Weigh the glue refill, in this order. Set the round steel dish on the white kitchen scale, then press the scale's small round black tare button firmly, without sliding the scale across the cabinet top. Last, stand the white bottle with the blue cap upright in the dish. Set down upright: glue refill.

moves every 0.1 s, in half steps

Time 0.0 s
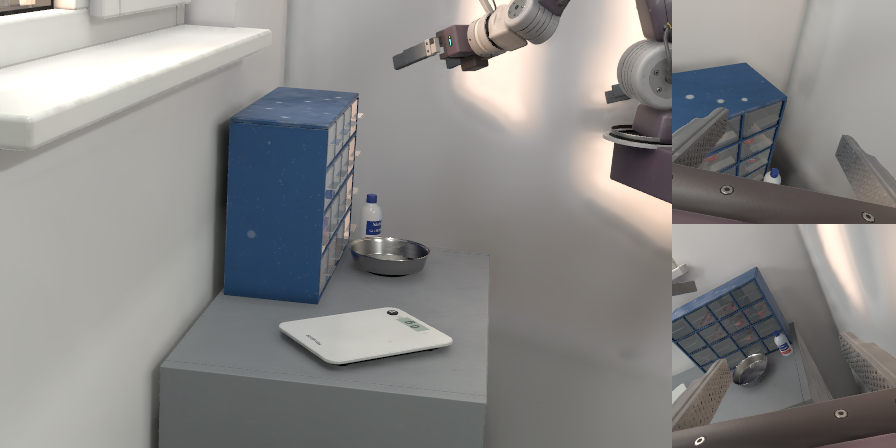C514 R635561783404529507514523596110e706481761 L540547739445537575581500559110e615470692

R502500501 L502498501500500500460
L504508499498502501460
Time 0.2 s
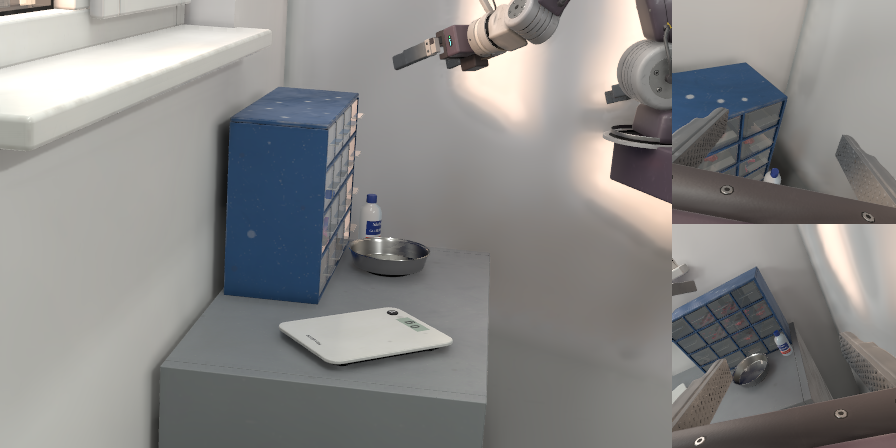C514 R635561783404529507514523596110e706481761 L540547739445537575581500559110e616470692

L507524498493506502460
L509552496485510502460
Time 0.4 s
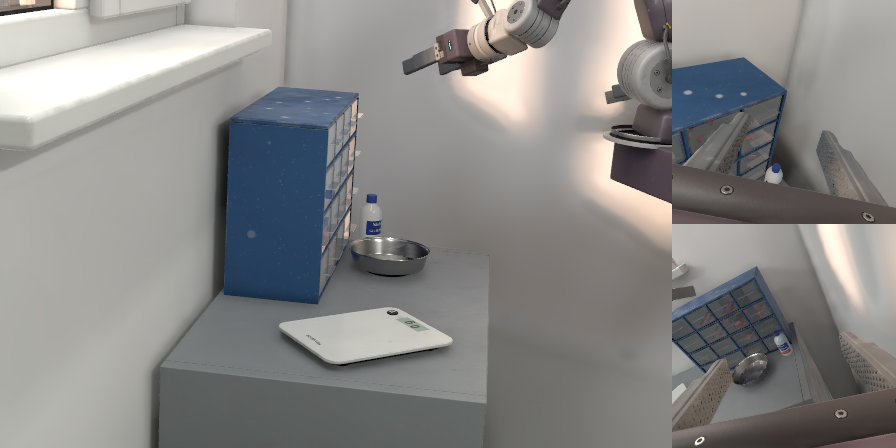C514 R635562783404529507514523596110e706481761 L541551739447539575582503557070e614471691

L514580493477514502468
L519600492472518503500
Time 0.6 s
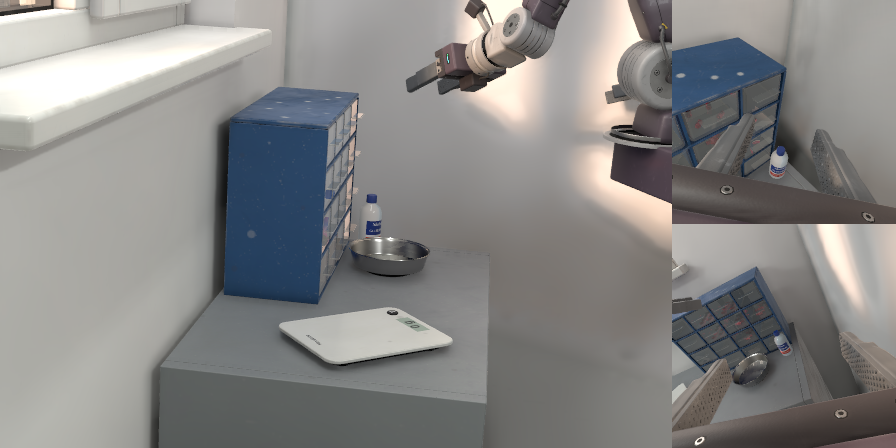C514 R635562783404529507514523596110e706481761 L542560738451546574585509551043e608473691

L519608491470522504500
L519612491468522504500
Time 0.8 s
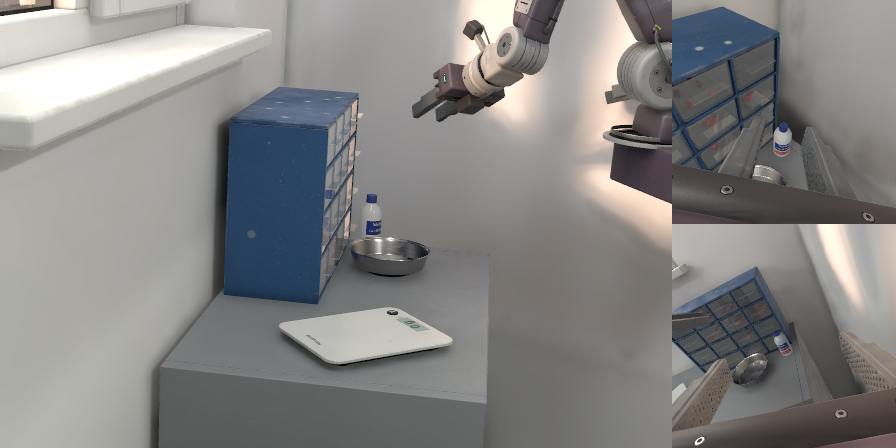C514 R635562783404529507514523596110e706481761 L544572737456553572589516543038e600476690

L521612491468522504500
L521612489467522506500
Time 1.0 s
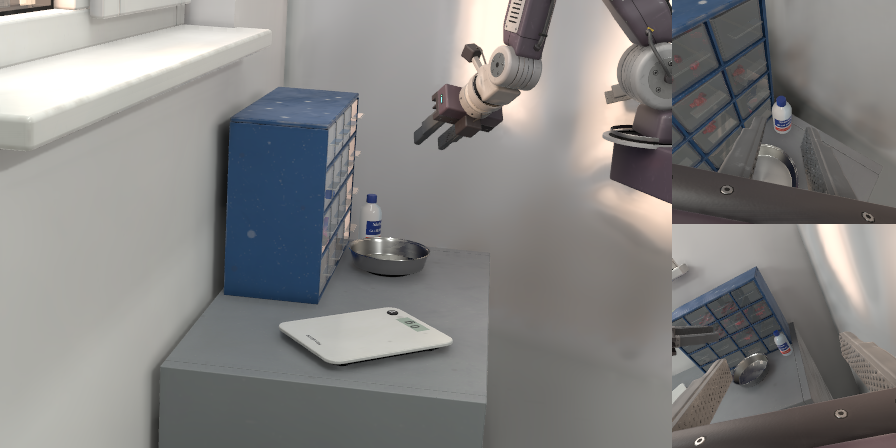C514 R635562783405529507514523596110e706481761 L546585737461560569592522533038e592481690

L521612489467522506500
L521610489466522503500
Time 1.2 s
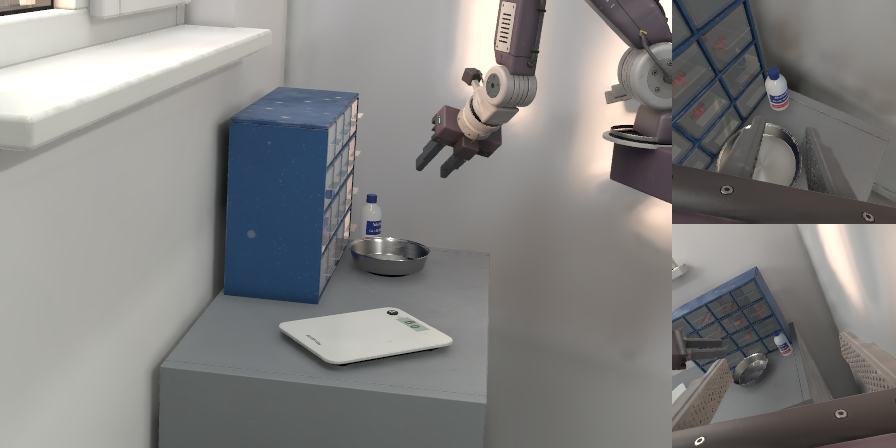C514 R635562783405529507514523596110e706481761 L548597735465567565594527522038e584486691

L520610487466520503500
L518604486468520504500
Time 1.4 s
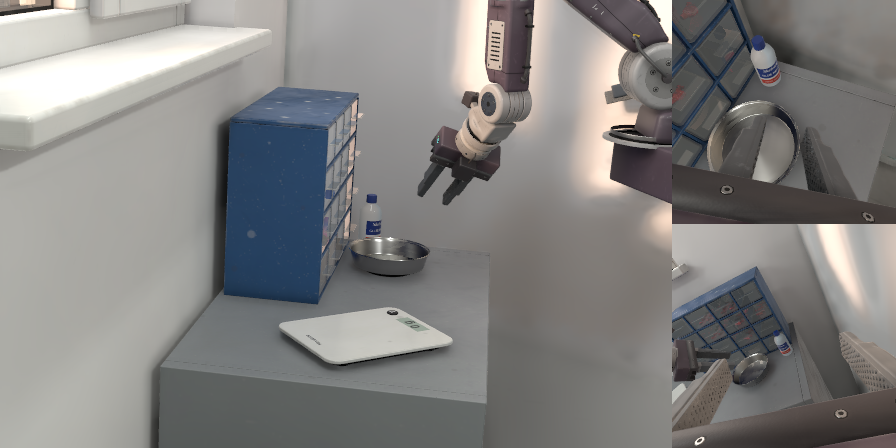C514 R635562783405529507514523596110e706481761 L549606734468573561594530514038e577493693

L518594488472518505500
R502498499 L515572491478514505500
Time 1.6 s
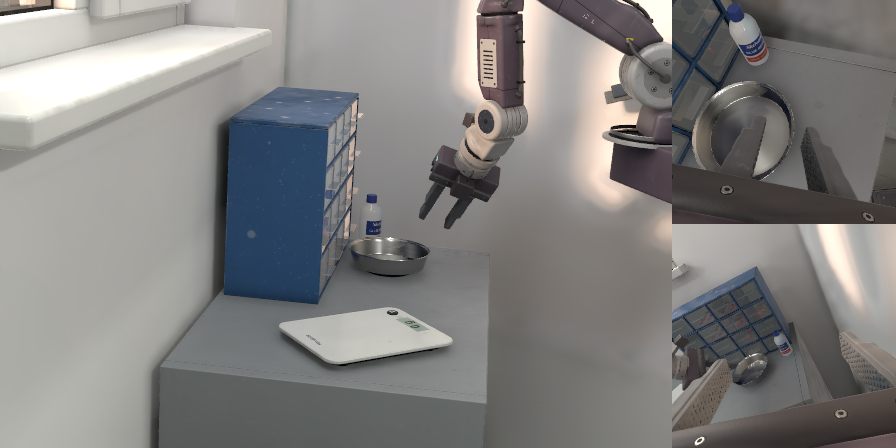C514 R635562783405529507514523596110e706481761 L551619733471579554594533503038e572499696

L512548493485510502500
L507524496491506502500
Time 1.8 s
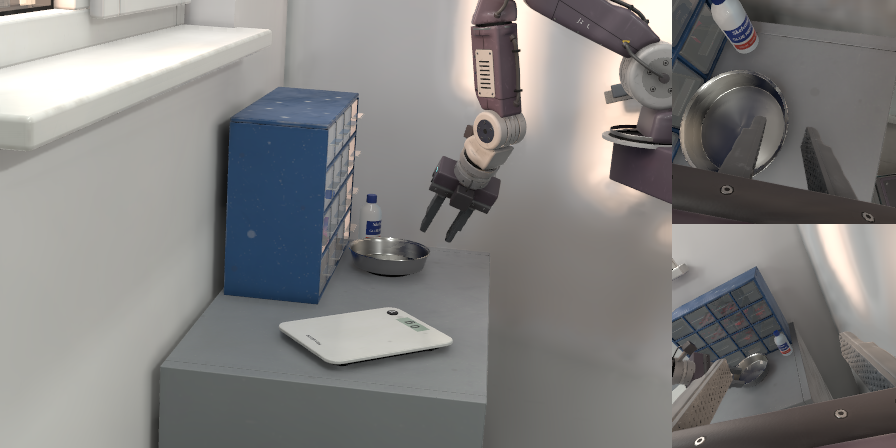C514 R635561783405529507514523596110e706481761 L552623732473581551594533498038e570503697

L504508499496502501500
hold
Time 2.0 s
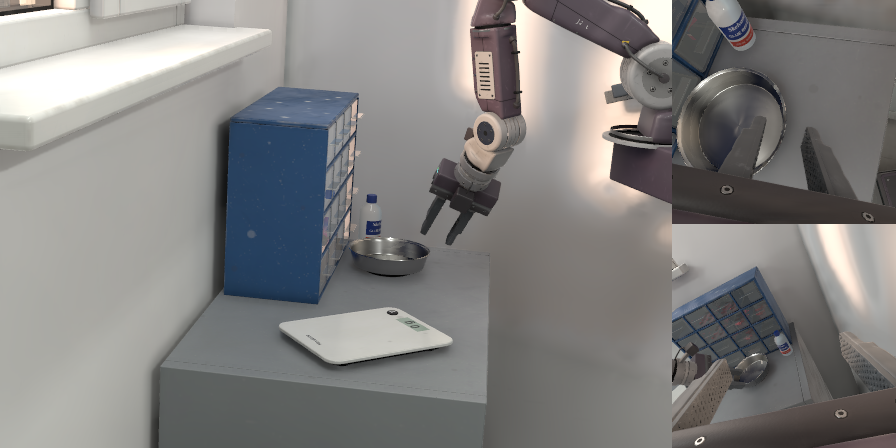C514 R635561782404529507514523596110e706481761 L552624732473582550594533497038e569504698

hold
hold
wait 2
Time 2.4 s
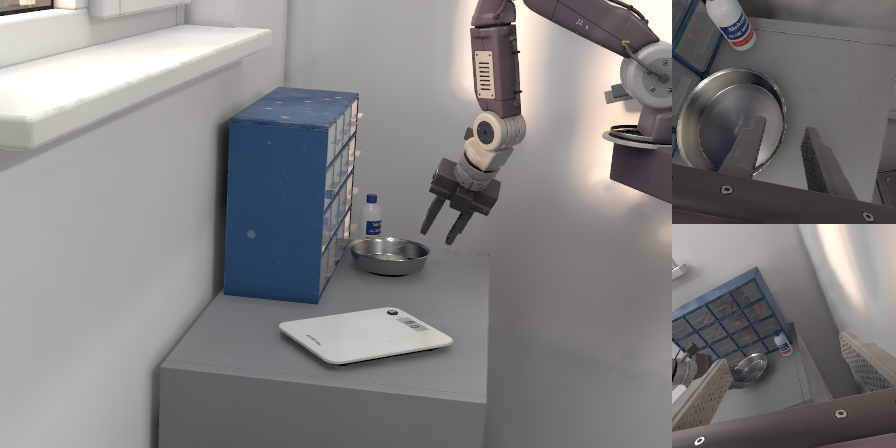C514 R635561782405529507514523596110e706481761 L552624732473582550594533497038e569504698

L504496499
hold
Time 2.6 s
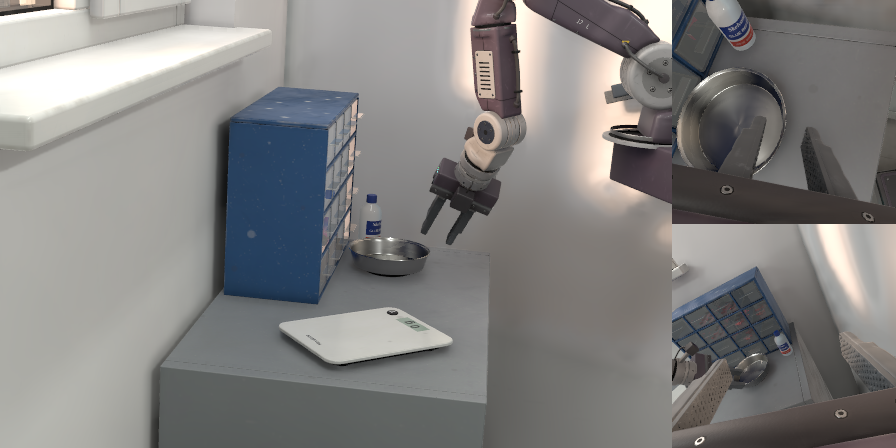C514 R635561782405529507514523596110e706481761 L552623732473582550594533497038e569504698

L502496499
hold
hold
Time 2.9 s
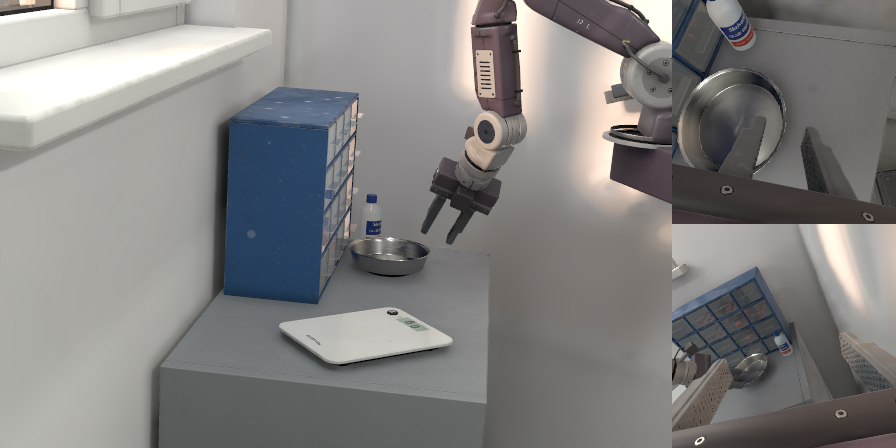C514 R635561782404529507514523596110e706481761 L552623732472582550594533497038e570504698

L497514505
L491530510
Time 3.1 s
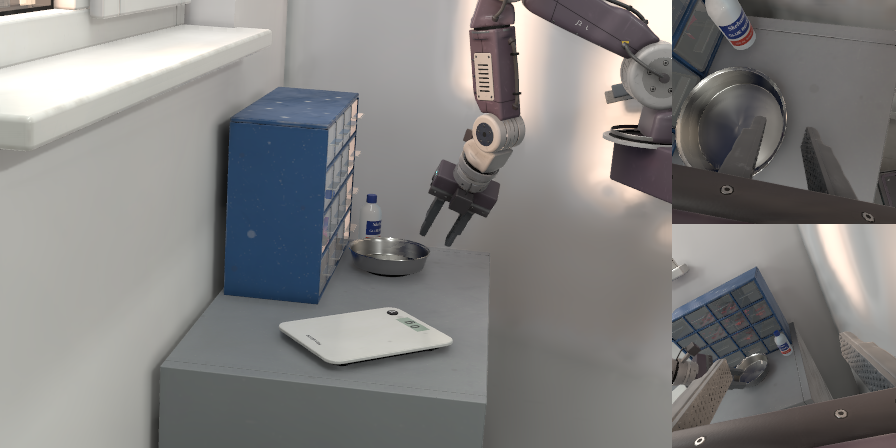C514 R635561782404529507514523596110e706481761 L551625733473582550594533497038e569505698

L486544515
L483550516
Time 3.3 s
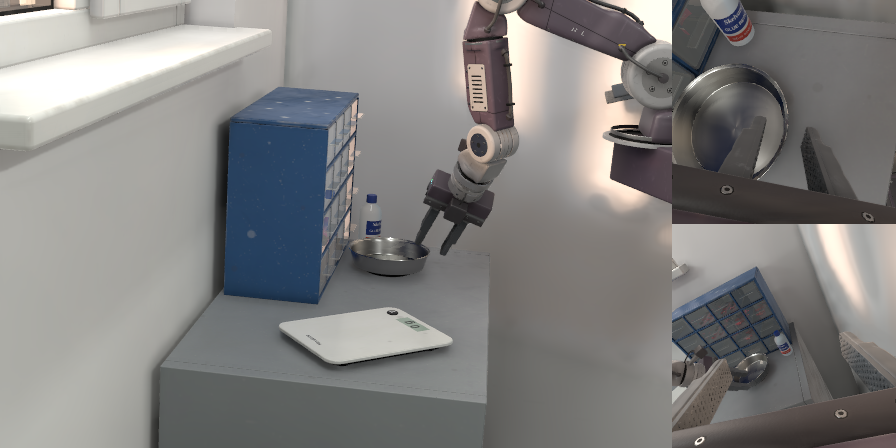C514 R635561782405529507514523596110e706481761 L549631735473582550594533497038e567510700

L486544515
L492530508
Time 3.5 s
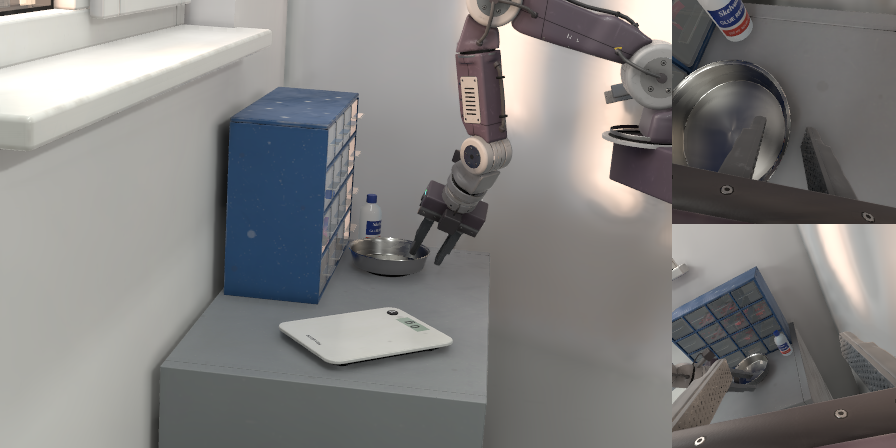C514 R635562783405529507514523596110e706481761 L548635736473582550594533497038e564515702

L497512503
hold
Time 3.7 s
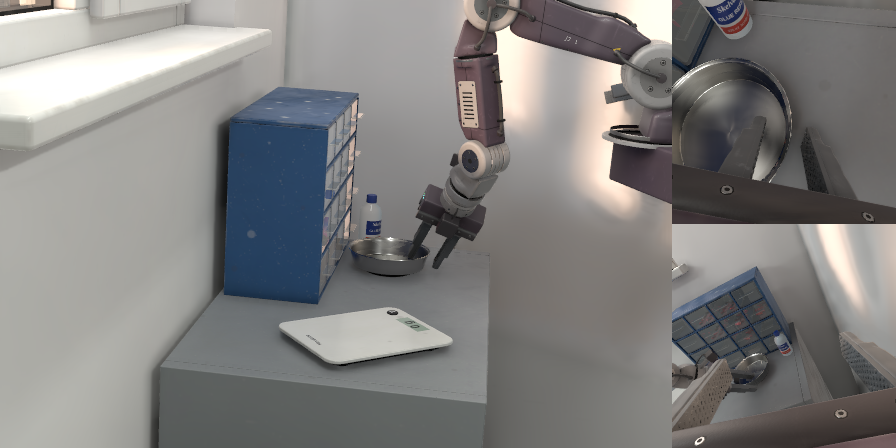C514 R635561783405529507514523596110e706481761 L547636737473582550594533497038e564517702

hold
L504498499500500500462
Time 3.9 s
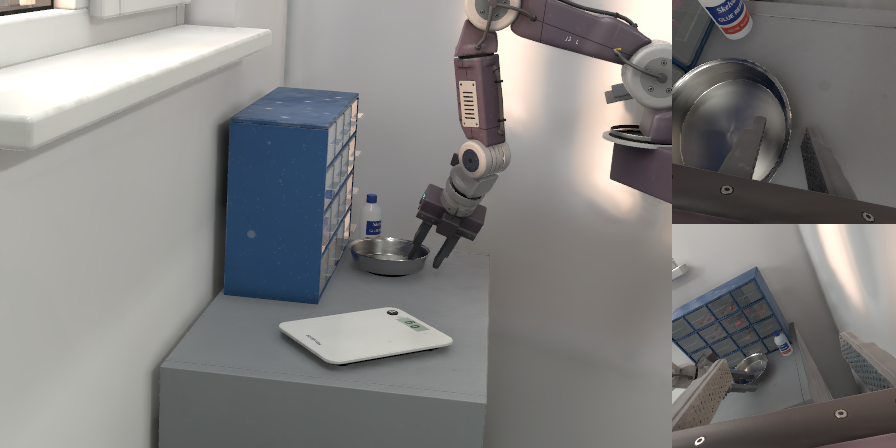C514 R635561783404529507514523596110e706481761 L547636736472582550594533497038e564517702

hold
hold
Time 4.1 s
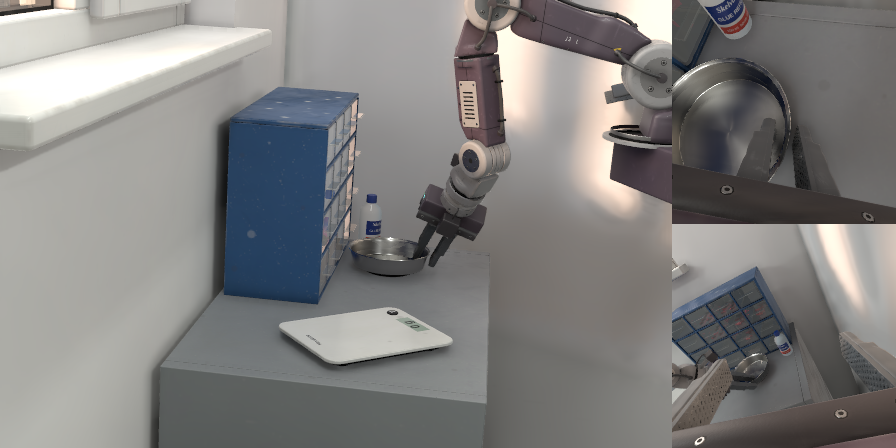C514 R635561782404529507514523596110e706481761 L548636736473582550594533497020e564517702

hold
hold
hold
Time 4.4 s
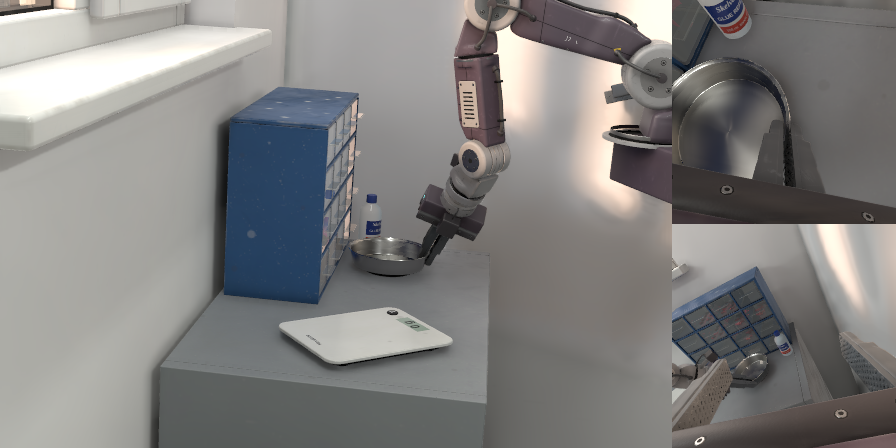C514 R635561782405529507514523596110e706481761 L548636736473582550594533497005e564517702

L502496501
L507484498499498502500
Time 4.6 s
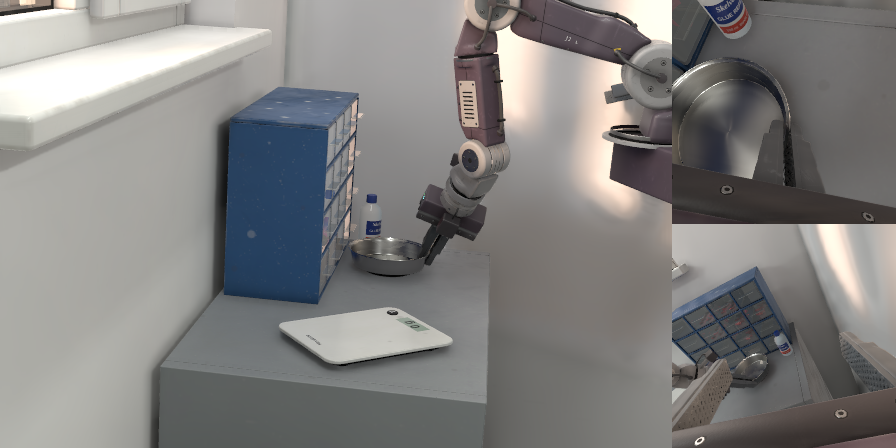C514 R635562782405529507514523596110e706481761 L548636736473582550594533497005e564517702

L514466495499494502500
L519442484499486502500
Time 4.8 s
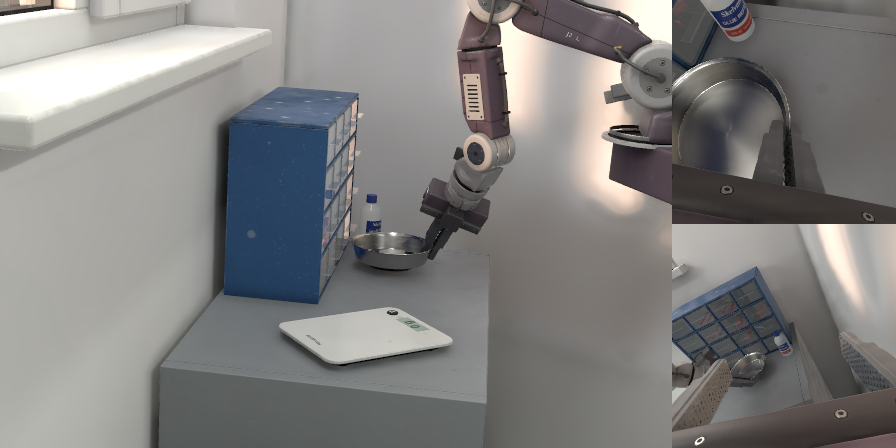C514 R634562783405529507514523596110e706481761 L549632736471582549594533500005e565514703

L523428469501476502500
L511436441501468502500
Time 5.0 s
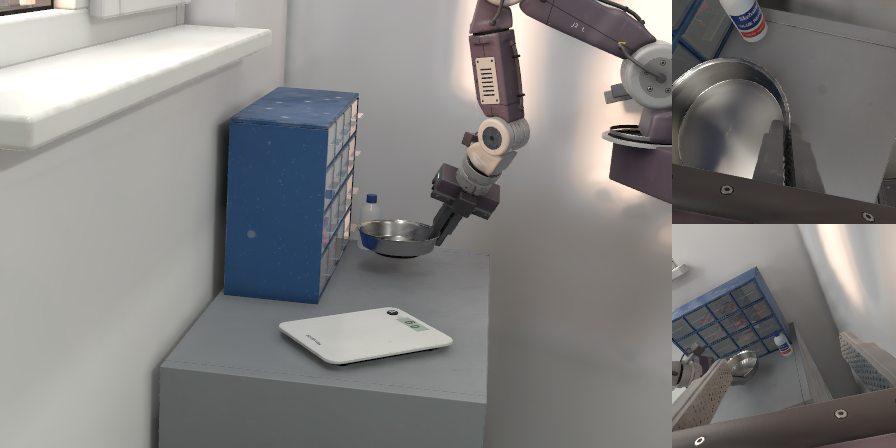C514 R635562783404529507514523596110e706481761 L551624732466582546594534510005e568507702

L497458417500464500500
L481480398500466500500
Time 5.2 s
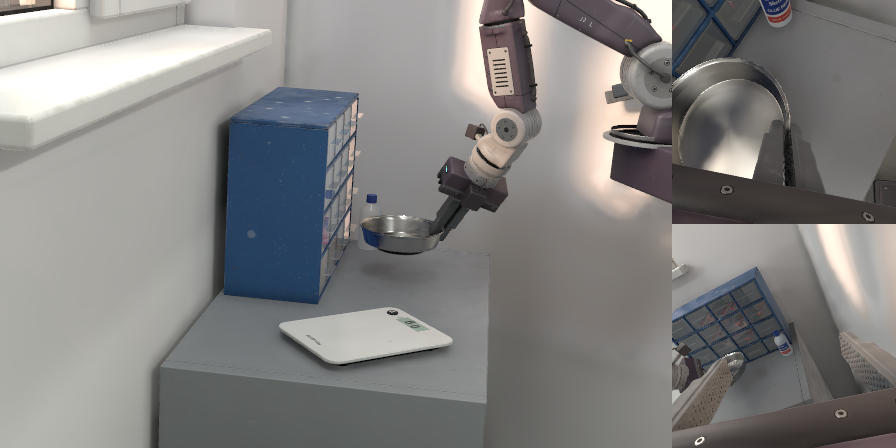C514 R635561783404529507514523596110e706481761 L551621725462582542592533519005e570502696

L472492387500468500500
L469498384499468502500
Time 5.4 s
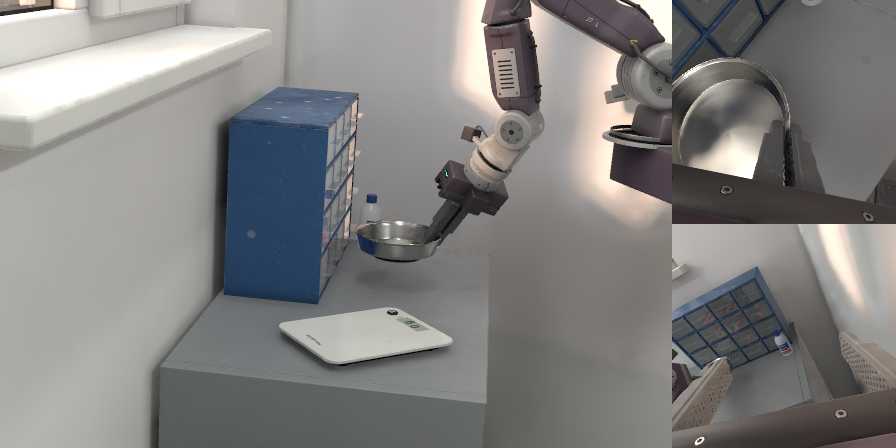C514 R635561782404529507514523596110e706481761 L548621713457582538590533530005e571501687

L467498384499466502500
L466498386499466502500
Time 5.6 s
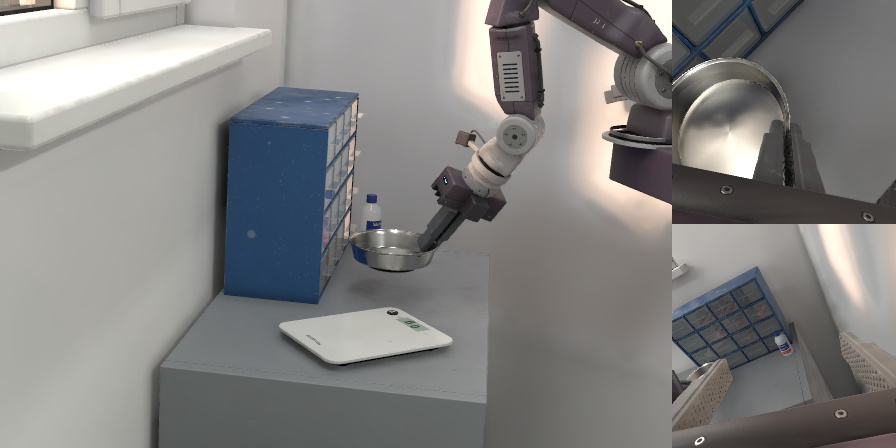C514 R634561782404529507514523596110e706481761 L544621701453582533585532541005e573501678

L462496386498466501500
L458498385498466501500
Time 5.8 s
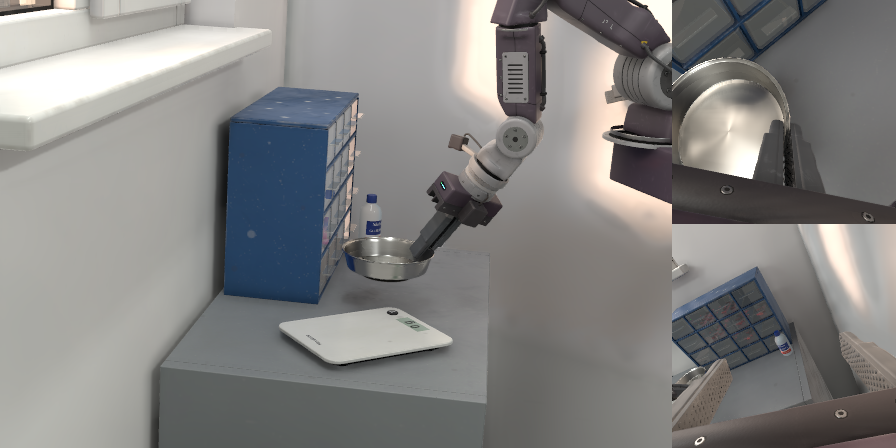C514 R635561782404529507514523596110e706481761 L540621689450582527580532551005e575501671

L455498387497464503500
L453498388497464503500
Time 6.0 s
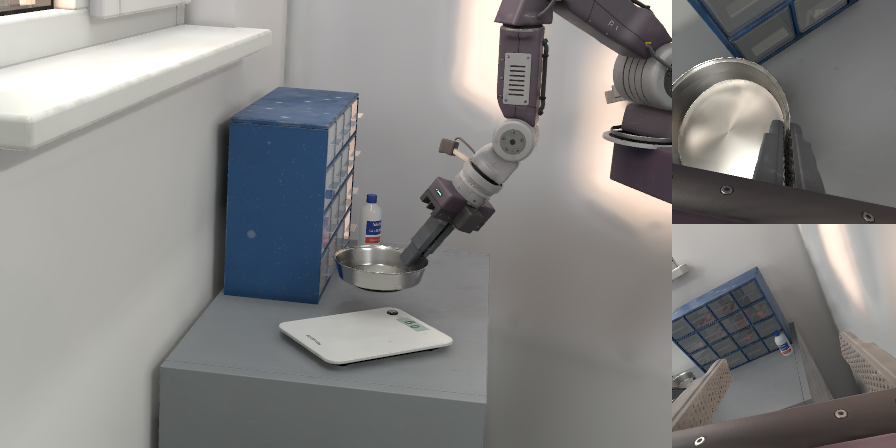C514 R635561782404529507514523596110e706481761 L534621675446582518570533563005e577502666

L450496392498464501500
L450496400498466501500
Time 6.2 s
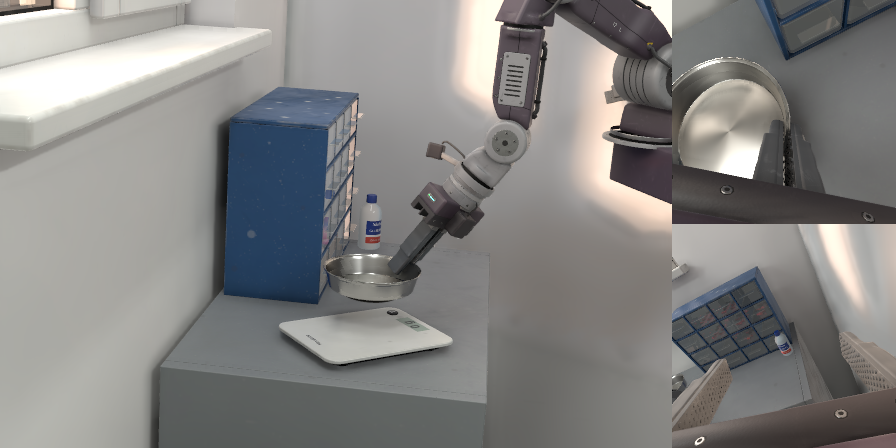C514 R635561782404529507514523596110e706481761 L529621664444582511562532571005e578502663

L455496414498468501500
L465496437497476503500
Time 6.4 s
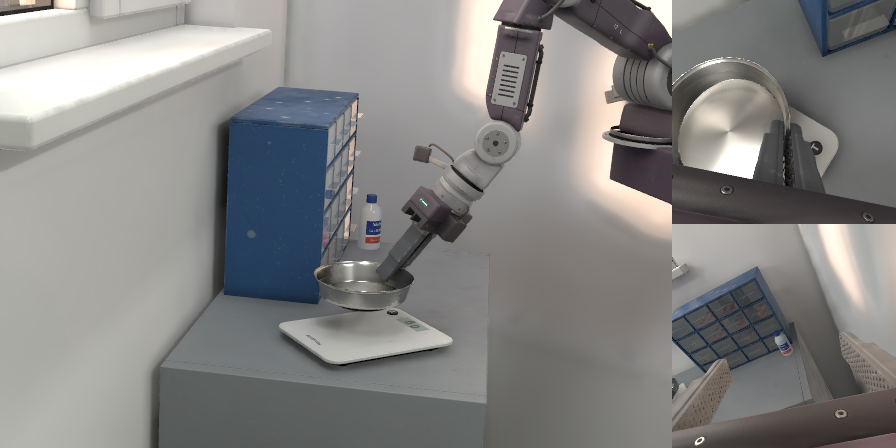C514 R635561782404529507514523596110e706481761 L524621655444582505554532578005e578504661

L478496459497484503500
L489496479
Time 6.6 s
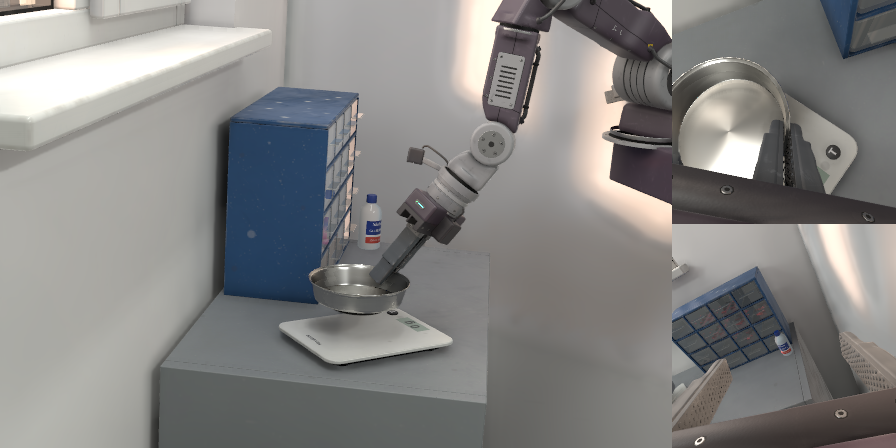C514 R635561782404529507514523596110e706481761 L523621652443582503551533580005e578504661

hold
hold
hold
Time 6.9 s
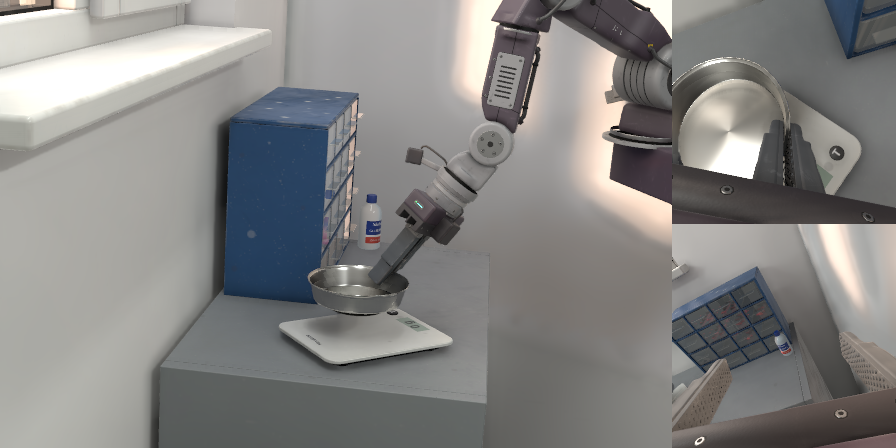C514 R635561782404529507514523596110e706481761 L522621651443582502550533580005e578505661

L502508501
L502520501
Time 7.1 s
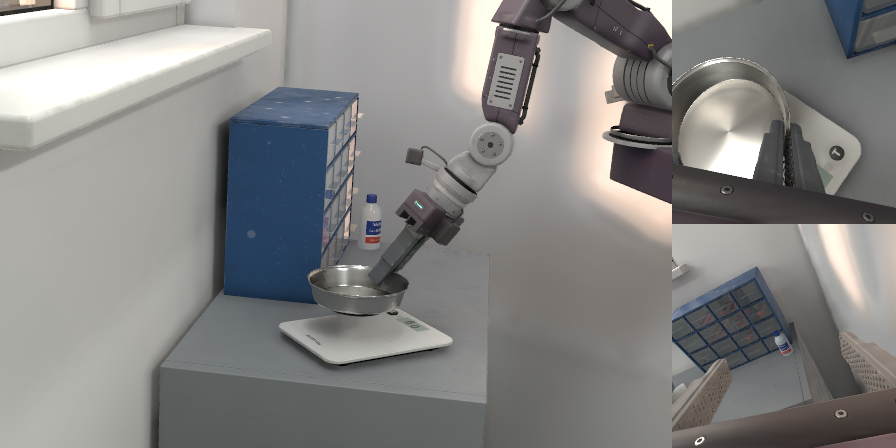C514 R635561782404529507514523596110e706481761 L522622652443582502550533580005e578505660

L502530501
L504536501
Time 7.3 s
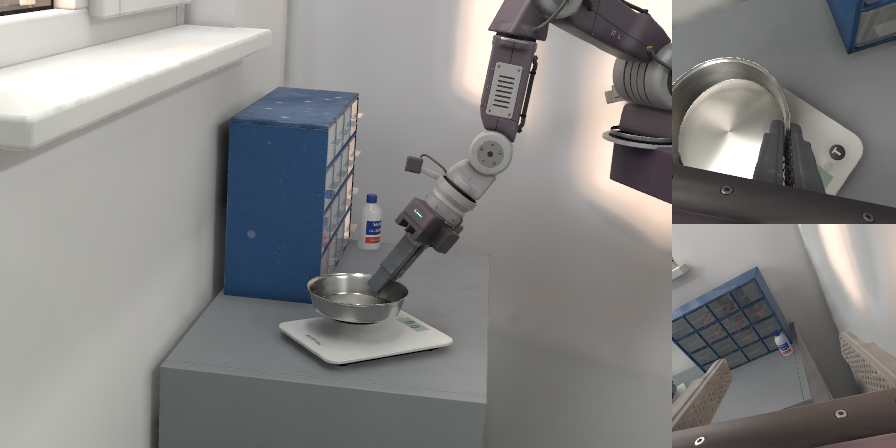C514 R635561782404529507514523596110e706481761 L522625651443582502550533580005e576509659

L502530501
L502520501
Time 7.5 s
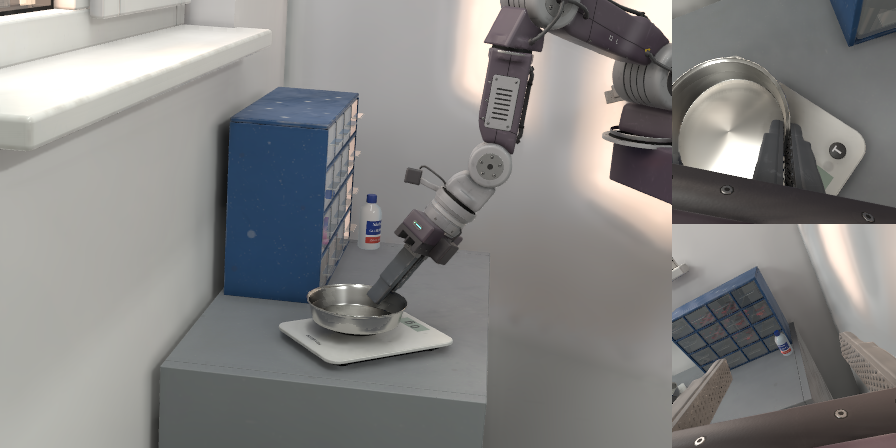C514 R635561782405529507514523596110e706481761 L522630652443582502550533580005e575512659

L504510501
L502504501500500500527
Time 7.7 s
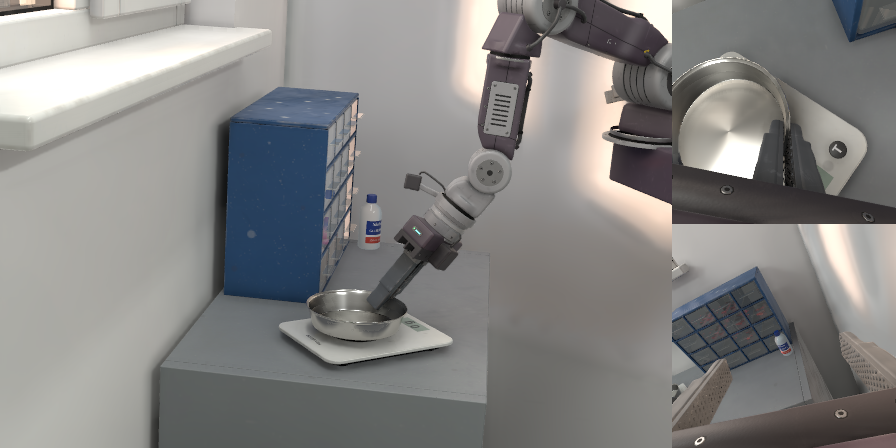C514 R635561782405529507514523596110e706481761 L522632652443582502550533580005e574514658

hold
L502496501498500501500
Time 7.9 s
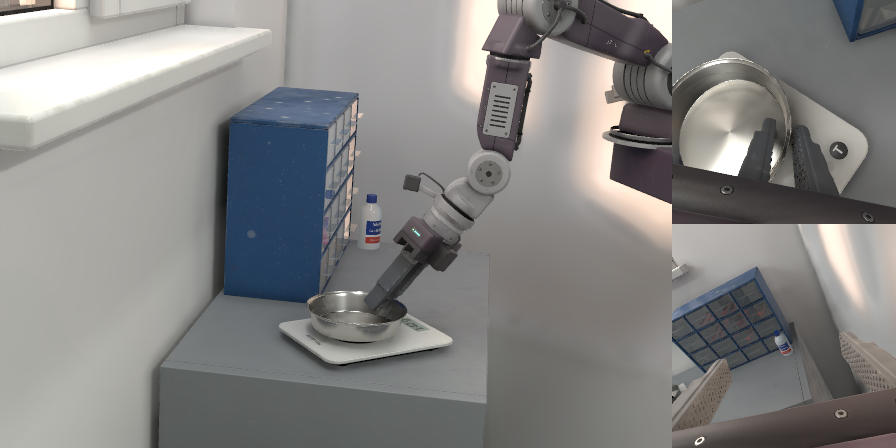C514 R635561782404529507514523596110e706481761 L522632651443582502550533580032e574514658

hold
L501496502
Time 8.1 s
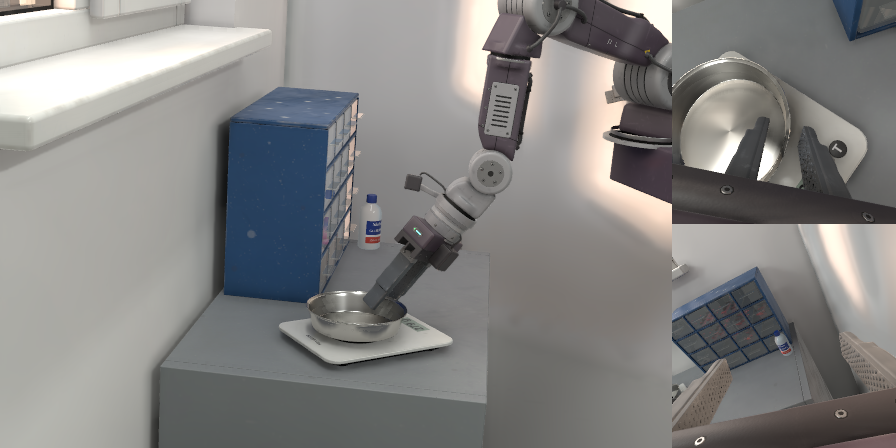C514 R635561782404529507514523596110e706481761 L522632652443582502550534580032e574514658

L505484503
L513468507
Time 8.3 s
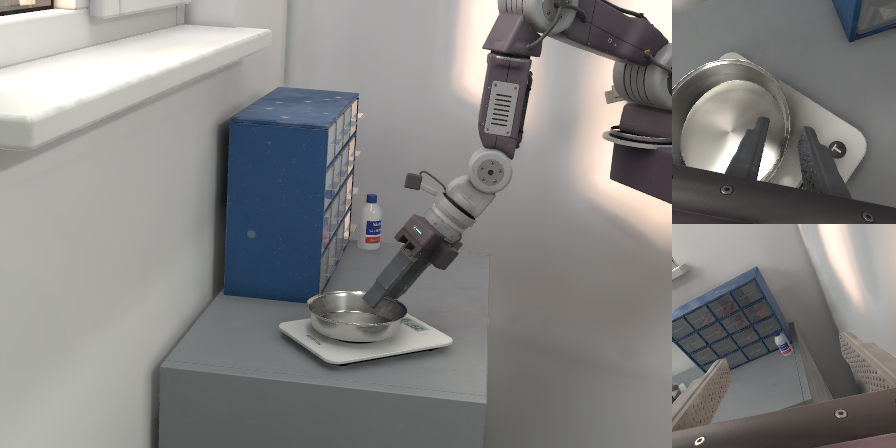C514 R635561782405529507514523596110e706481761 L522630652443582501550534580032e575513659

L527452513502498499500
L538446520506494500468
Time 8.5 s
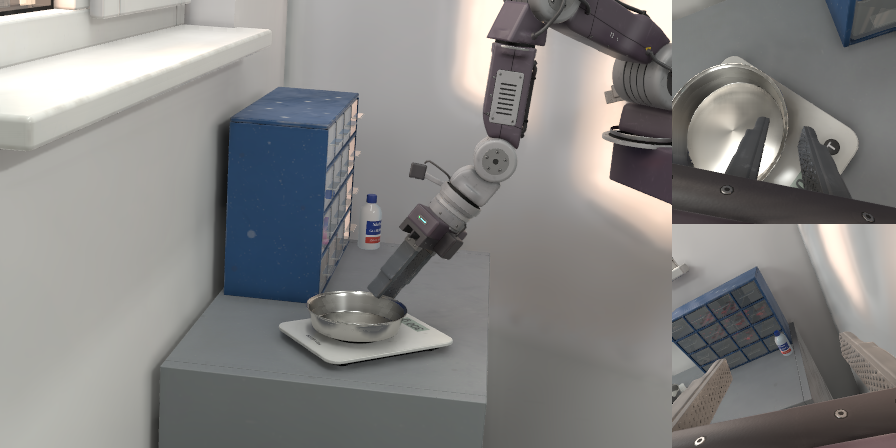C514 R635561782405529507514523596110e706481761 L524627653443582501550534580032e577508660

L541464519517486498500
L539488517526478496500
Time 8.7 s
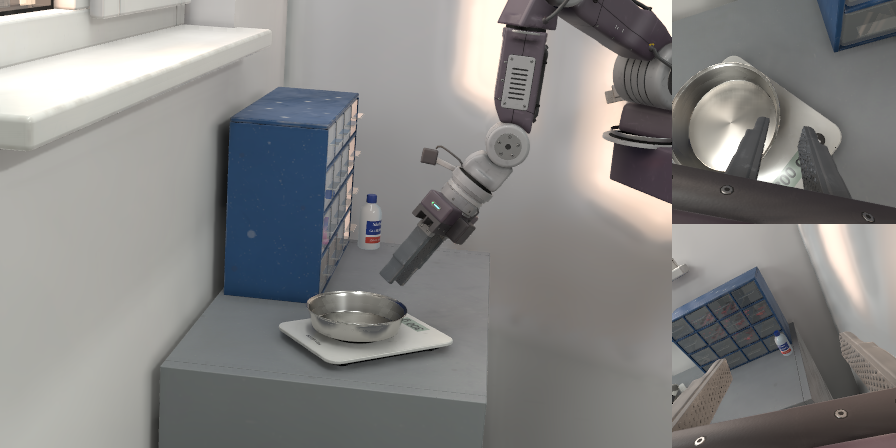C514 R635561782404529507514523596110e706481761 L529621655443582503546529584023e579503660

L539504517528474495500
L541512517528474497500
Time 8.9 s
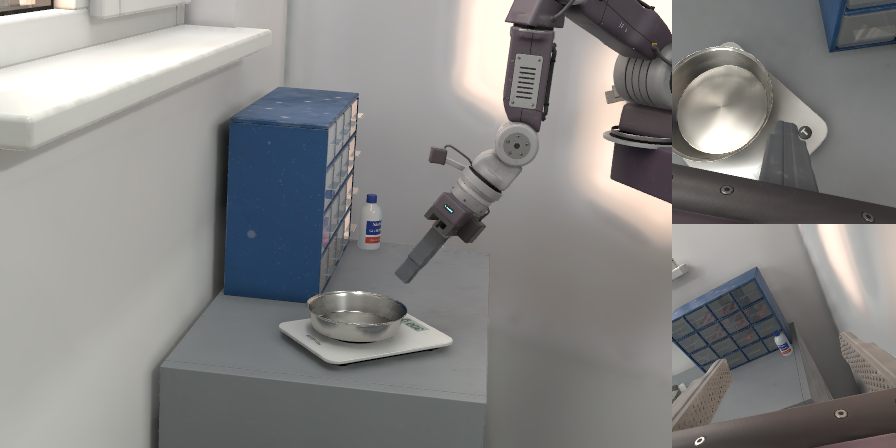C514 R635561782404529507514523596110e706481761 L533622657444583506538519591000e581503659

L540512515528478497500
L536508514523480498500
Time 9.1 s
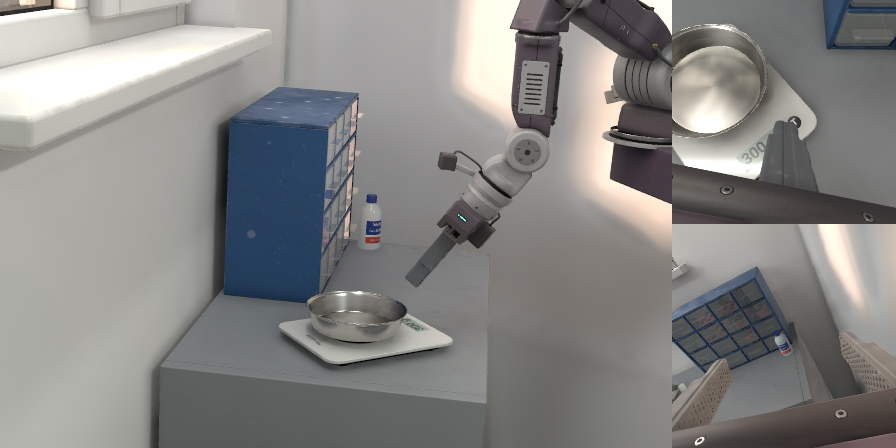C514 R635561782405529507514523596110e706481761 L537623658444582510530509595000e582504656

L528506512517484498500
L519504507511490499500
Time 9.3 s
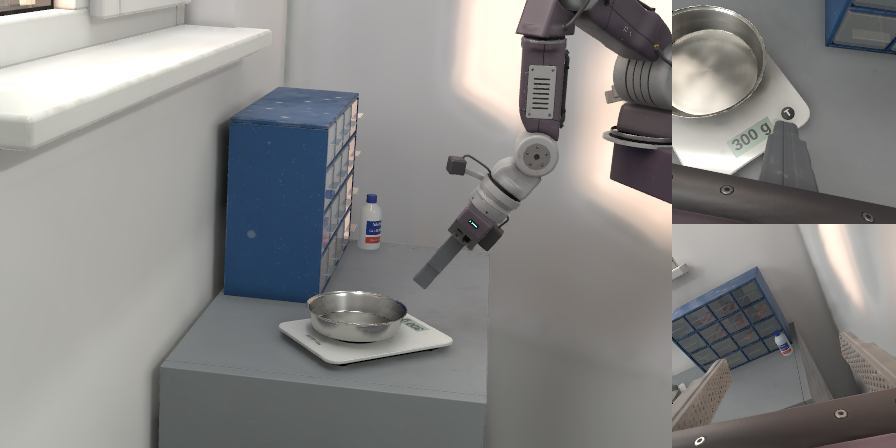C514 R635561782404529507514523596110e706481761 L540624659444582512524503597000e582505654

hold
L503500503
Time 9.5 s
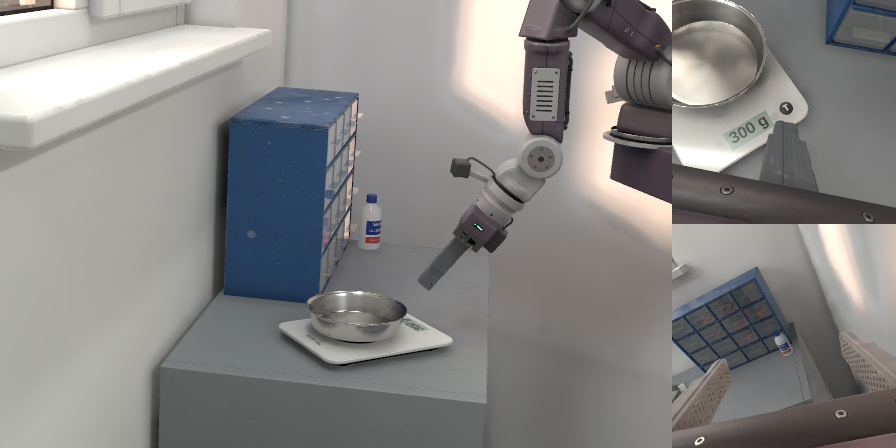C514 R635561782404529507514523596110e706481761 L541624659444582512522500598000e583505654

hold
hold
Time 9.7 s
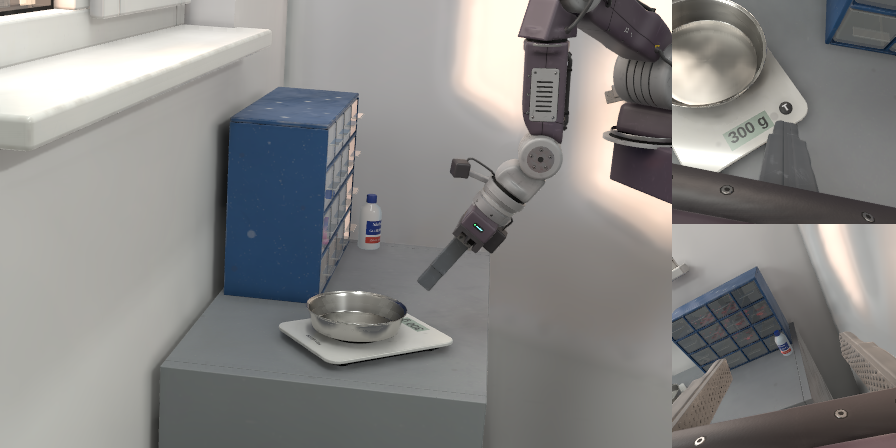C514 R635561782405529507514523596110e706481761 L541624660444582512522500597000e583505654

L493502504
L480508507502500501500
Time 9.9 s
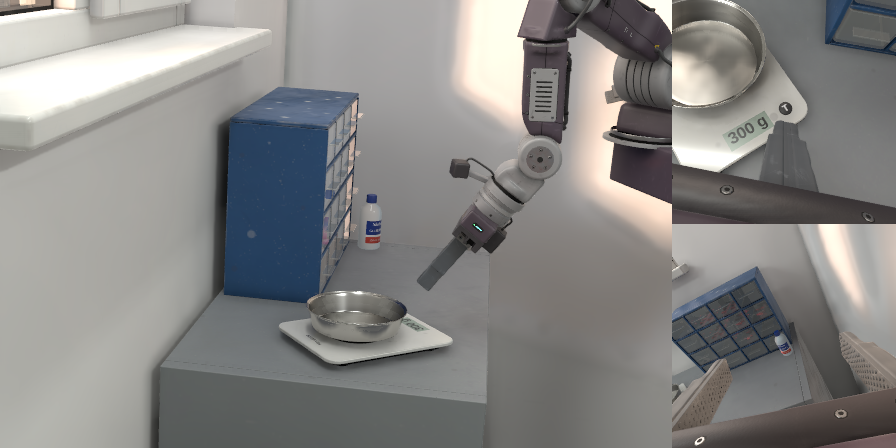C514 R635561782404529507514523596110e706481761 L540625660444582512522501597000e582505654

L460518510
L447528511500500500500
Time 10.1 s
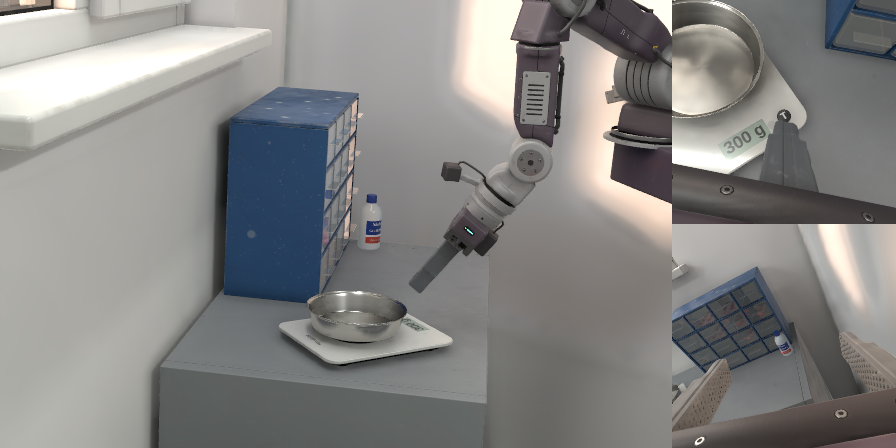C514 R635561782404529507514523596110e706481761 L536627661444582513522500597000e580508655

L451534512
L462536511
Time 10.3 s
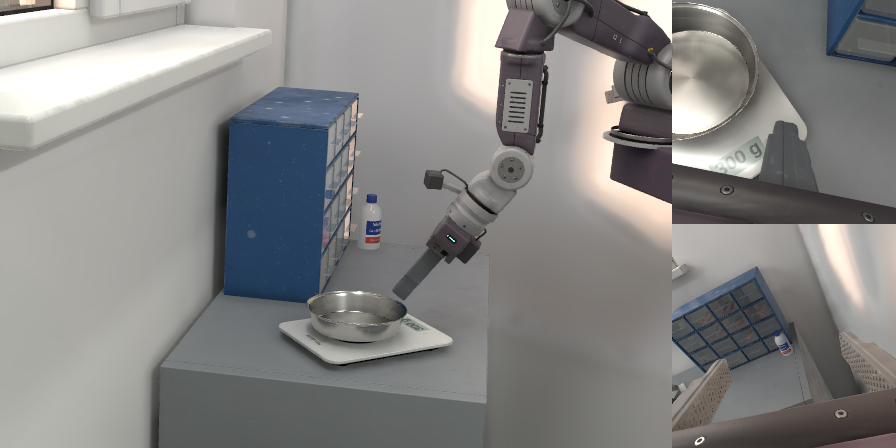C514 R635561782405529507514523596110e706481761 L531631662444582513522500597000e576512657

L480530507
L493524502
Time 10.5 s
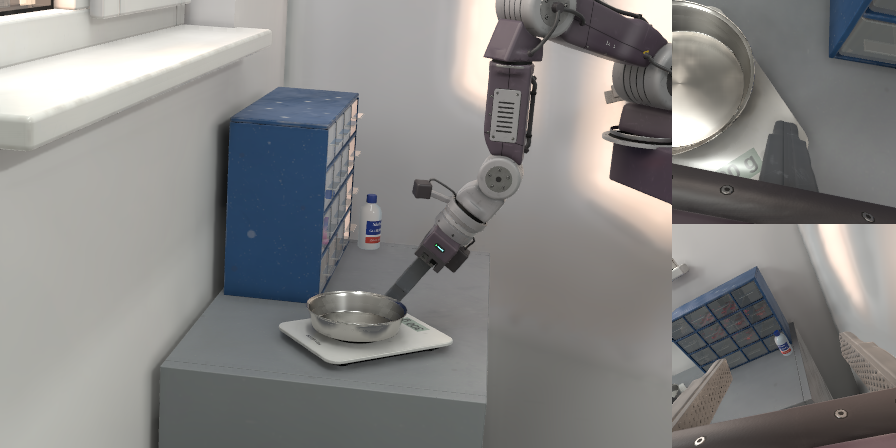C514 R635561782405529507514523596110e706481761 L528634663444582513522500597000e574515658

L500520500
L500516500
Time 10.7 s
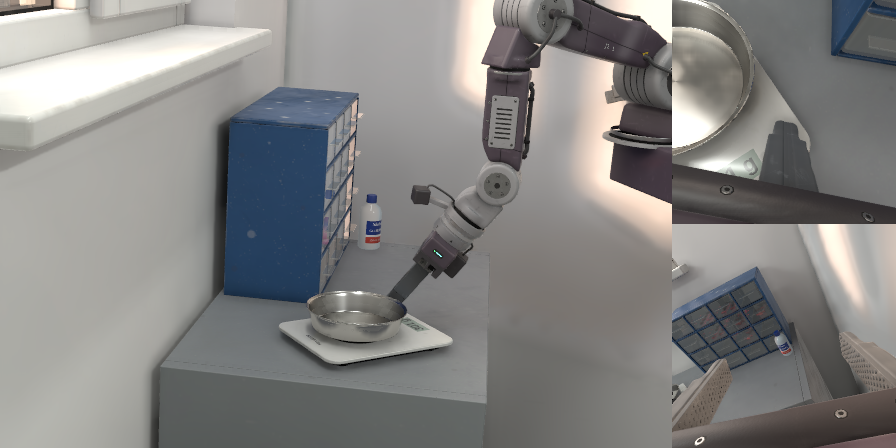C514 R635561782404529507514523596110e706481761 L528636663444582513522500597000e573517658

L499516502
L499512502
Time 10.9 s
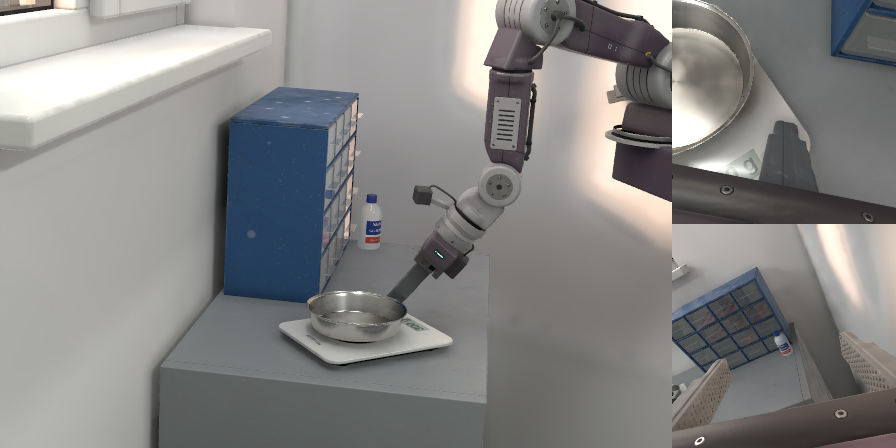C514 R636561783404528507514523596110e706481761 L528636663443581513522500597000e573518658

L499500504
L502484509
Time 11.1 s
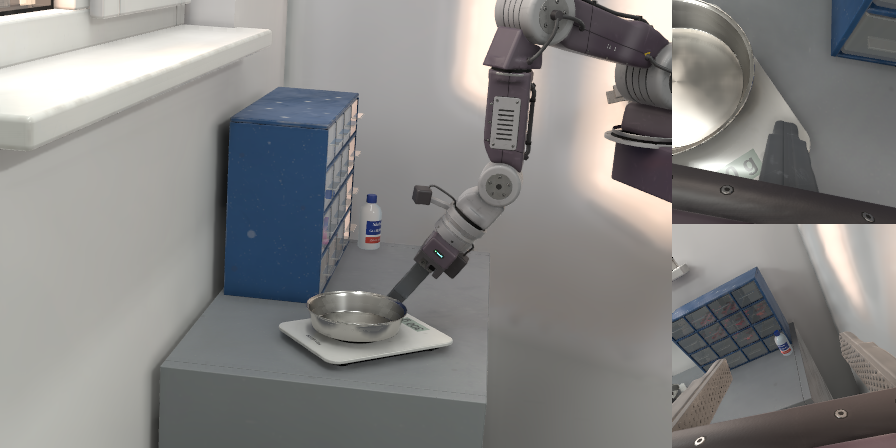C514 R635561782404529507514523596110e706481761 L528636663443581513522500597000e573517658

L504460532500506500500
L507444560500510500540
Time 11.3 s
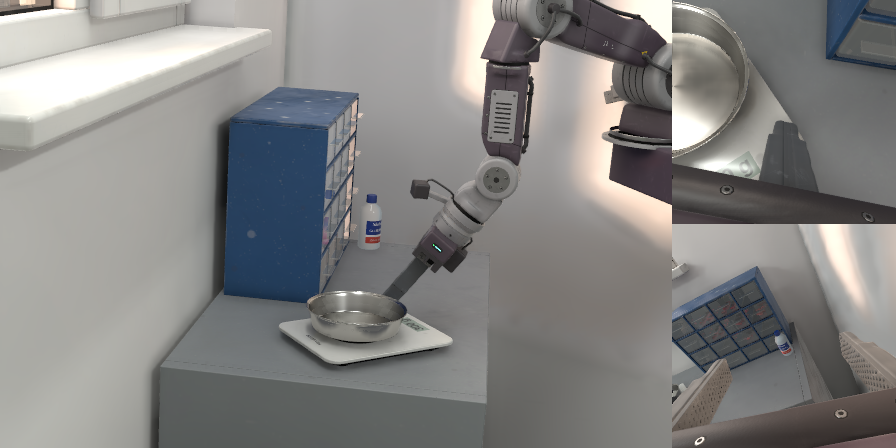C514 R634561782405529507514522596110e706481761 L527633665444582514524500597000e573514660

L509448585499514502540
L508462601501516502540
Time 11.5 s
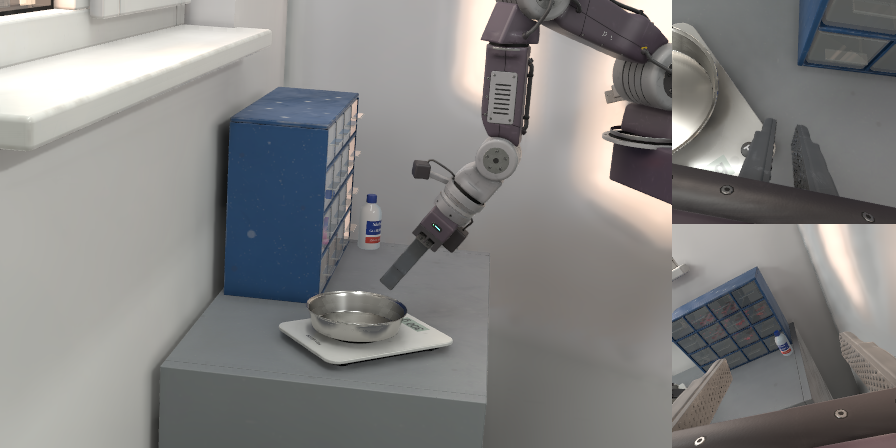C514 R635561782404529507514523596110e706481761 L528627674445582516528500596034e573508666

L504470609502518501522
L504474609502520501500
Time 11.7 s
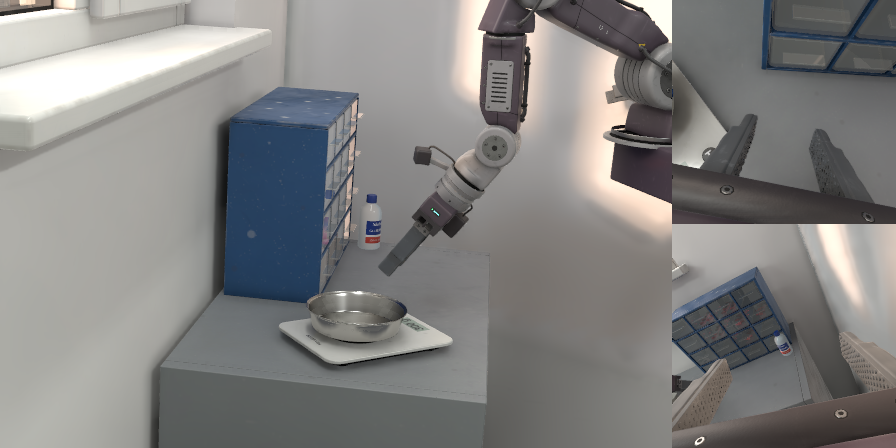C514 R635561782404529507514523596110e706481761 L529624685445581520534500594056e572505674

L504474609501520502500
L506472609501518502500
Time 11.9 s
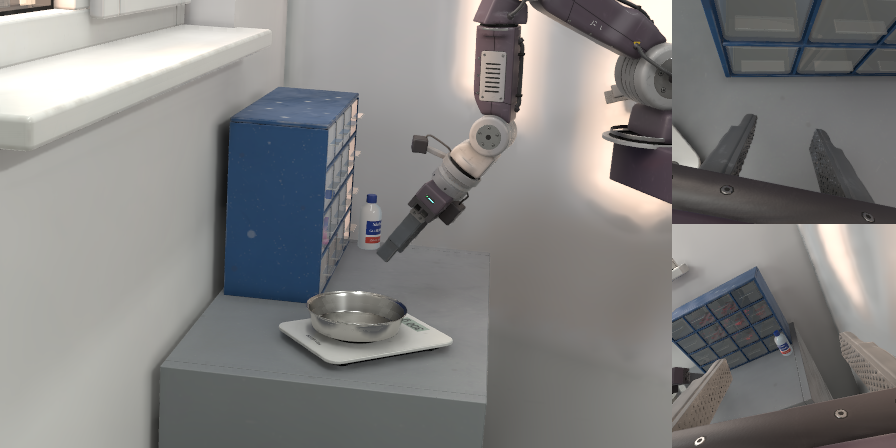C514 R635561782405529507514523596110e706481761 L529621697446581524541500591056e571502682

L508472610501518502500
L509472608504518501500
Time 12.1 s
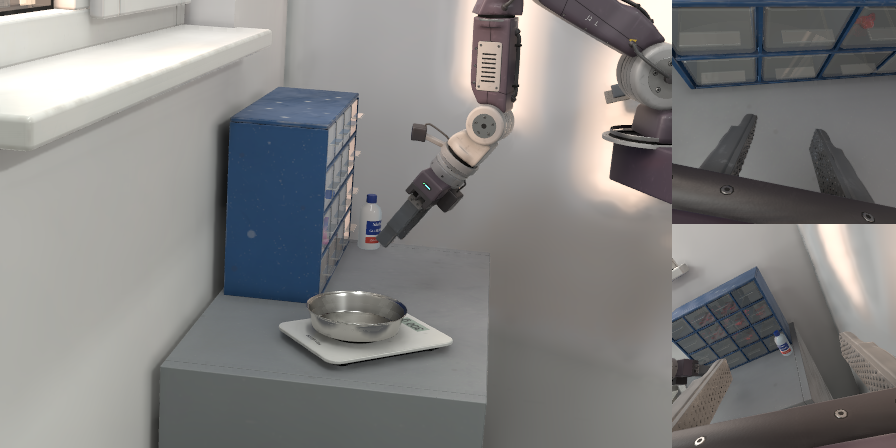C514 R635561782405529507514523596110e706481761 L529618708448581527546501589056e572500690

L507472607504520501500
L505474607501520502500
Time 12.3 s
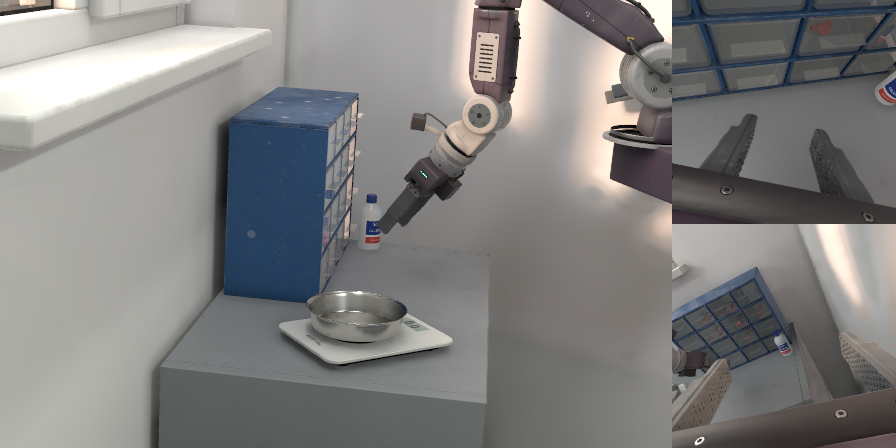C514 R635561783404529507514523596110e706481761 L530616720449580531552500585056e574498698

L505474607501518502500
L507472607502518501500
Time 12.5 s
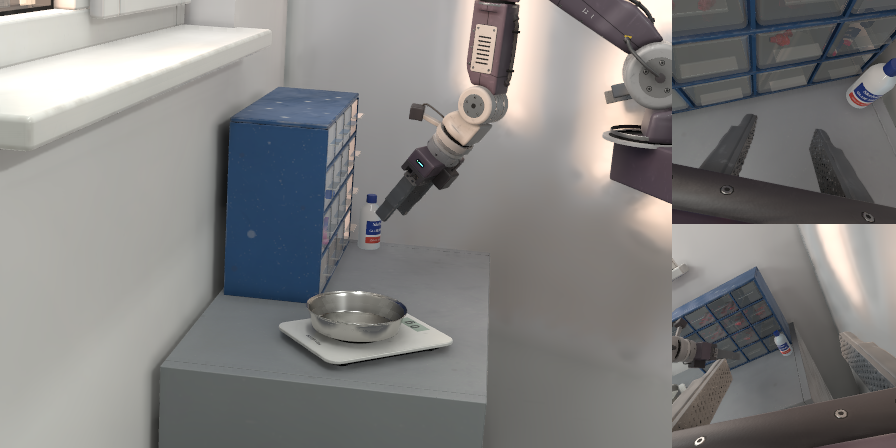C514 R635561782405529507514523596110e706481761 L530614729450580534557501582056e576496705

L507470605504518501500
L508472603503518503500
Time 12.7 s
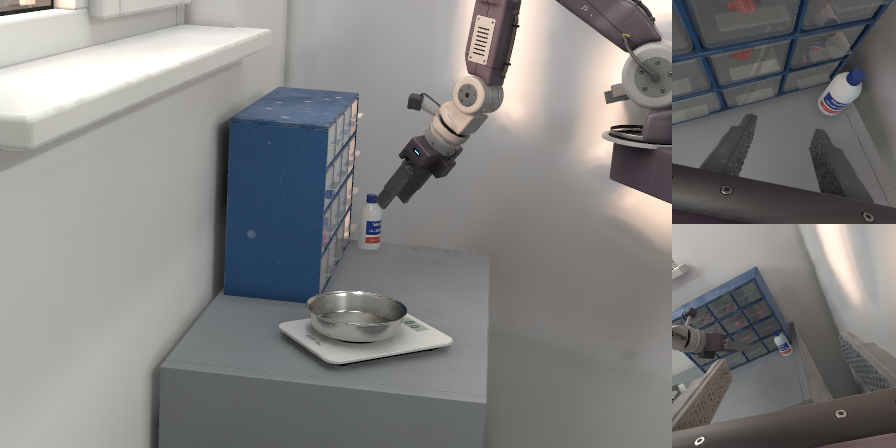C514 R635561783405529507514523596110e706481761 L531611740453580537562500579056e579494711

L506474595501518502500
L505478582502516501500
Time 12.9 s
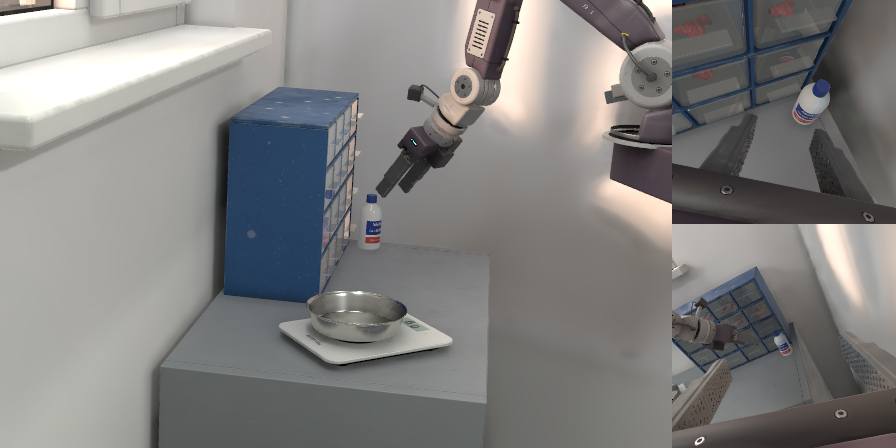C514 R635561783405529507514523596110e706481761 L531608753455579541568500574056e582494716

L505484559502510501500
L503488536502506501500
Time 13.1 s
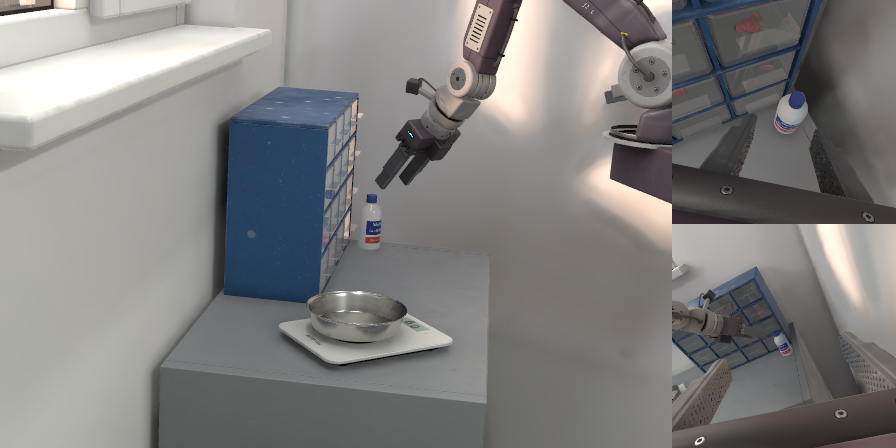C514 R635562783405529507514523596110e706481761 L532606761457579543571500571056e583493719

L502492515502504501500
L503496503
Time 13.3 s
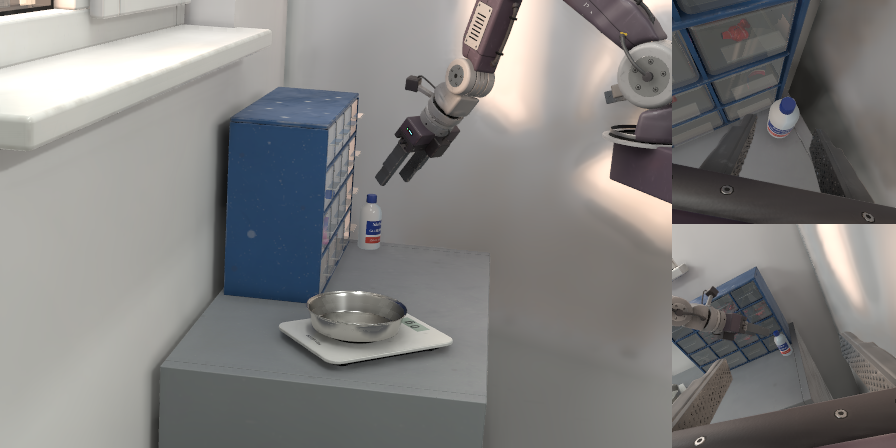C514 R635562783405529507514523596110e706481761 L532605763457579544572500570056e584493720

hold
hold
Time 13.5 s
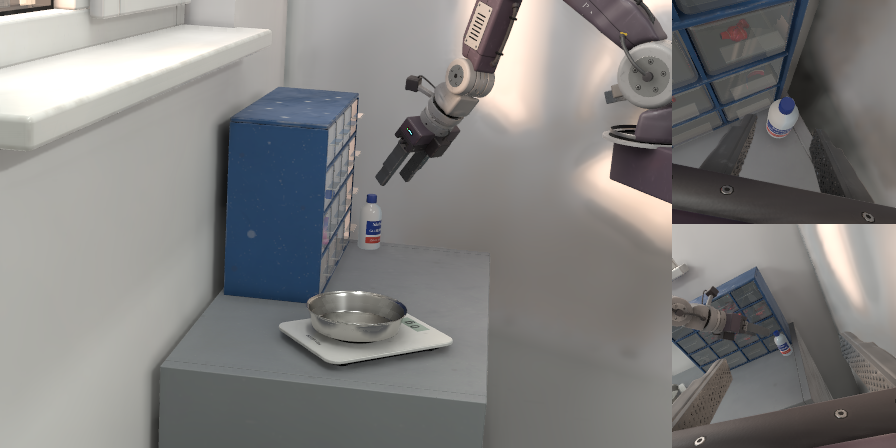C514 R635561783404529507514523596110e706481761 L532605763457579544572500570056e584493720

hold
hold
L499508504
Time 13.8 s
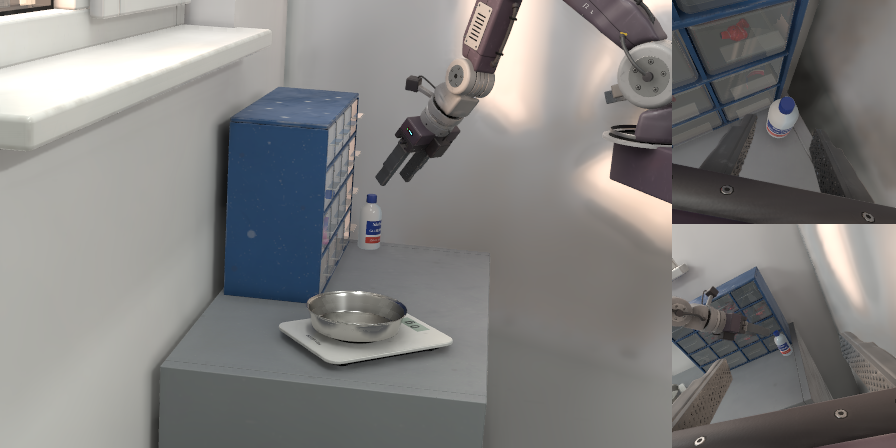C514 R635561783404529507514523596110e706481761 L532605763457579544572500570056e584493720

L494522509
L485540519
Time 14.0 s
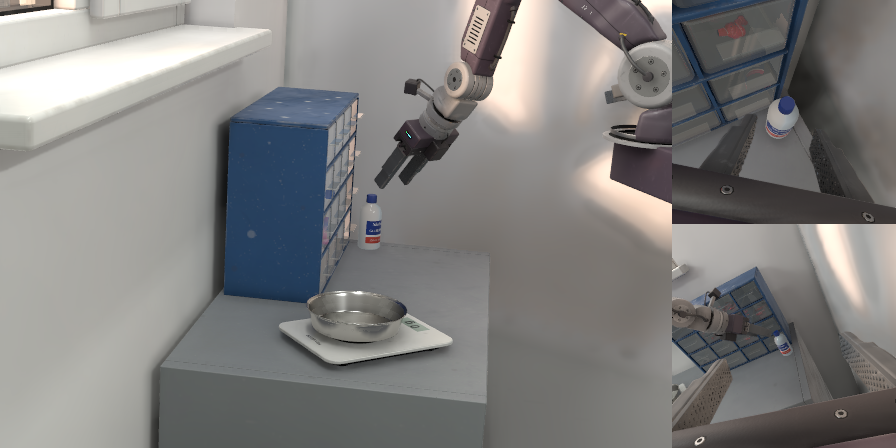C514 R635561783404529507514523596110e706481761 L531608764457579544572500569056e582496721

L476554527
L473560530
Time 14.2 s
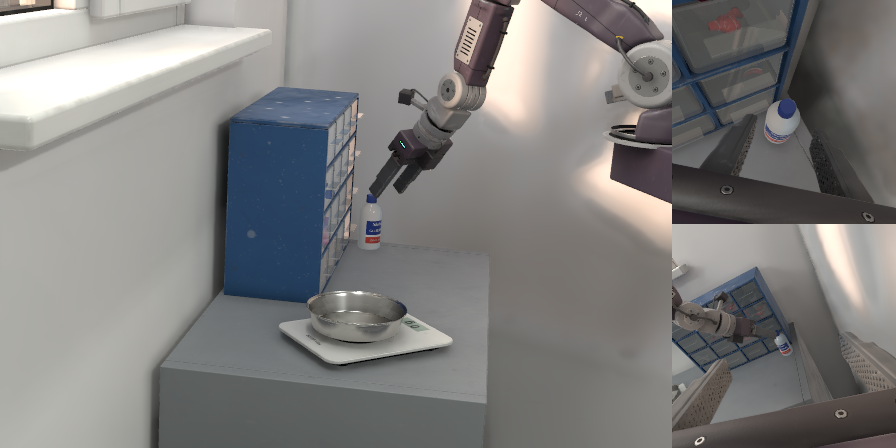C514 R635561783405529507514523596110e706481761 L528614767458579544572500569056e579501724

L472558528
L477548523
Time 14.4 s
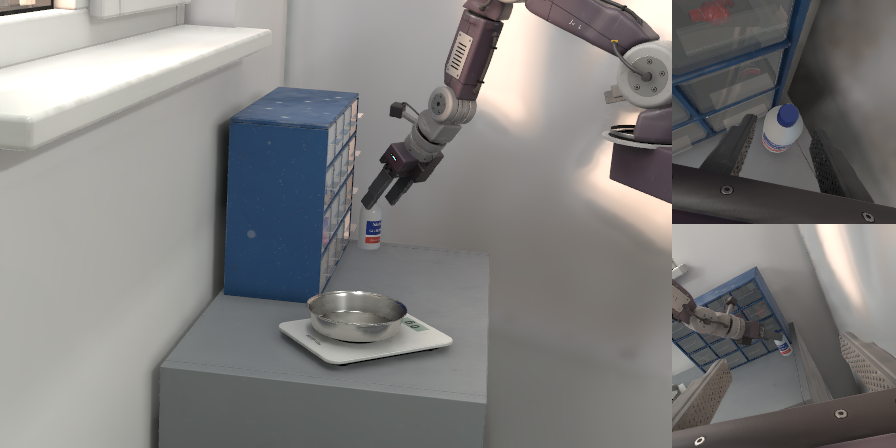C514 R635562783405529507514523596110e706481761 L525620770458579544572500570056e576508726

L485534517
L491522510
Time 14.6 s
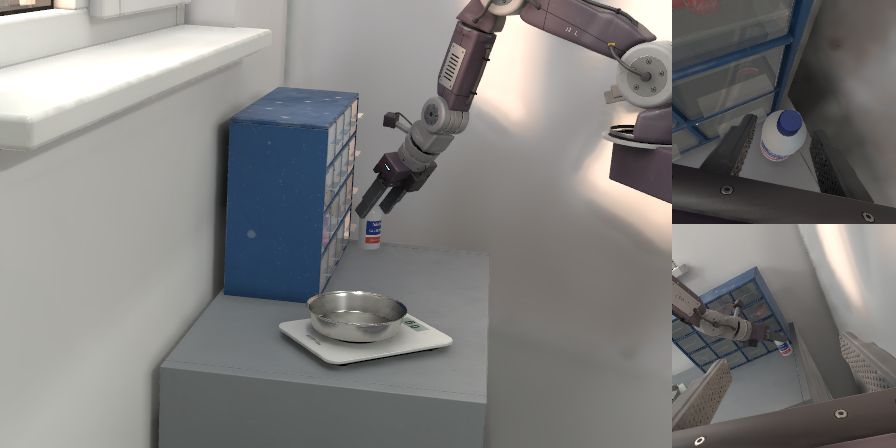C514 R635562783405529507514523596110e706481761 L523625772458579544572500569056e575513728

L494514507
L497506503
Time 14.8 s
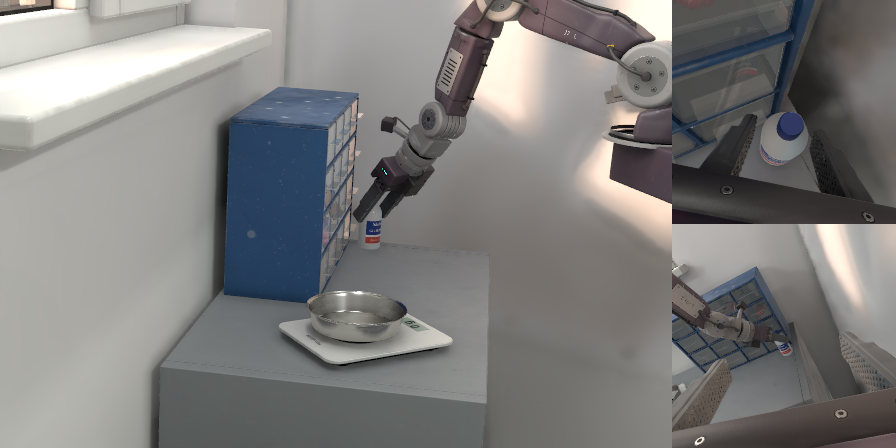C514 R635561783405529507514523596110e706481761 L522627773458579544572500570056e574515729

hold
hold
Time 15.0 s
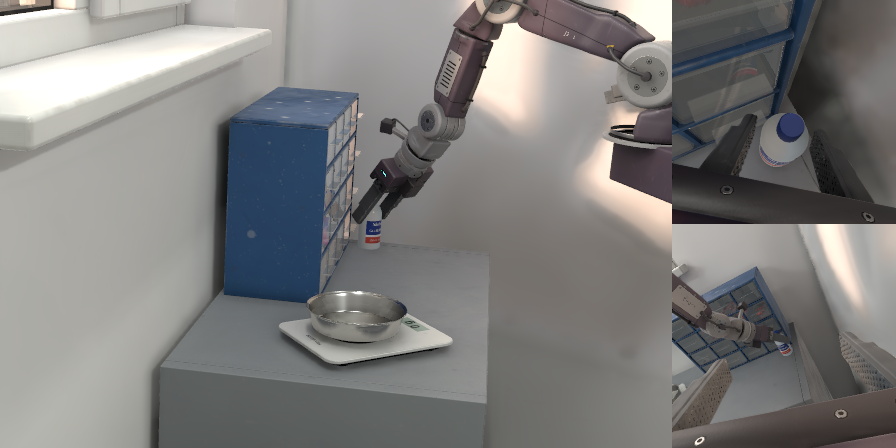C514 R635561783405529507514523596110e706481761 L522627773458579544572500570056e574515729

L502496499499500502482
hold
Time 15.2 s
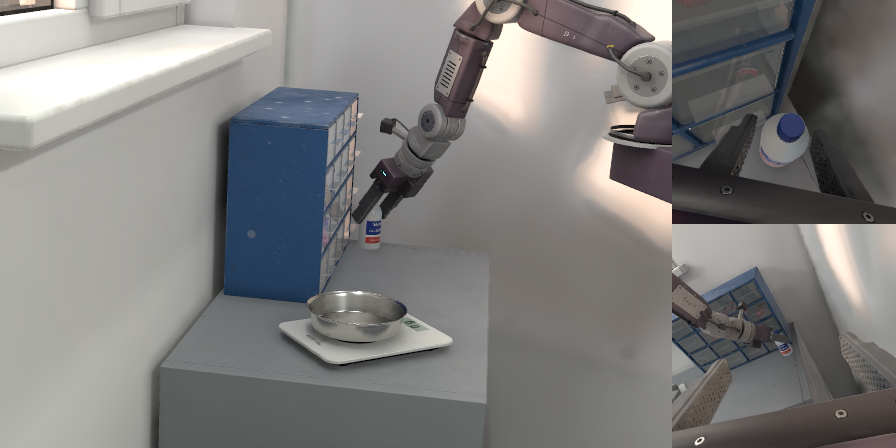C514 R635562783405529507514523596110e706481761 L522627773457579544572500569056e574515729

L502498499500500500500
hold
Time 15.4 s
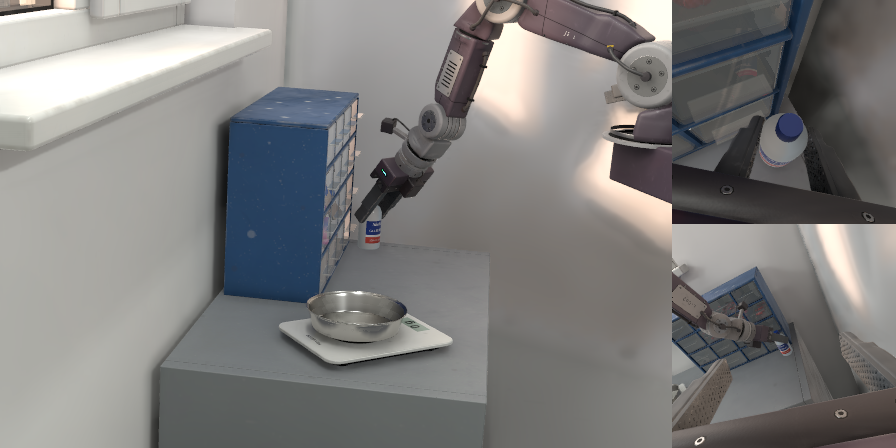C514 R635561783404529507514523596110e706481761 L522627773457579544572500569042e574515729

L504498499
L515492498500502500500
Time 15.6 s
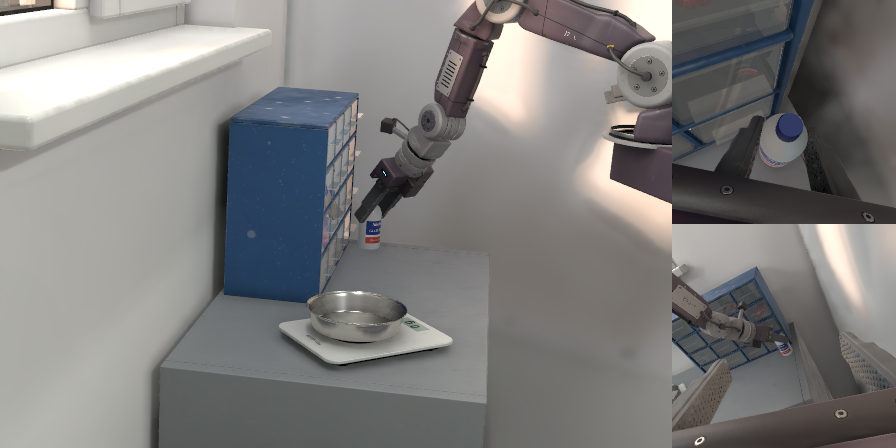C514 R635561783404529507514523596110e706481761 L522627773457579544572500569042e574515729

L526480496500504500500
L524450494
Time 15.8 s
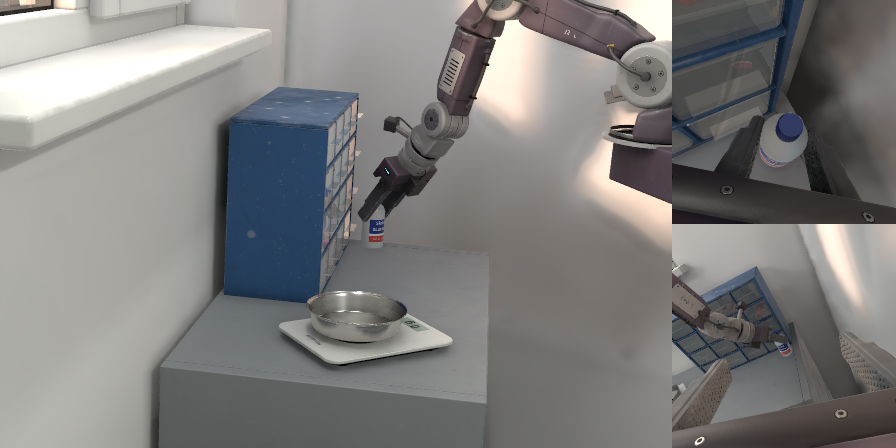C514 R634562783405529507514523596110e706481761 L524626773458579545573500569042e575513729

L519422492
L515404481500498500500
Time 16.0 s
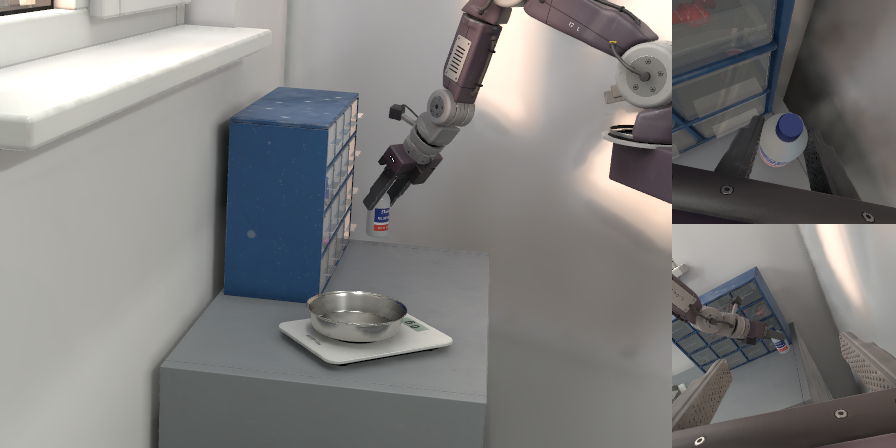C514 R635562783404529507514523596110e706481761 L526618772458579545573500568042e578506727

L514400464500494500500
L508410438500490500500
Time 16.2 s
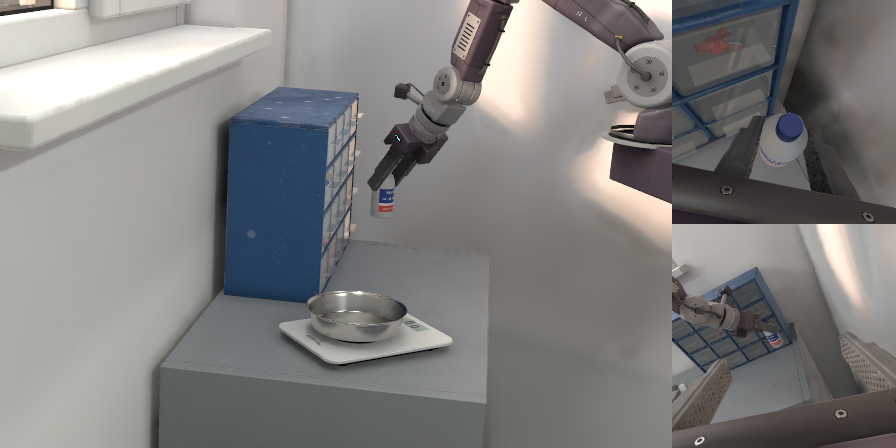C514 R635562783404529507514523596110e706481761 L528608769457579544572500570042e582497723

L502430416500488500500
L498456398500486500500
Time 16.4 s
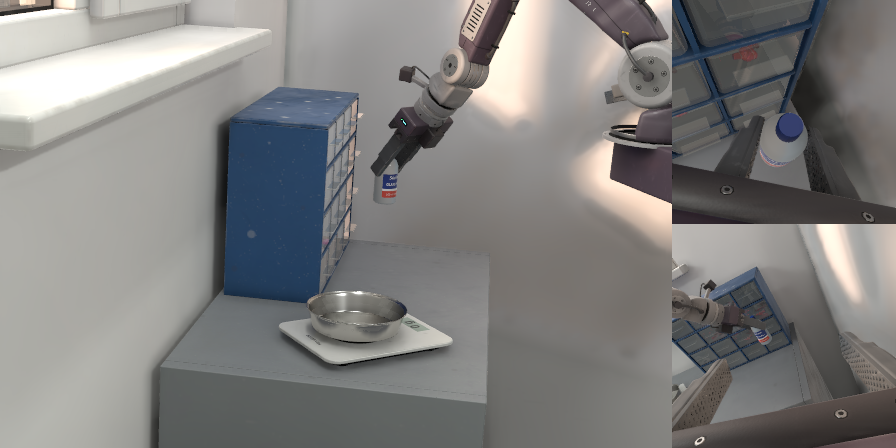C514 R635561783404529507514523596110e706481761 L528600760455579542569500573042e586490717

L495476387500484500500
L492490382500482500500
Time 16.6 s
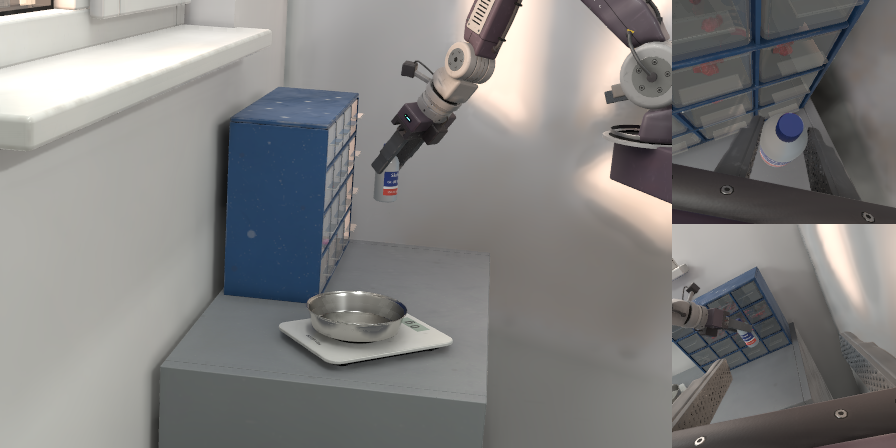C514 R635561783404529507514523596110e706481761 L527597749453579540565500576042e587487711

L492496382500482500500
L491496384498482499500
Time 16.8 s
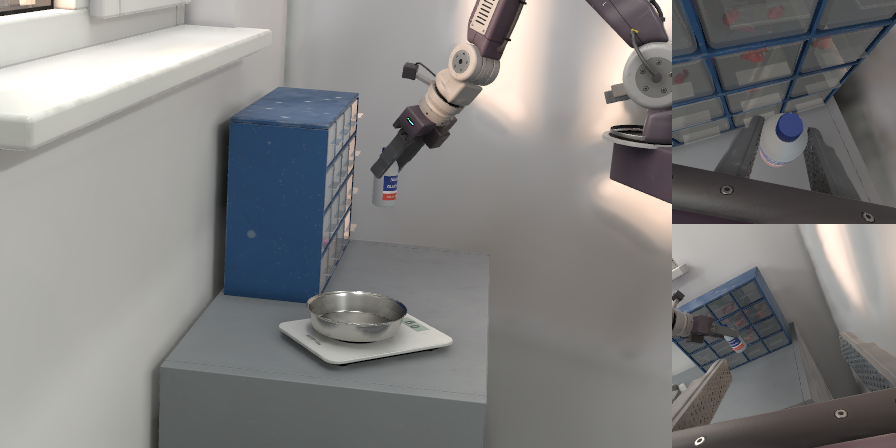C514 R635561783404529507514523596110e706481761 L526597737450578537560500580042e586486704

L492498382498482499500
L492498382498482499500
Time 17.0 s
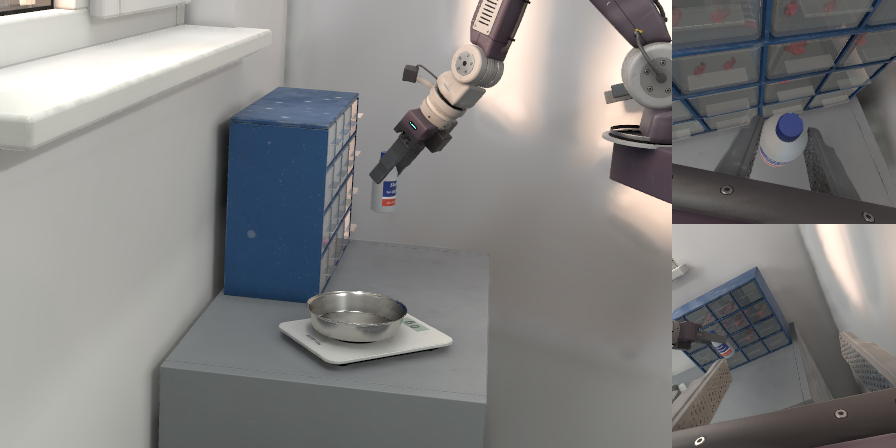C514 R635561783404529507514523596110e706481761 L525597724449579534555500584042e586485698

L492498382500480500500
L492498382500480500500
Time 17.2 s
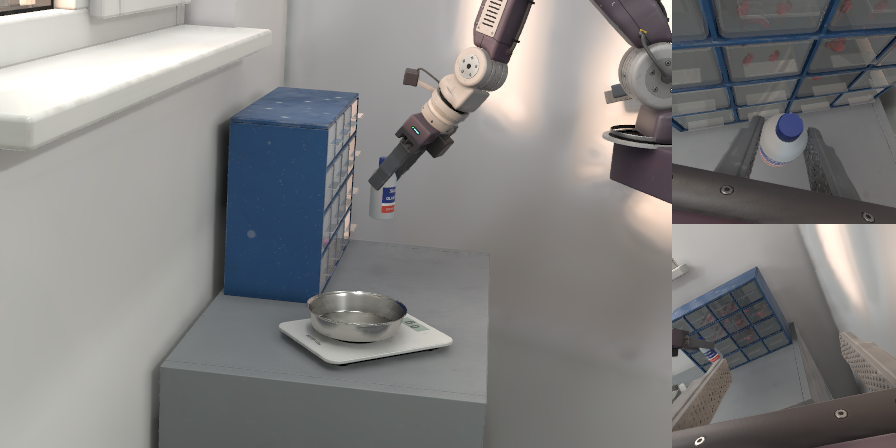C514 R635561782404529507514523596110e706481761 L524597712446579531549499587042e586485692

L492498380498482499500
L492498382498482501500
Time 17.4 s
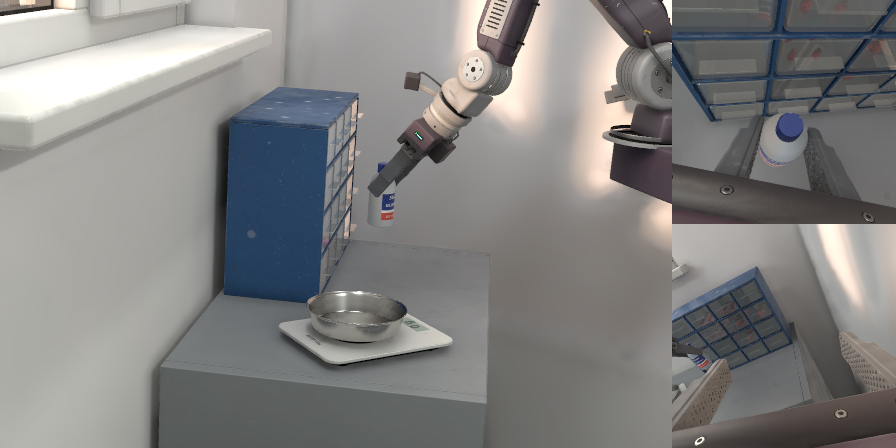C514 R635561782404529507514523596110e706481761 L523597700445579527543499590042e586485685

L492500382498482501500
L491502384498484499500
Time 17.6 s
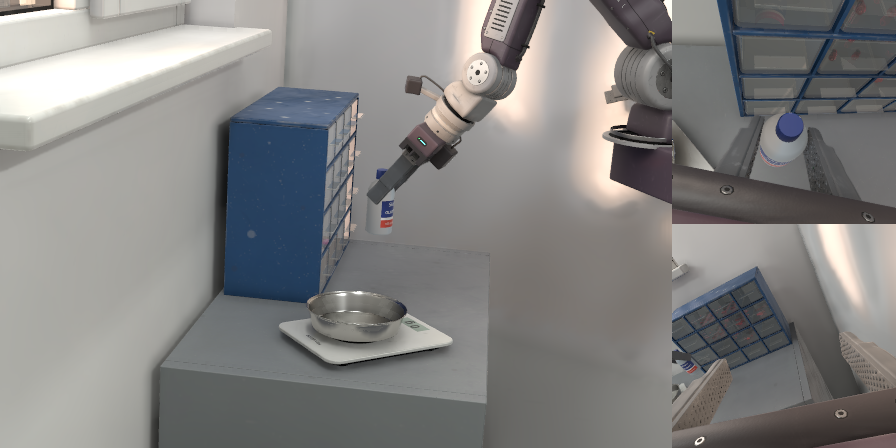C514 R635561782404529507514523596110e706481761 L522597688443579524538500593042e587486679

L489504383498484499500
L487508383500482500500
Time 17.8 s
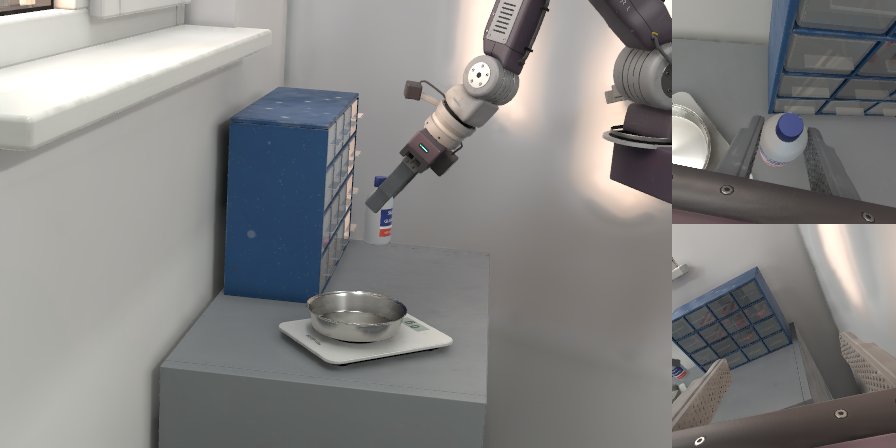C514 R635561782404529507514523596110e706481761 L521598675442579520533500594042e587487673

L487512385499480502500
L484516386498480501500
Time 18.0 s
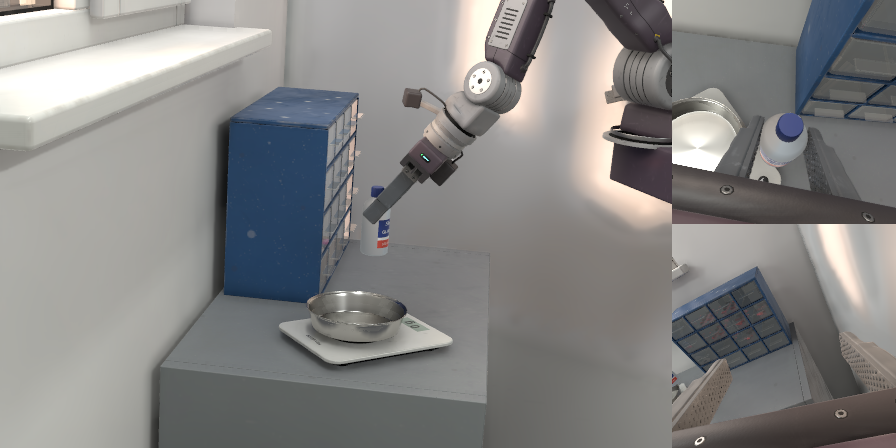C514 R635561782404529507514523596110e706481761 L519600663441579517526499596042e587490667

L482520390498480499500
L481524400498480499500
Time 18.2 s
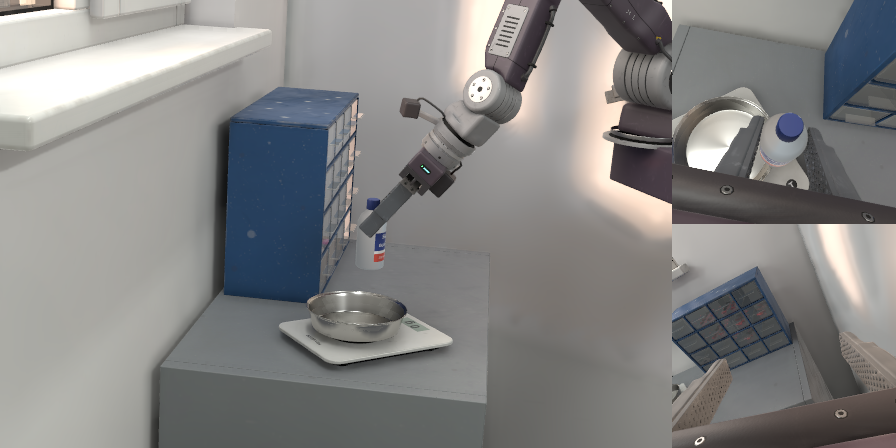C514 R635561782404529507514523596110e706481761 L517602651440579513520499598042e586494662

L481528414498480501500
L485524440498484501500
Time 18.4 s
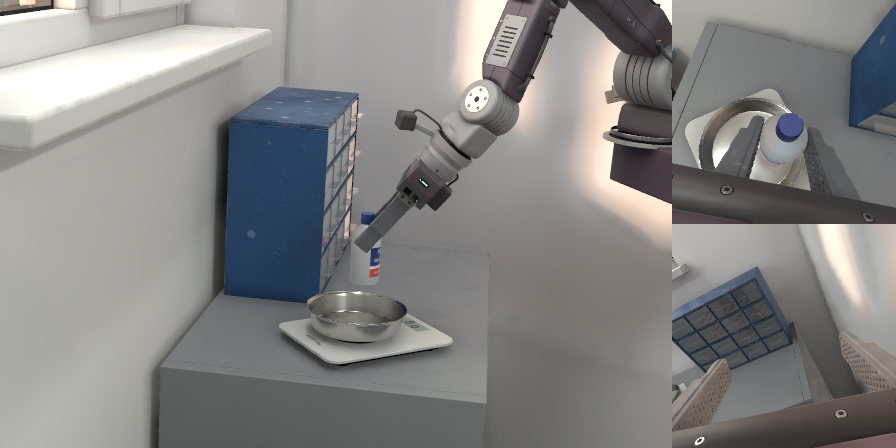C514 R635561782404529507514523596110e706481761 L515605642439579508513500599042e585498658

L489518464498488499500
L496508484
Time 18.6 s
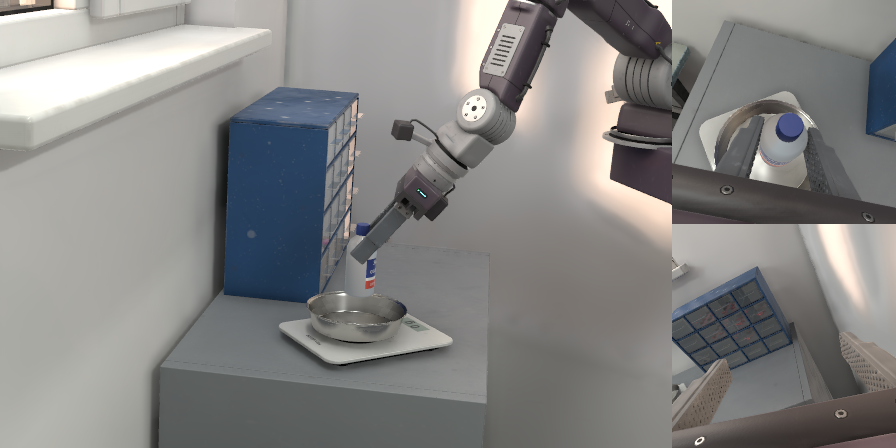C514 R635561782404529507514523596110e706481761 L514607638439579506509500600042e584501656

L501500496
hold
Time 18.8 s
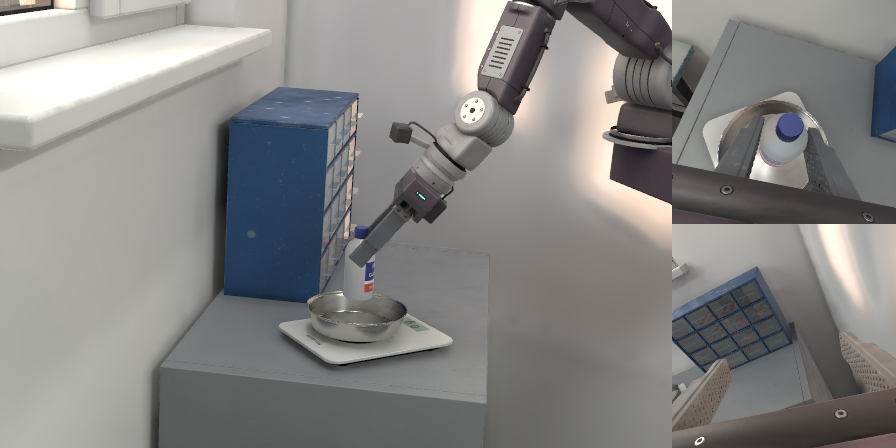C514 R635561782404529507514523596110e706481761 L514608637439579504508500600042e584501656

hold
hold
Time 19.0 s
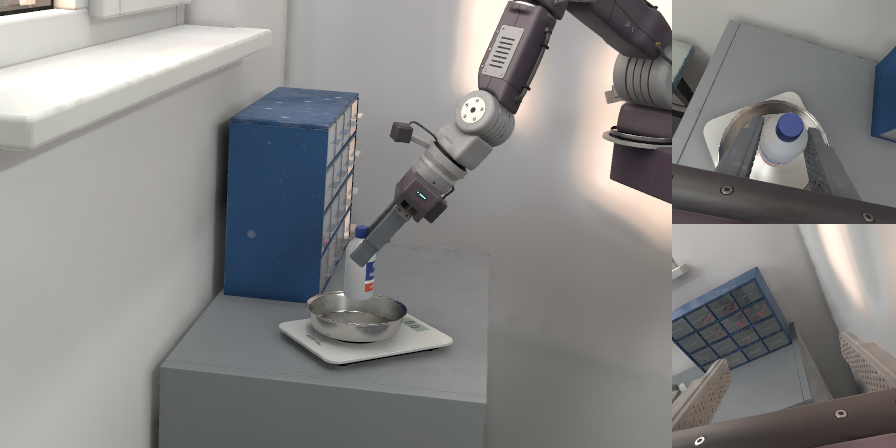C514 R635561782404529507514523596110e706481761 L514608637439579504508500600042e584501656

hold
L501498502
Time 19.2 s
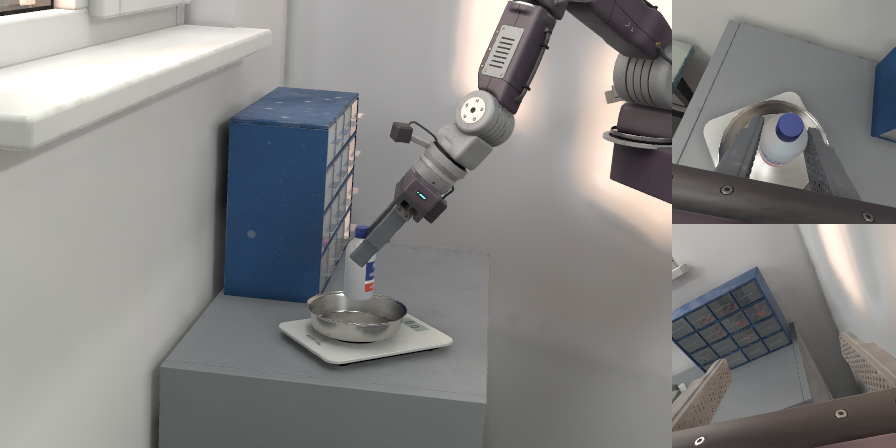C514 R635561782404529507514523596110e706481761 L514608637439579504508500600042e584501656

L501498504
hold
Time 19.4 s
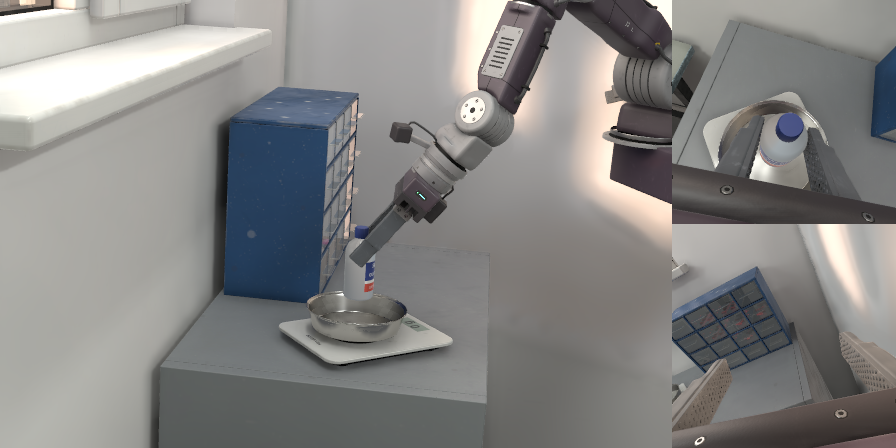C514 R635561782404529507514523596110e706481761 L514608637439579504508500600042e584501656

L501498502
hold
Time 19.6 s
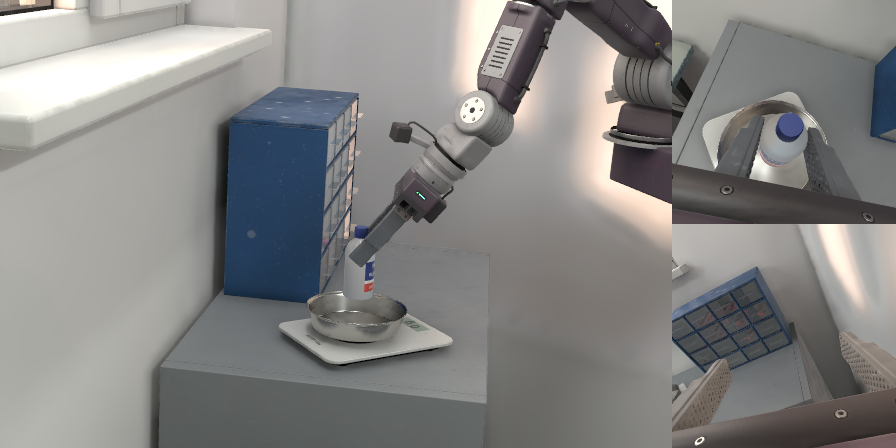C514 R635561782404529507514523596110e706481761 L514608637439579504508500600042e584501656

hold
L502510501
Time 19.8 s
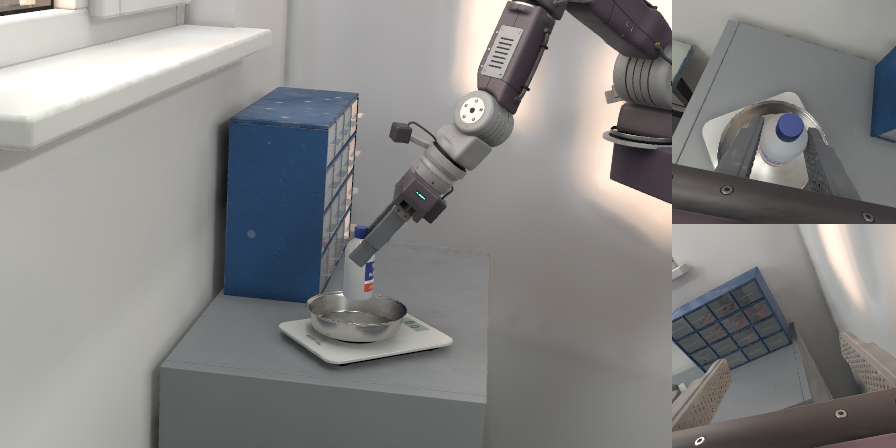C514 R635561782404529507514523596110e706481761 L514608637439579504508500600042e584501656

L501524502
L501536502
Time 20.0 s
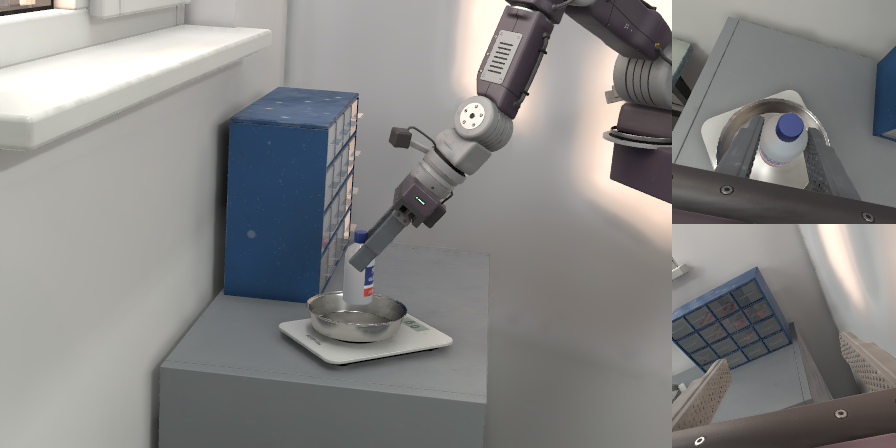C514 R635561782404529507514523596110e706481761 L514610637439579505508500600042e583503655

L501540502
L501534502
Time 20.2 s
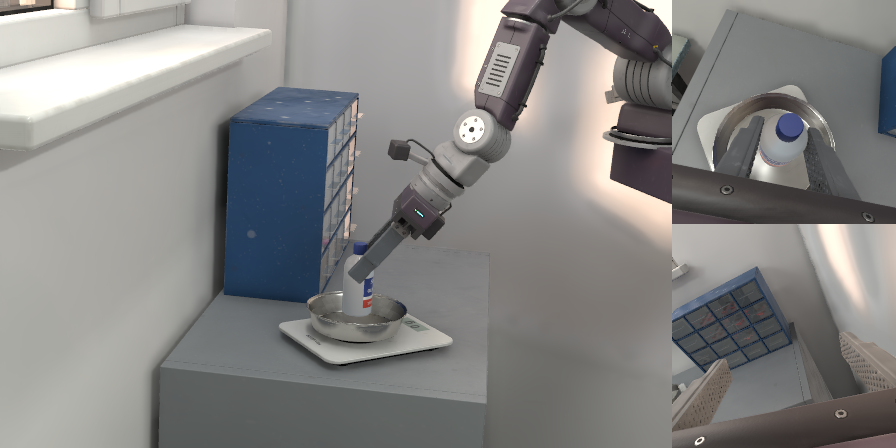C514 R635561782404529507514523596110e706481761 L513615637439579505508500600042e581507654

L501522502
L502512501
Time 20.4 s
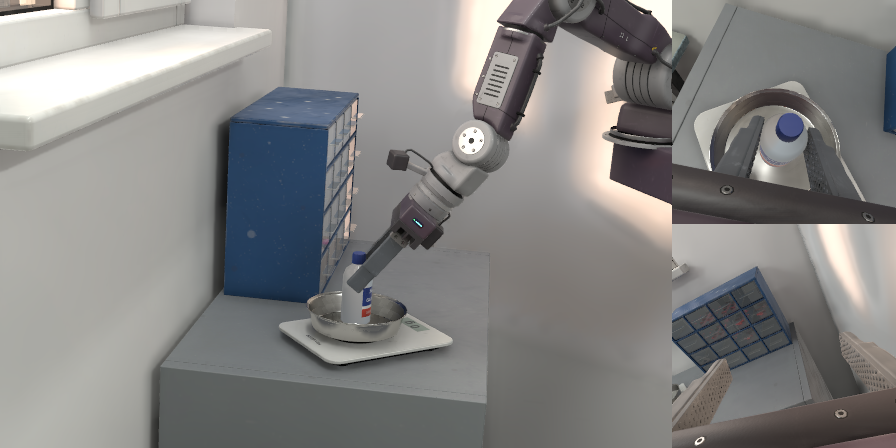C514 R635561782405529507514523596110e706481761 L513618637439579504508500600042e580509654

L504504501499500502523
hold
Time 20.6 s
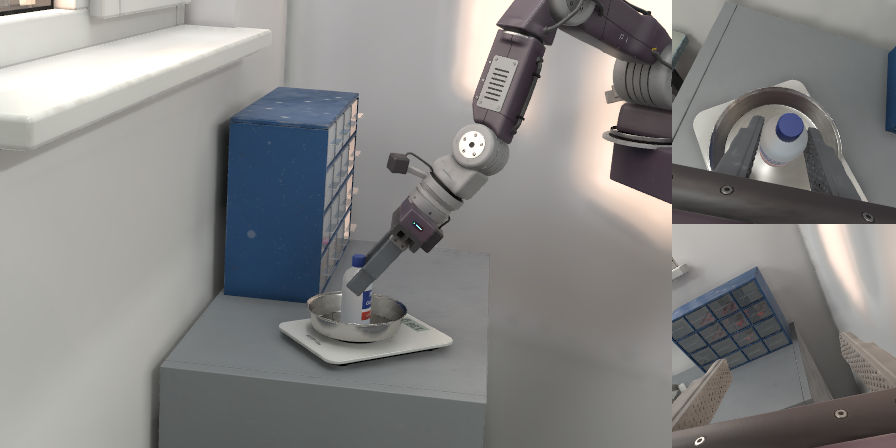C514 R635561782404529507514523596110e706481761 L513619637439579505508500600042e580510653

L501500502
hold
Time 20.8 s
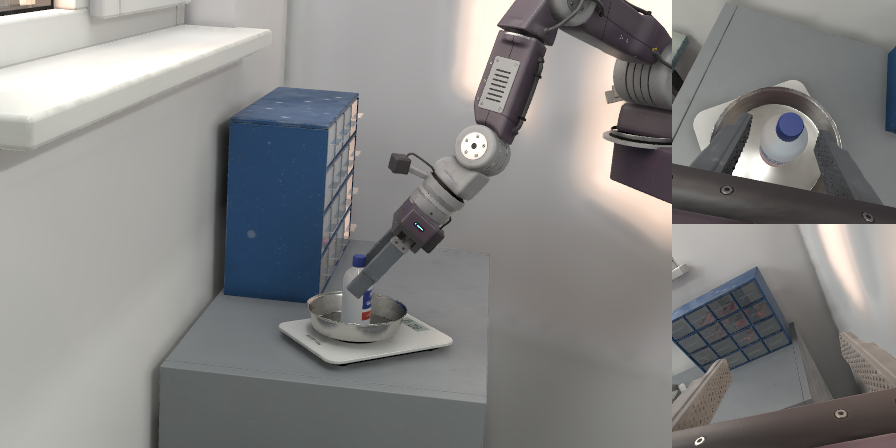C514 R635561782404529507514523596110e706481761 L514619637438579504508500600065e580510653

L502496501
L510486501
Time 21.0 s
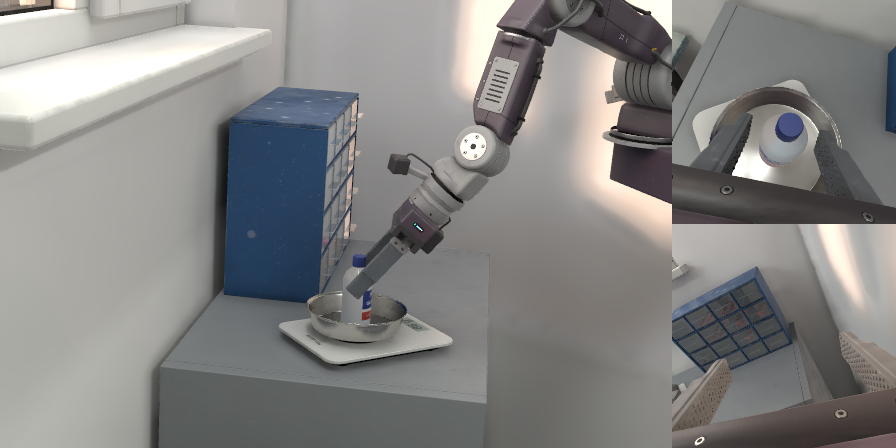C514 R635561782404529507514523596110e706481761 L513619637438579504508500600065e580510653

L521474499
L535454499
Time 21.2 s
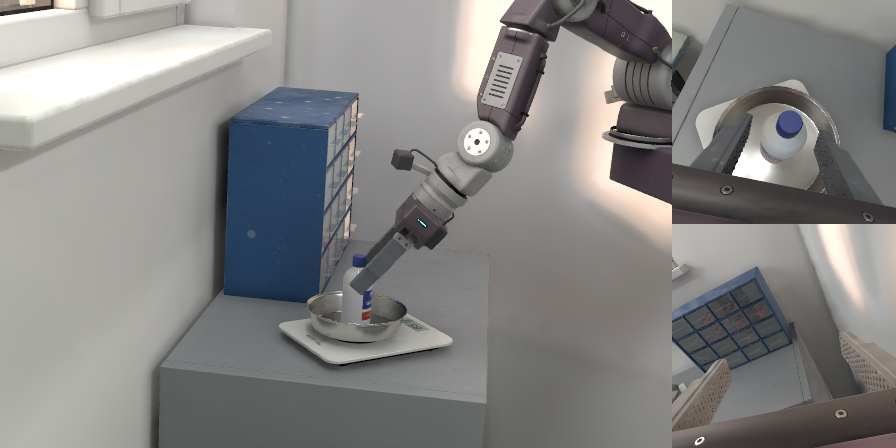C514 R635561782404529507514523596110e706481761 L515617637438579504507501600065e581507653

L548436498500500500540
L556422500502500501540
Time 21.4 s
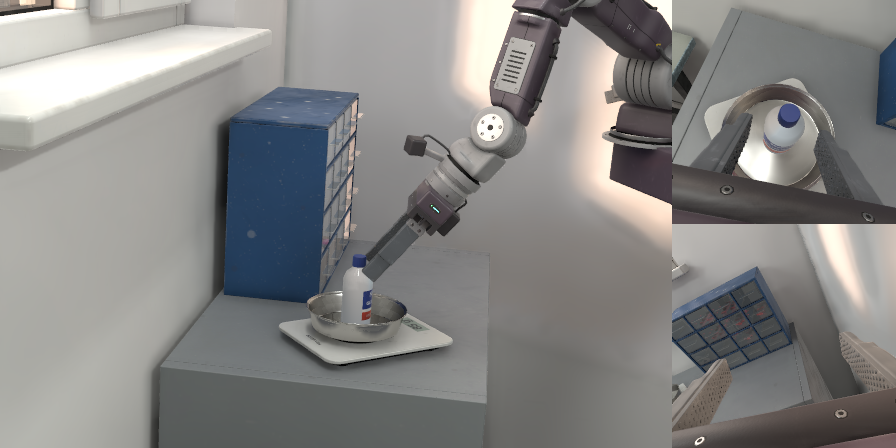C514 R635561782404529507514523596110e706481761 L520610636438579504507501600065e586501654

L556416500502500499540
L548420498501500498521
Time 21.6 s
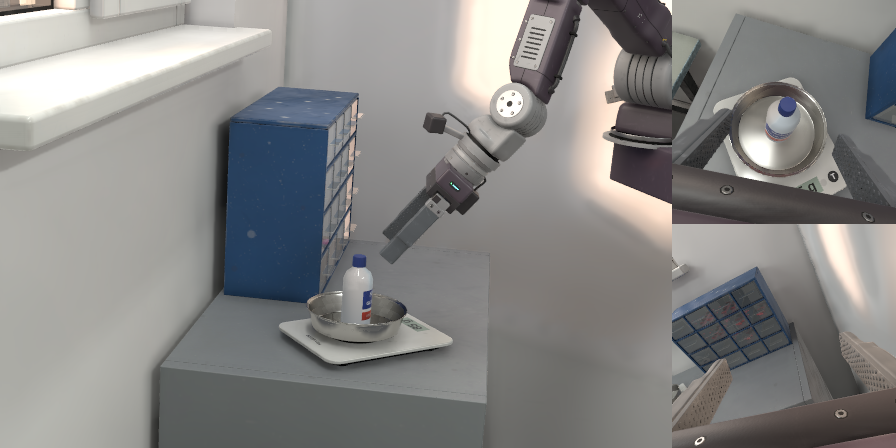C514 R635561782404529507514523596110e706481761 L525604636438578504507500600103e592493656

L539432500
L527450501
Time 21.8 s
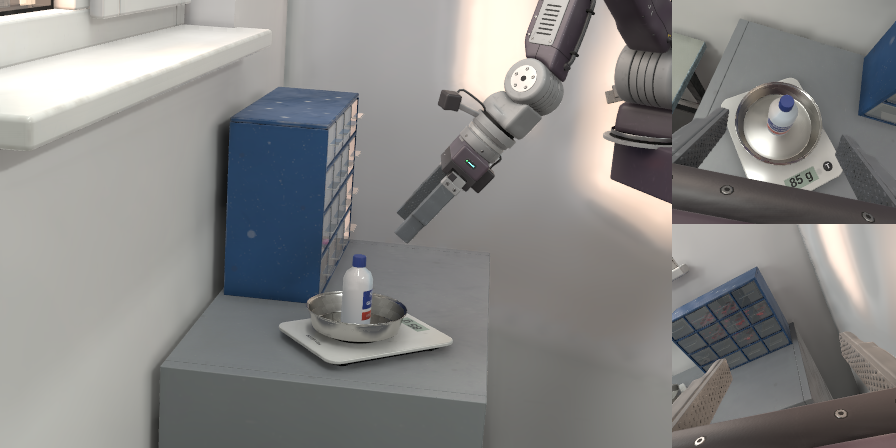C514 R635561782404529507514523596110e706481761 L530594636438579504507500600109e597487659

L518468501
L510484501
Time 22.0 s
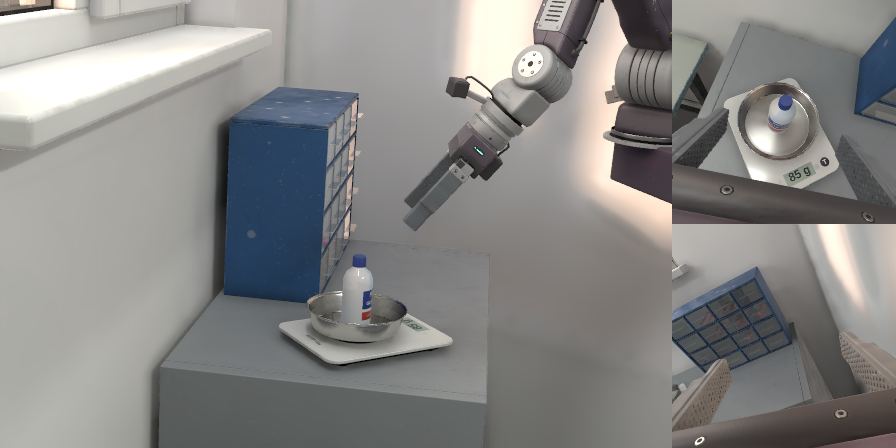C514 R635561782404529507514523596110e706481761 L532590636439579504507500600109e600485660

hold
L501498502
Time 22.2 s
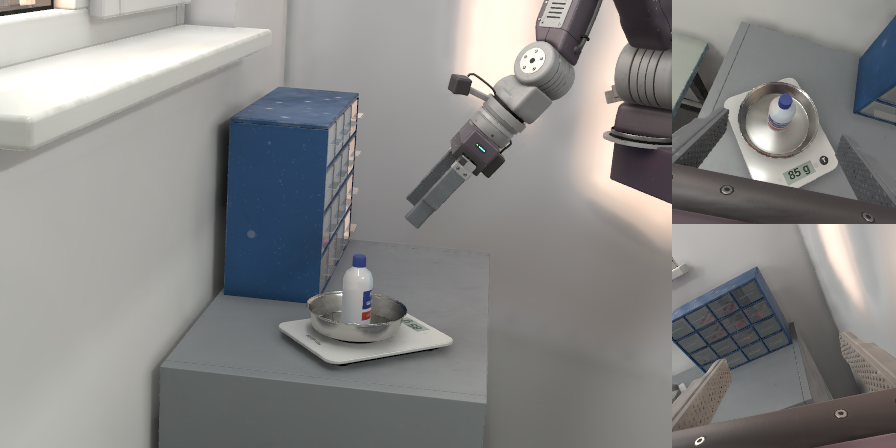C514 R635561782404529507514523596110e706481761 L532590636439579504507500600109e600485660

hold
hold
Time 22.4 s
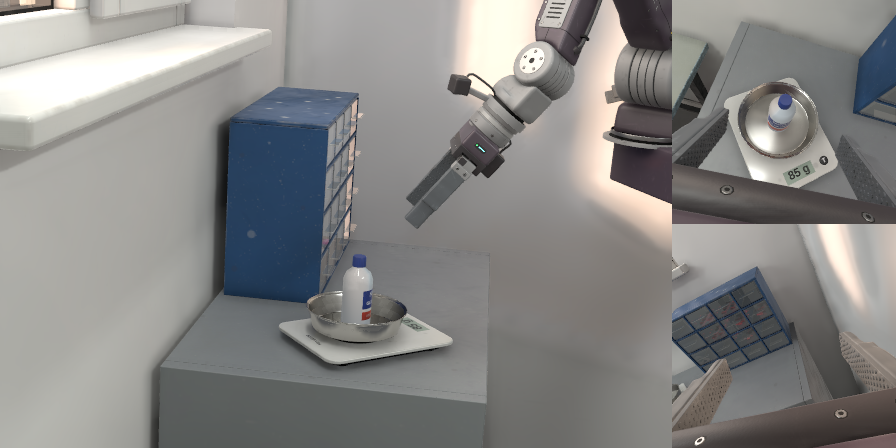C514 R635561782404529507514523596110e706481761 L532590636439579504507500600109e600485660

hold
hold
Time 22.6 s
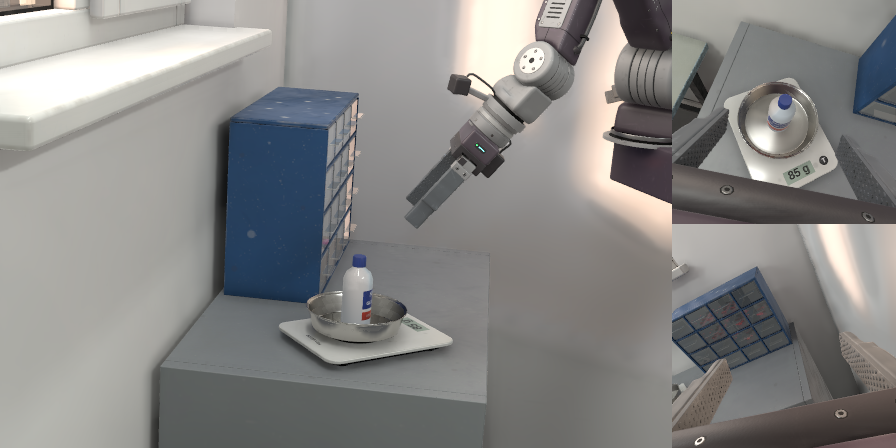C514 R635561782404529507514523596110e706481761 L532590636439579504507500600109e600485660

hold
hold
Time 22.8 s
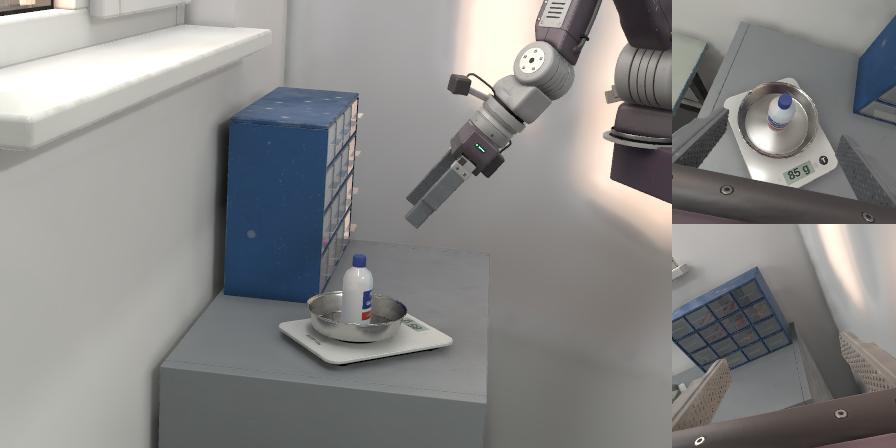C514 R635561782404529507514523596110e706481761 L532590636439579504507500600109e600485660

hold
hold
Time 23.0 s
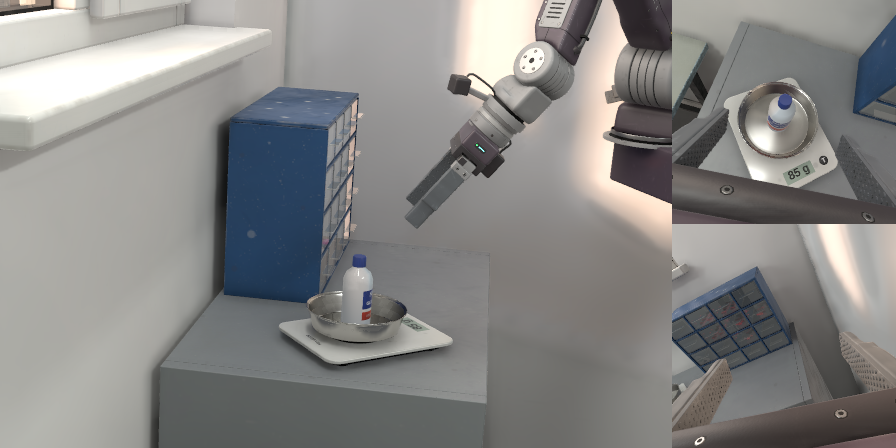C514 R635561782404529507514523596110e706481761 L532590636439579504507500600109e600485660

done
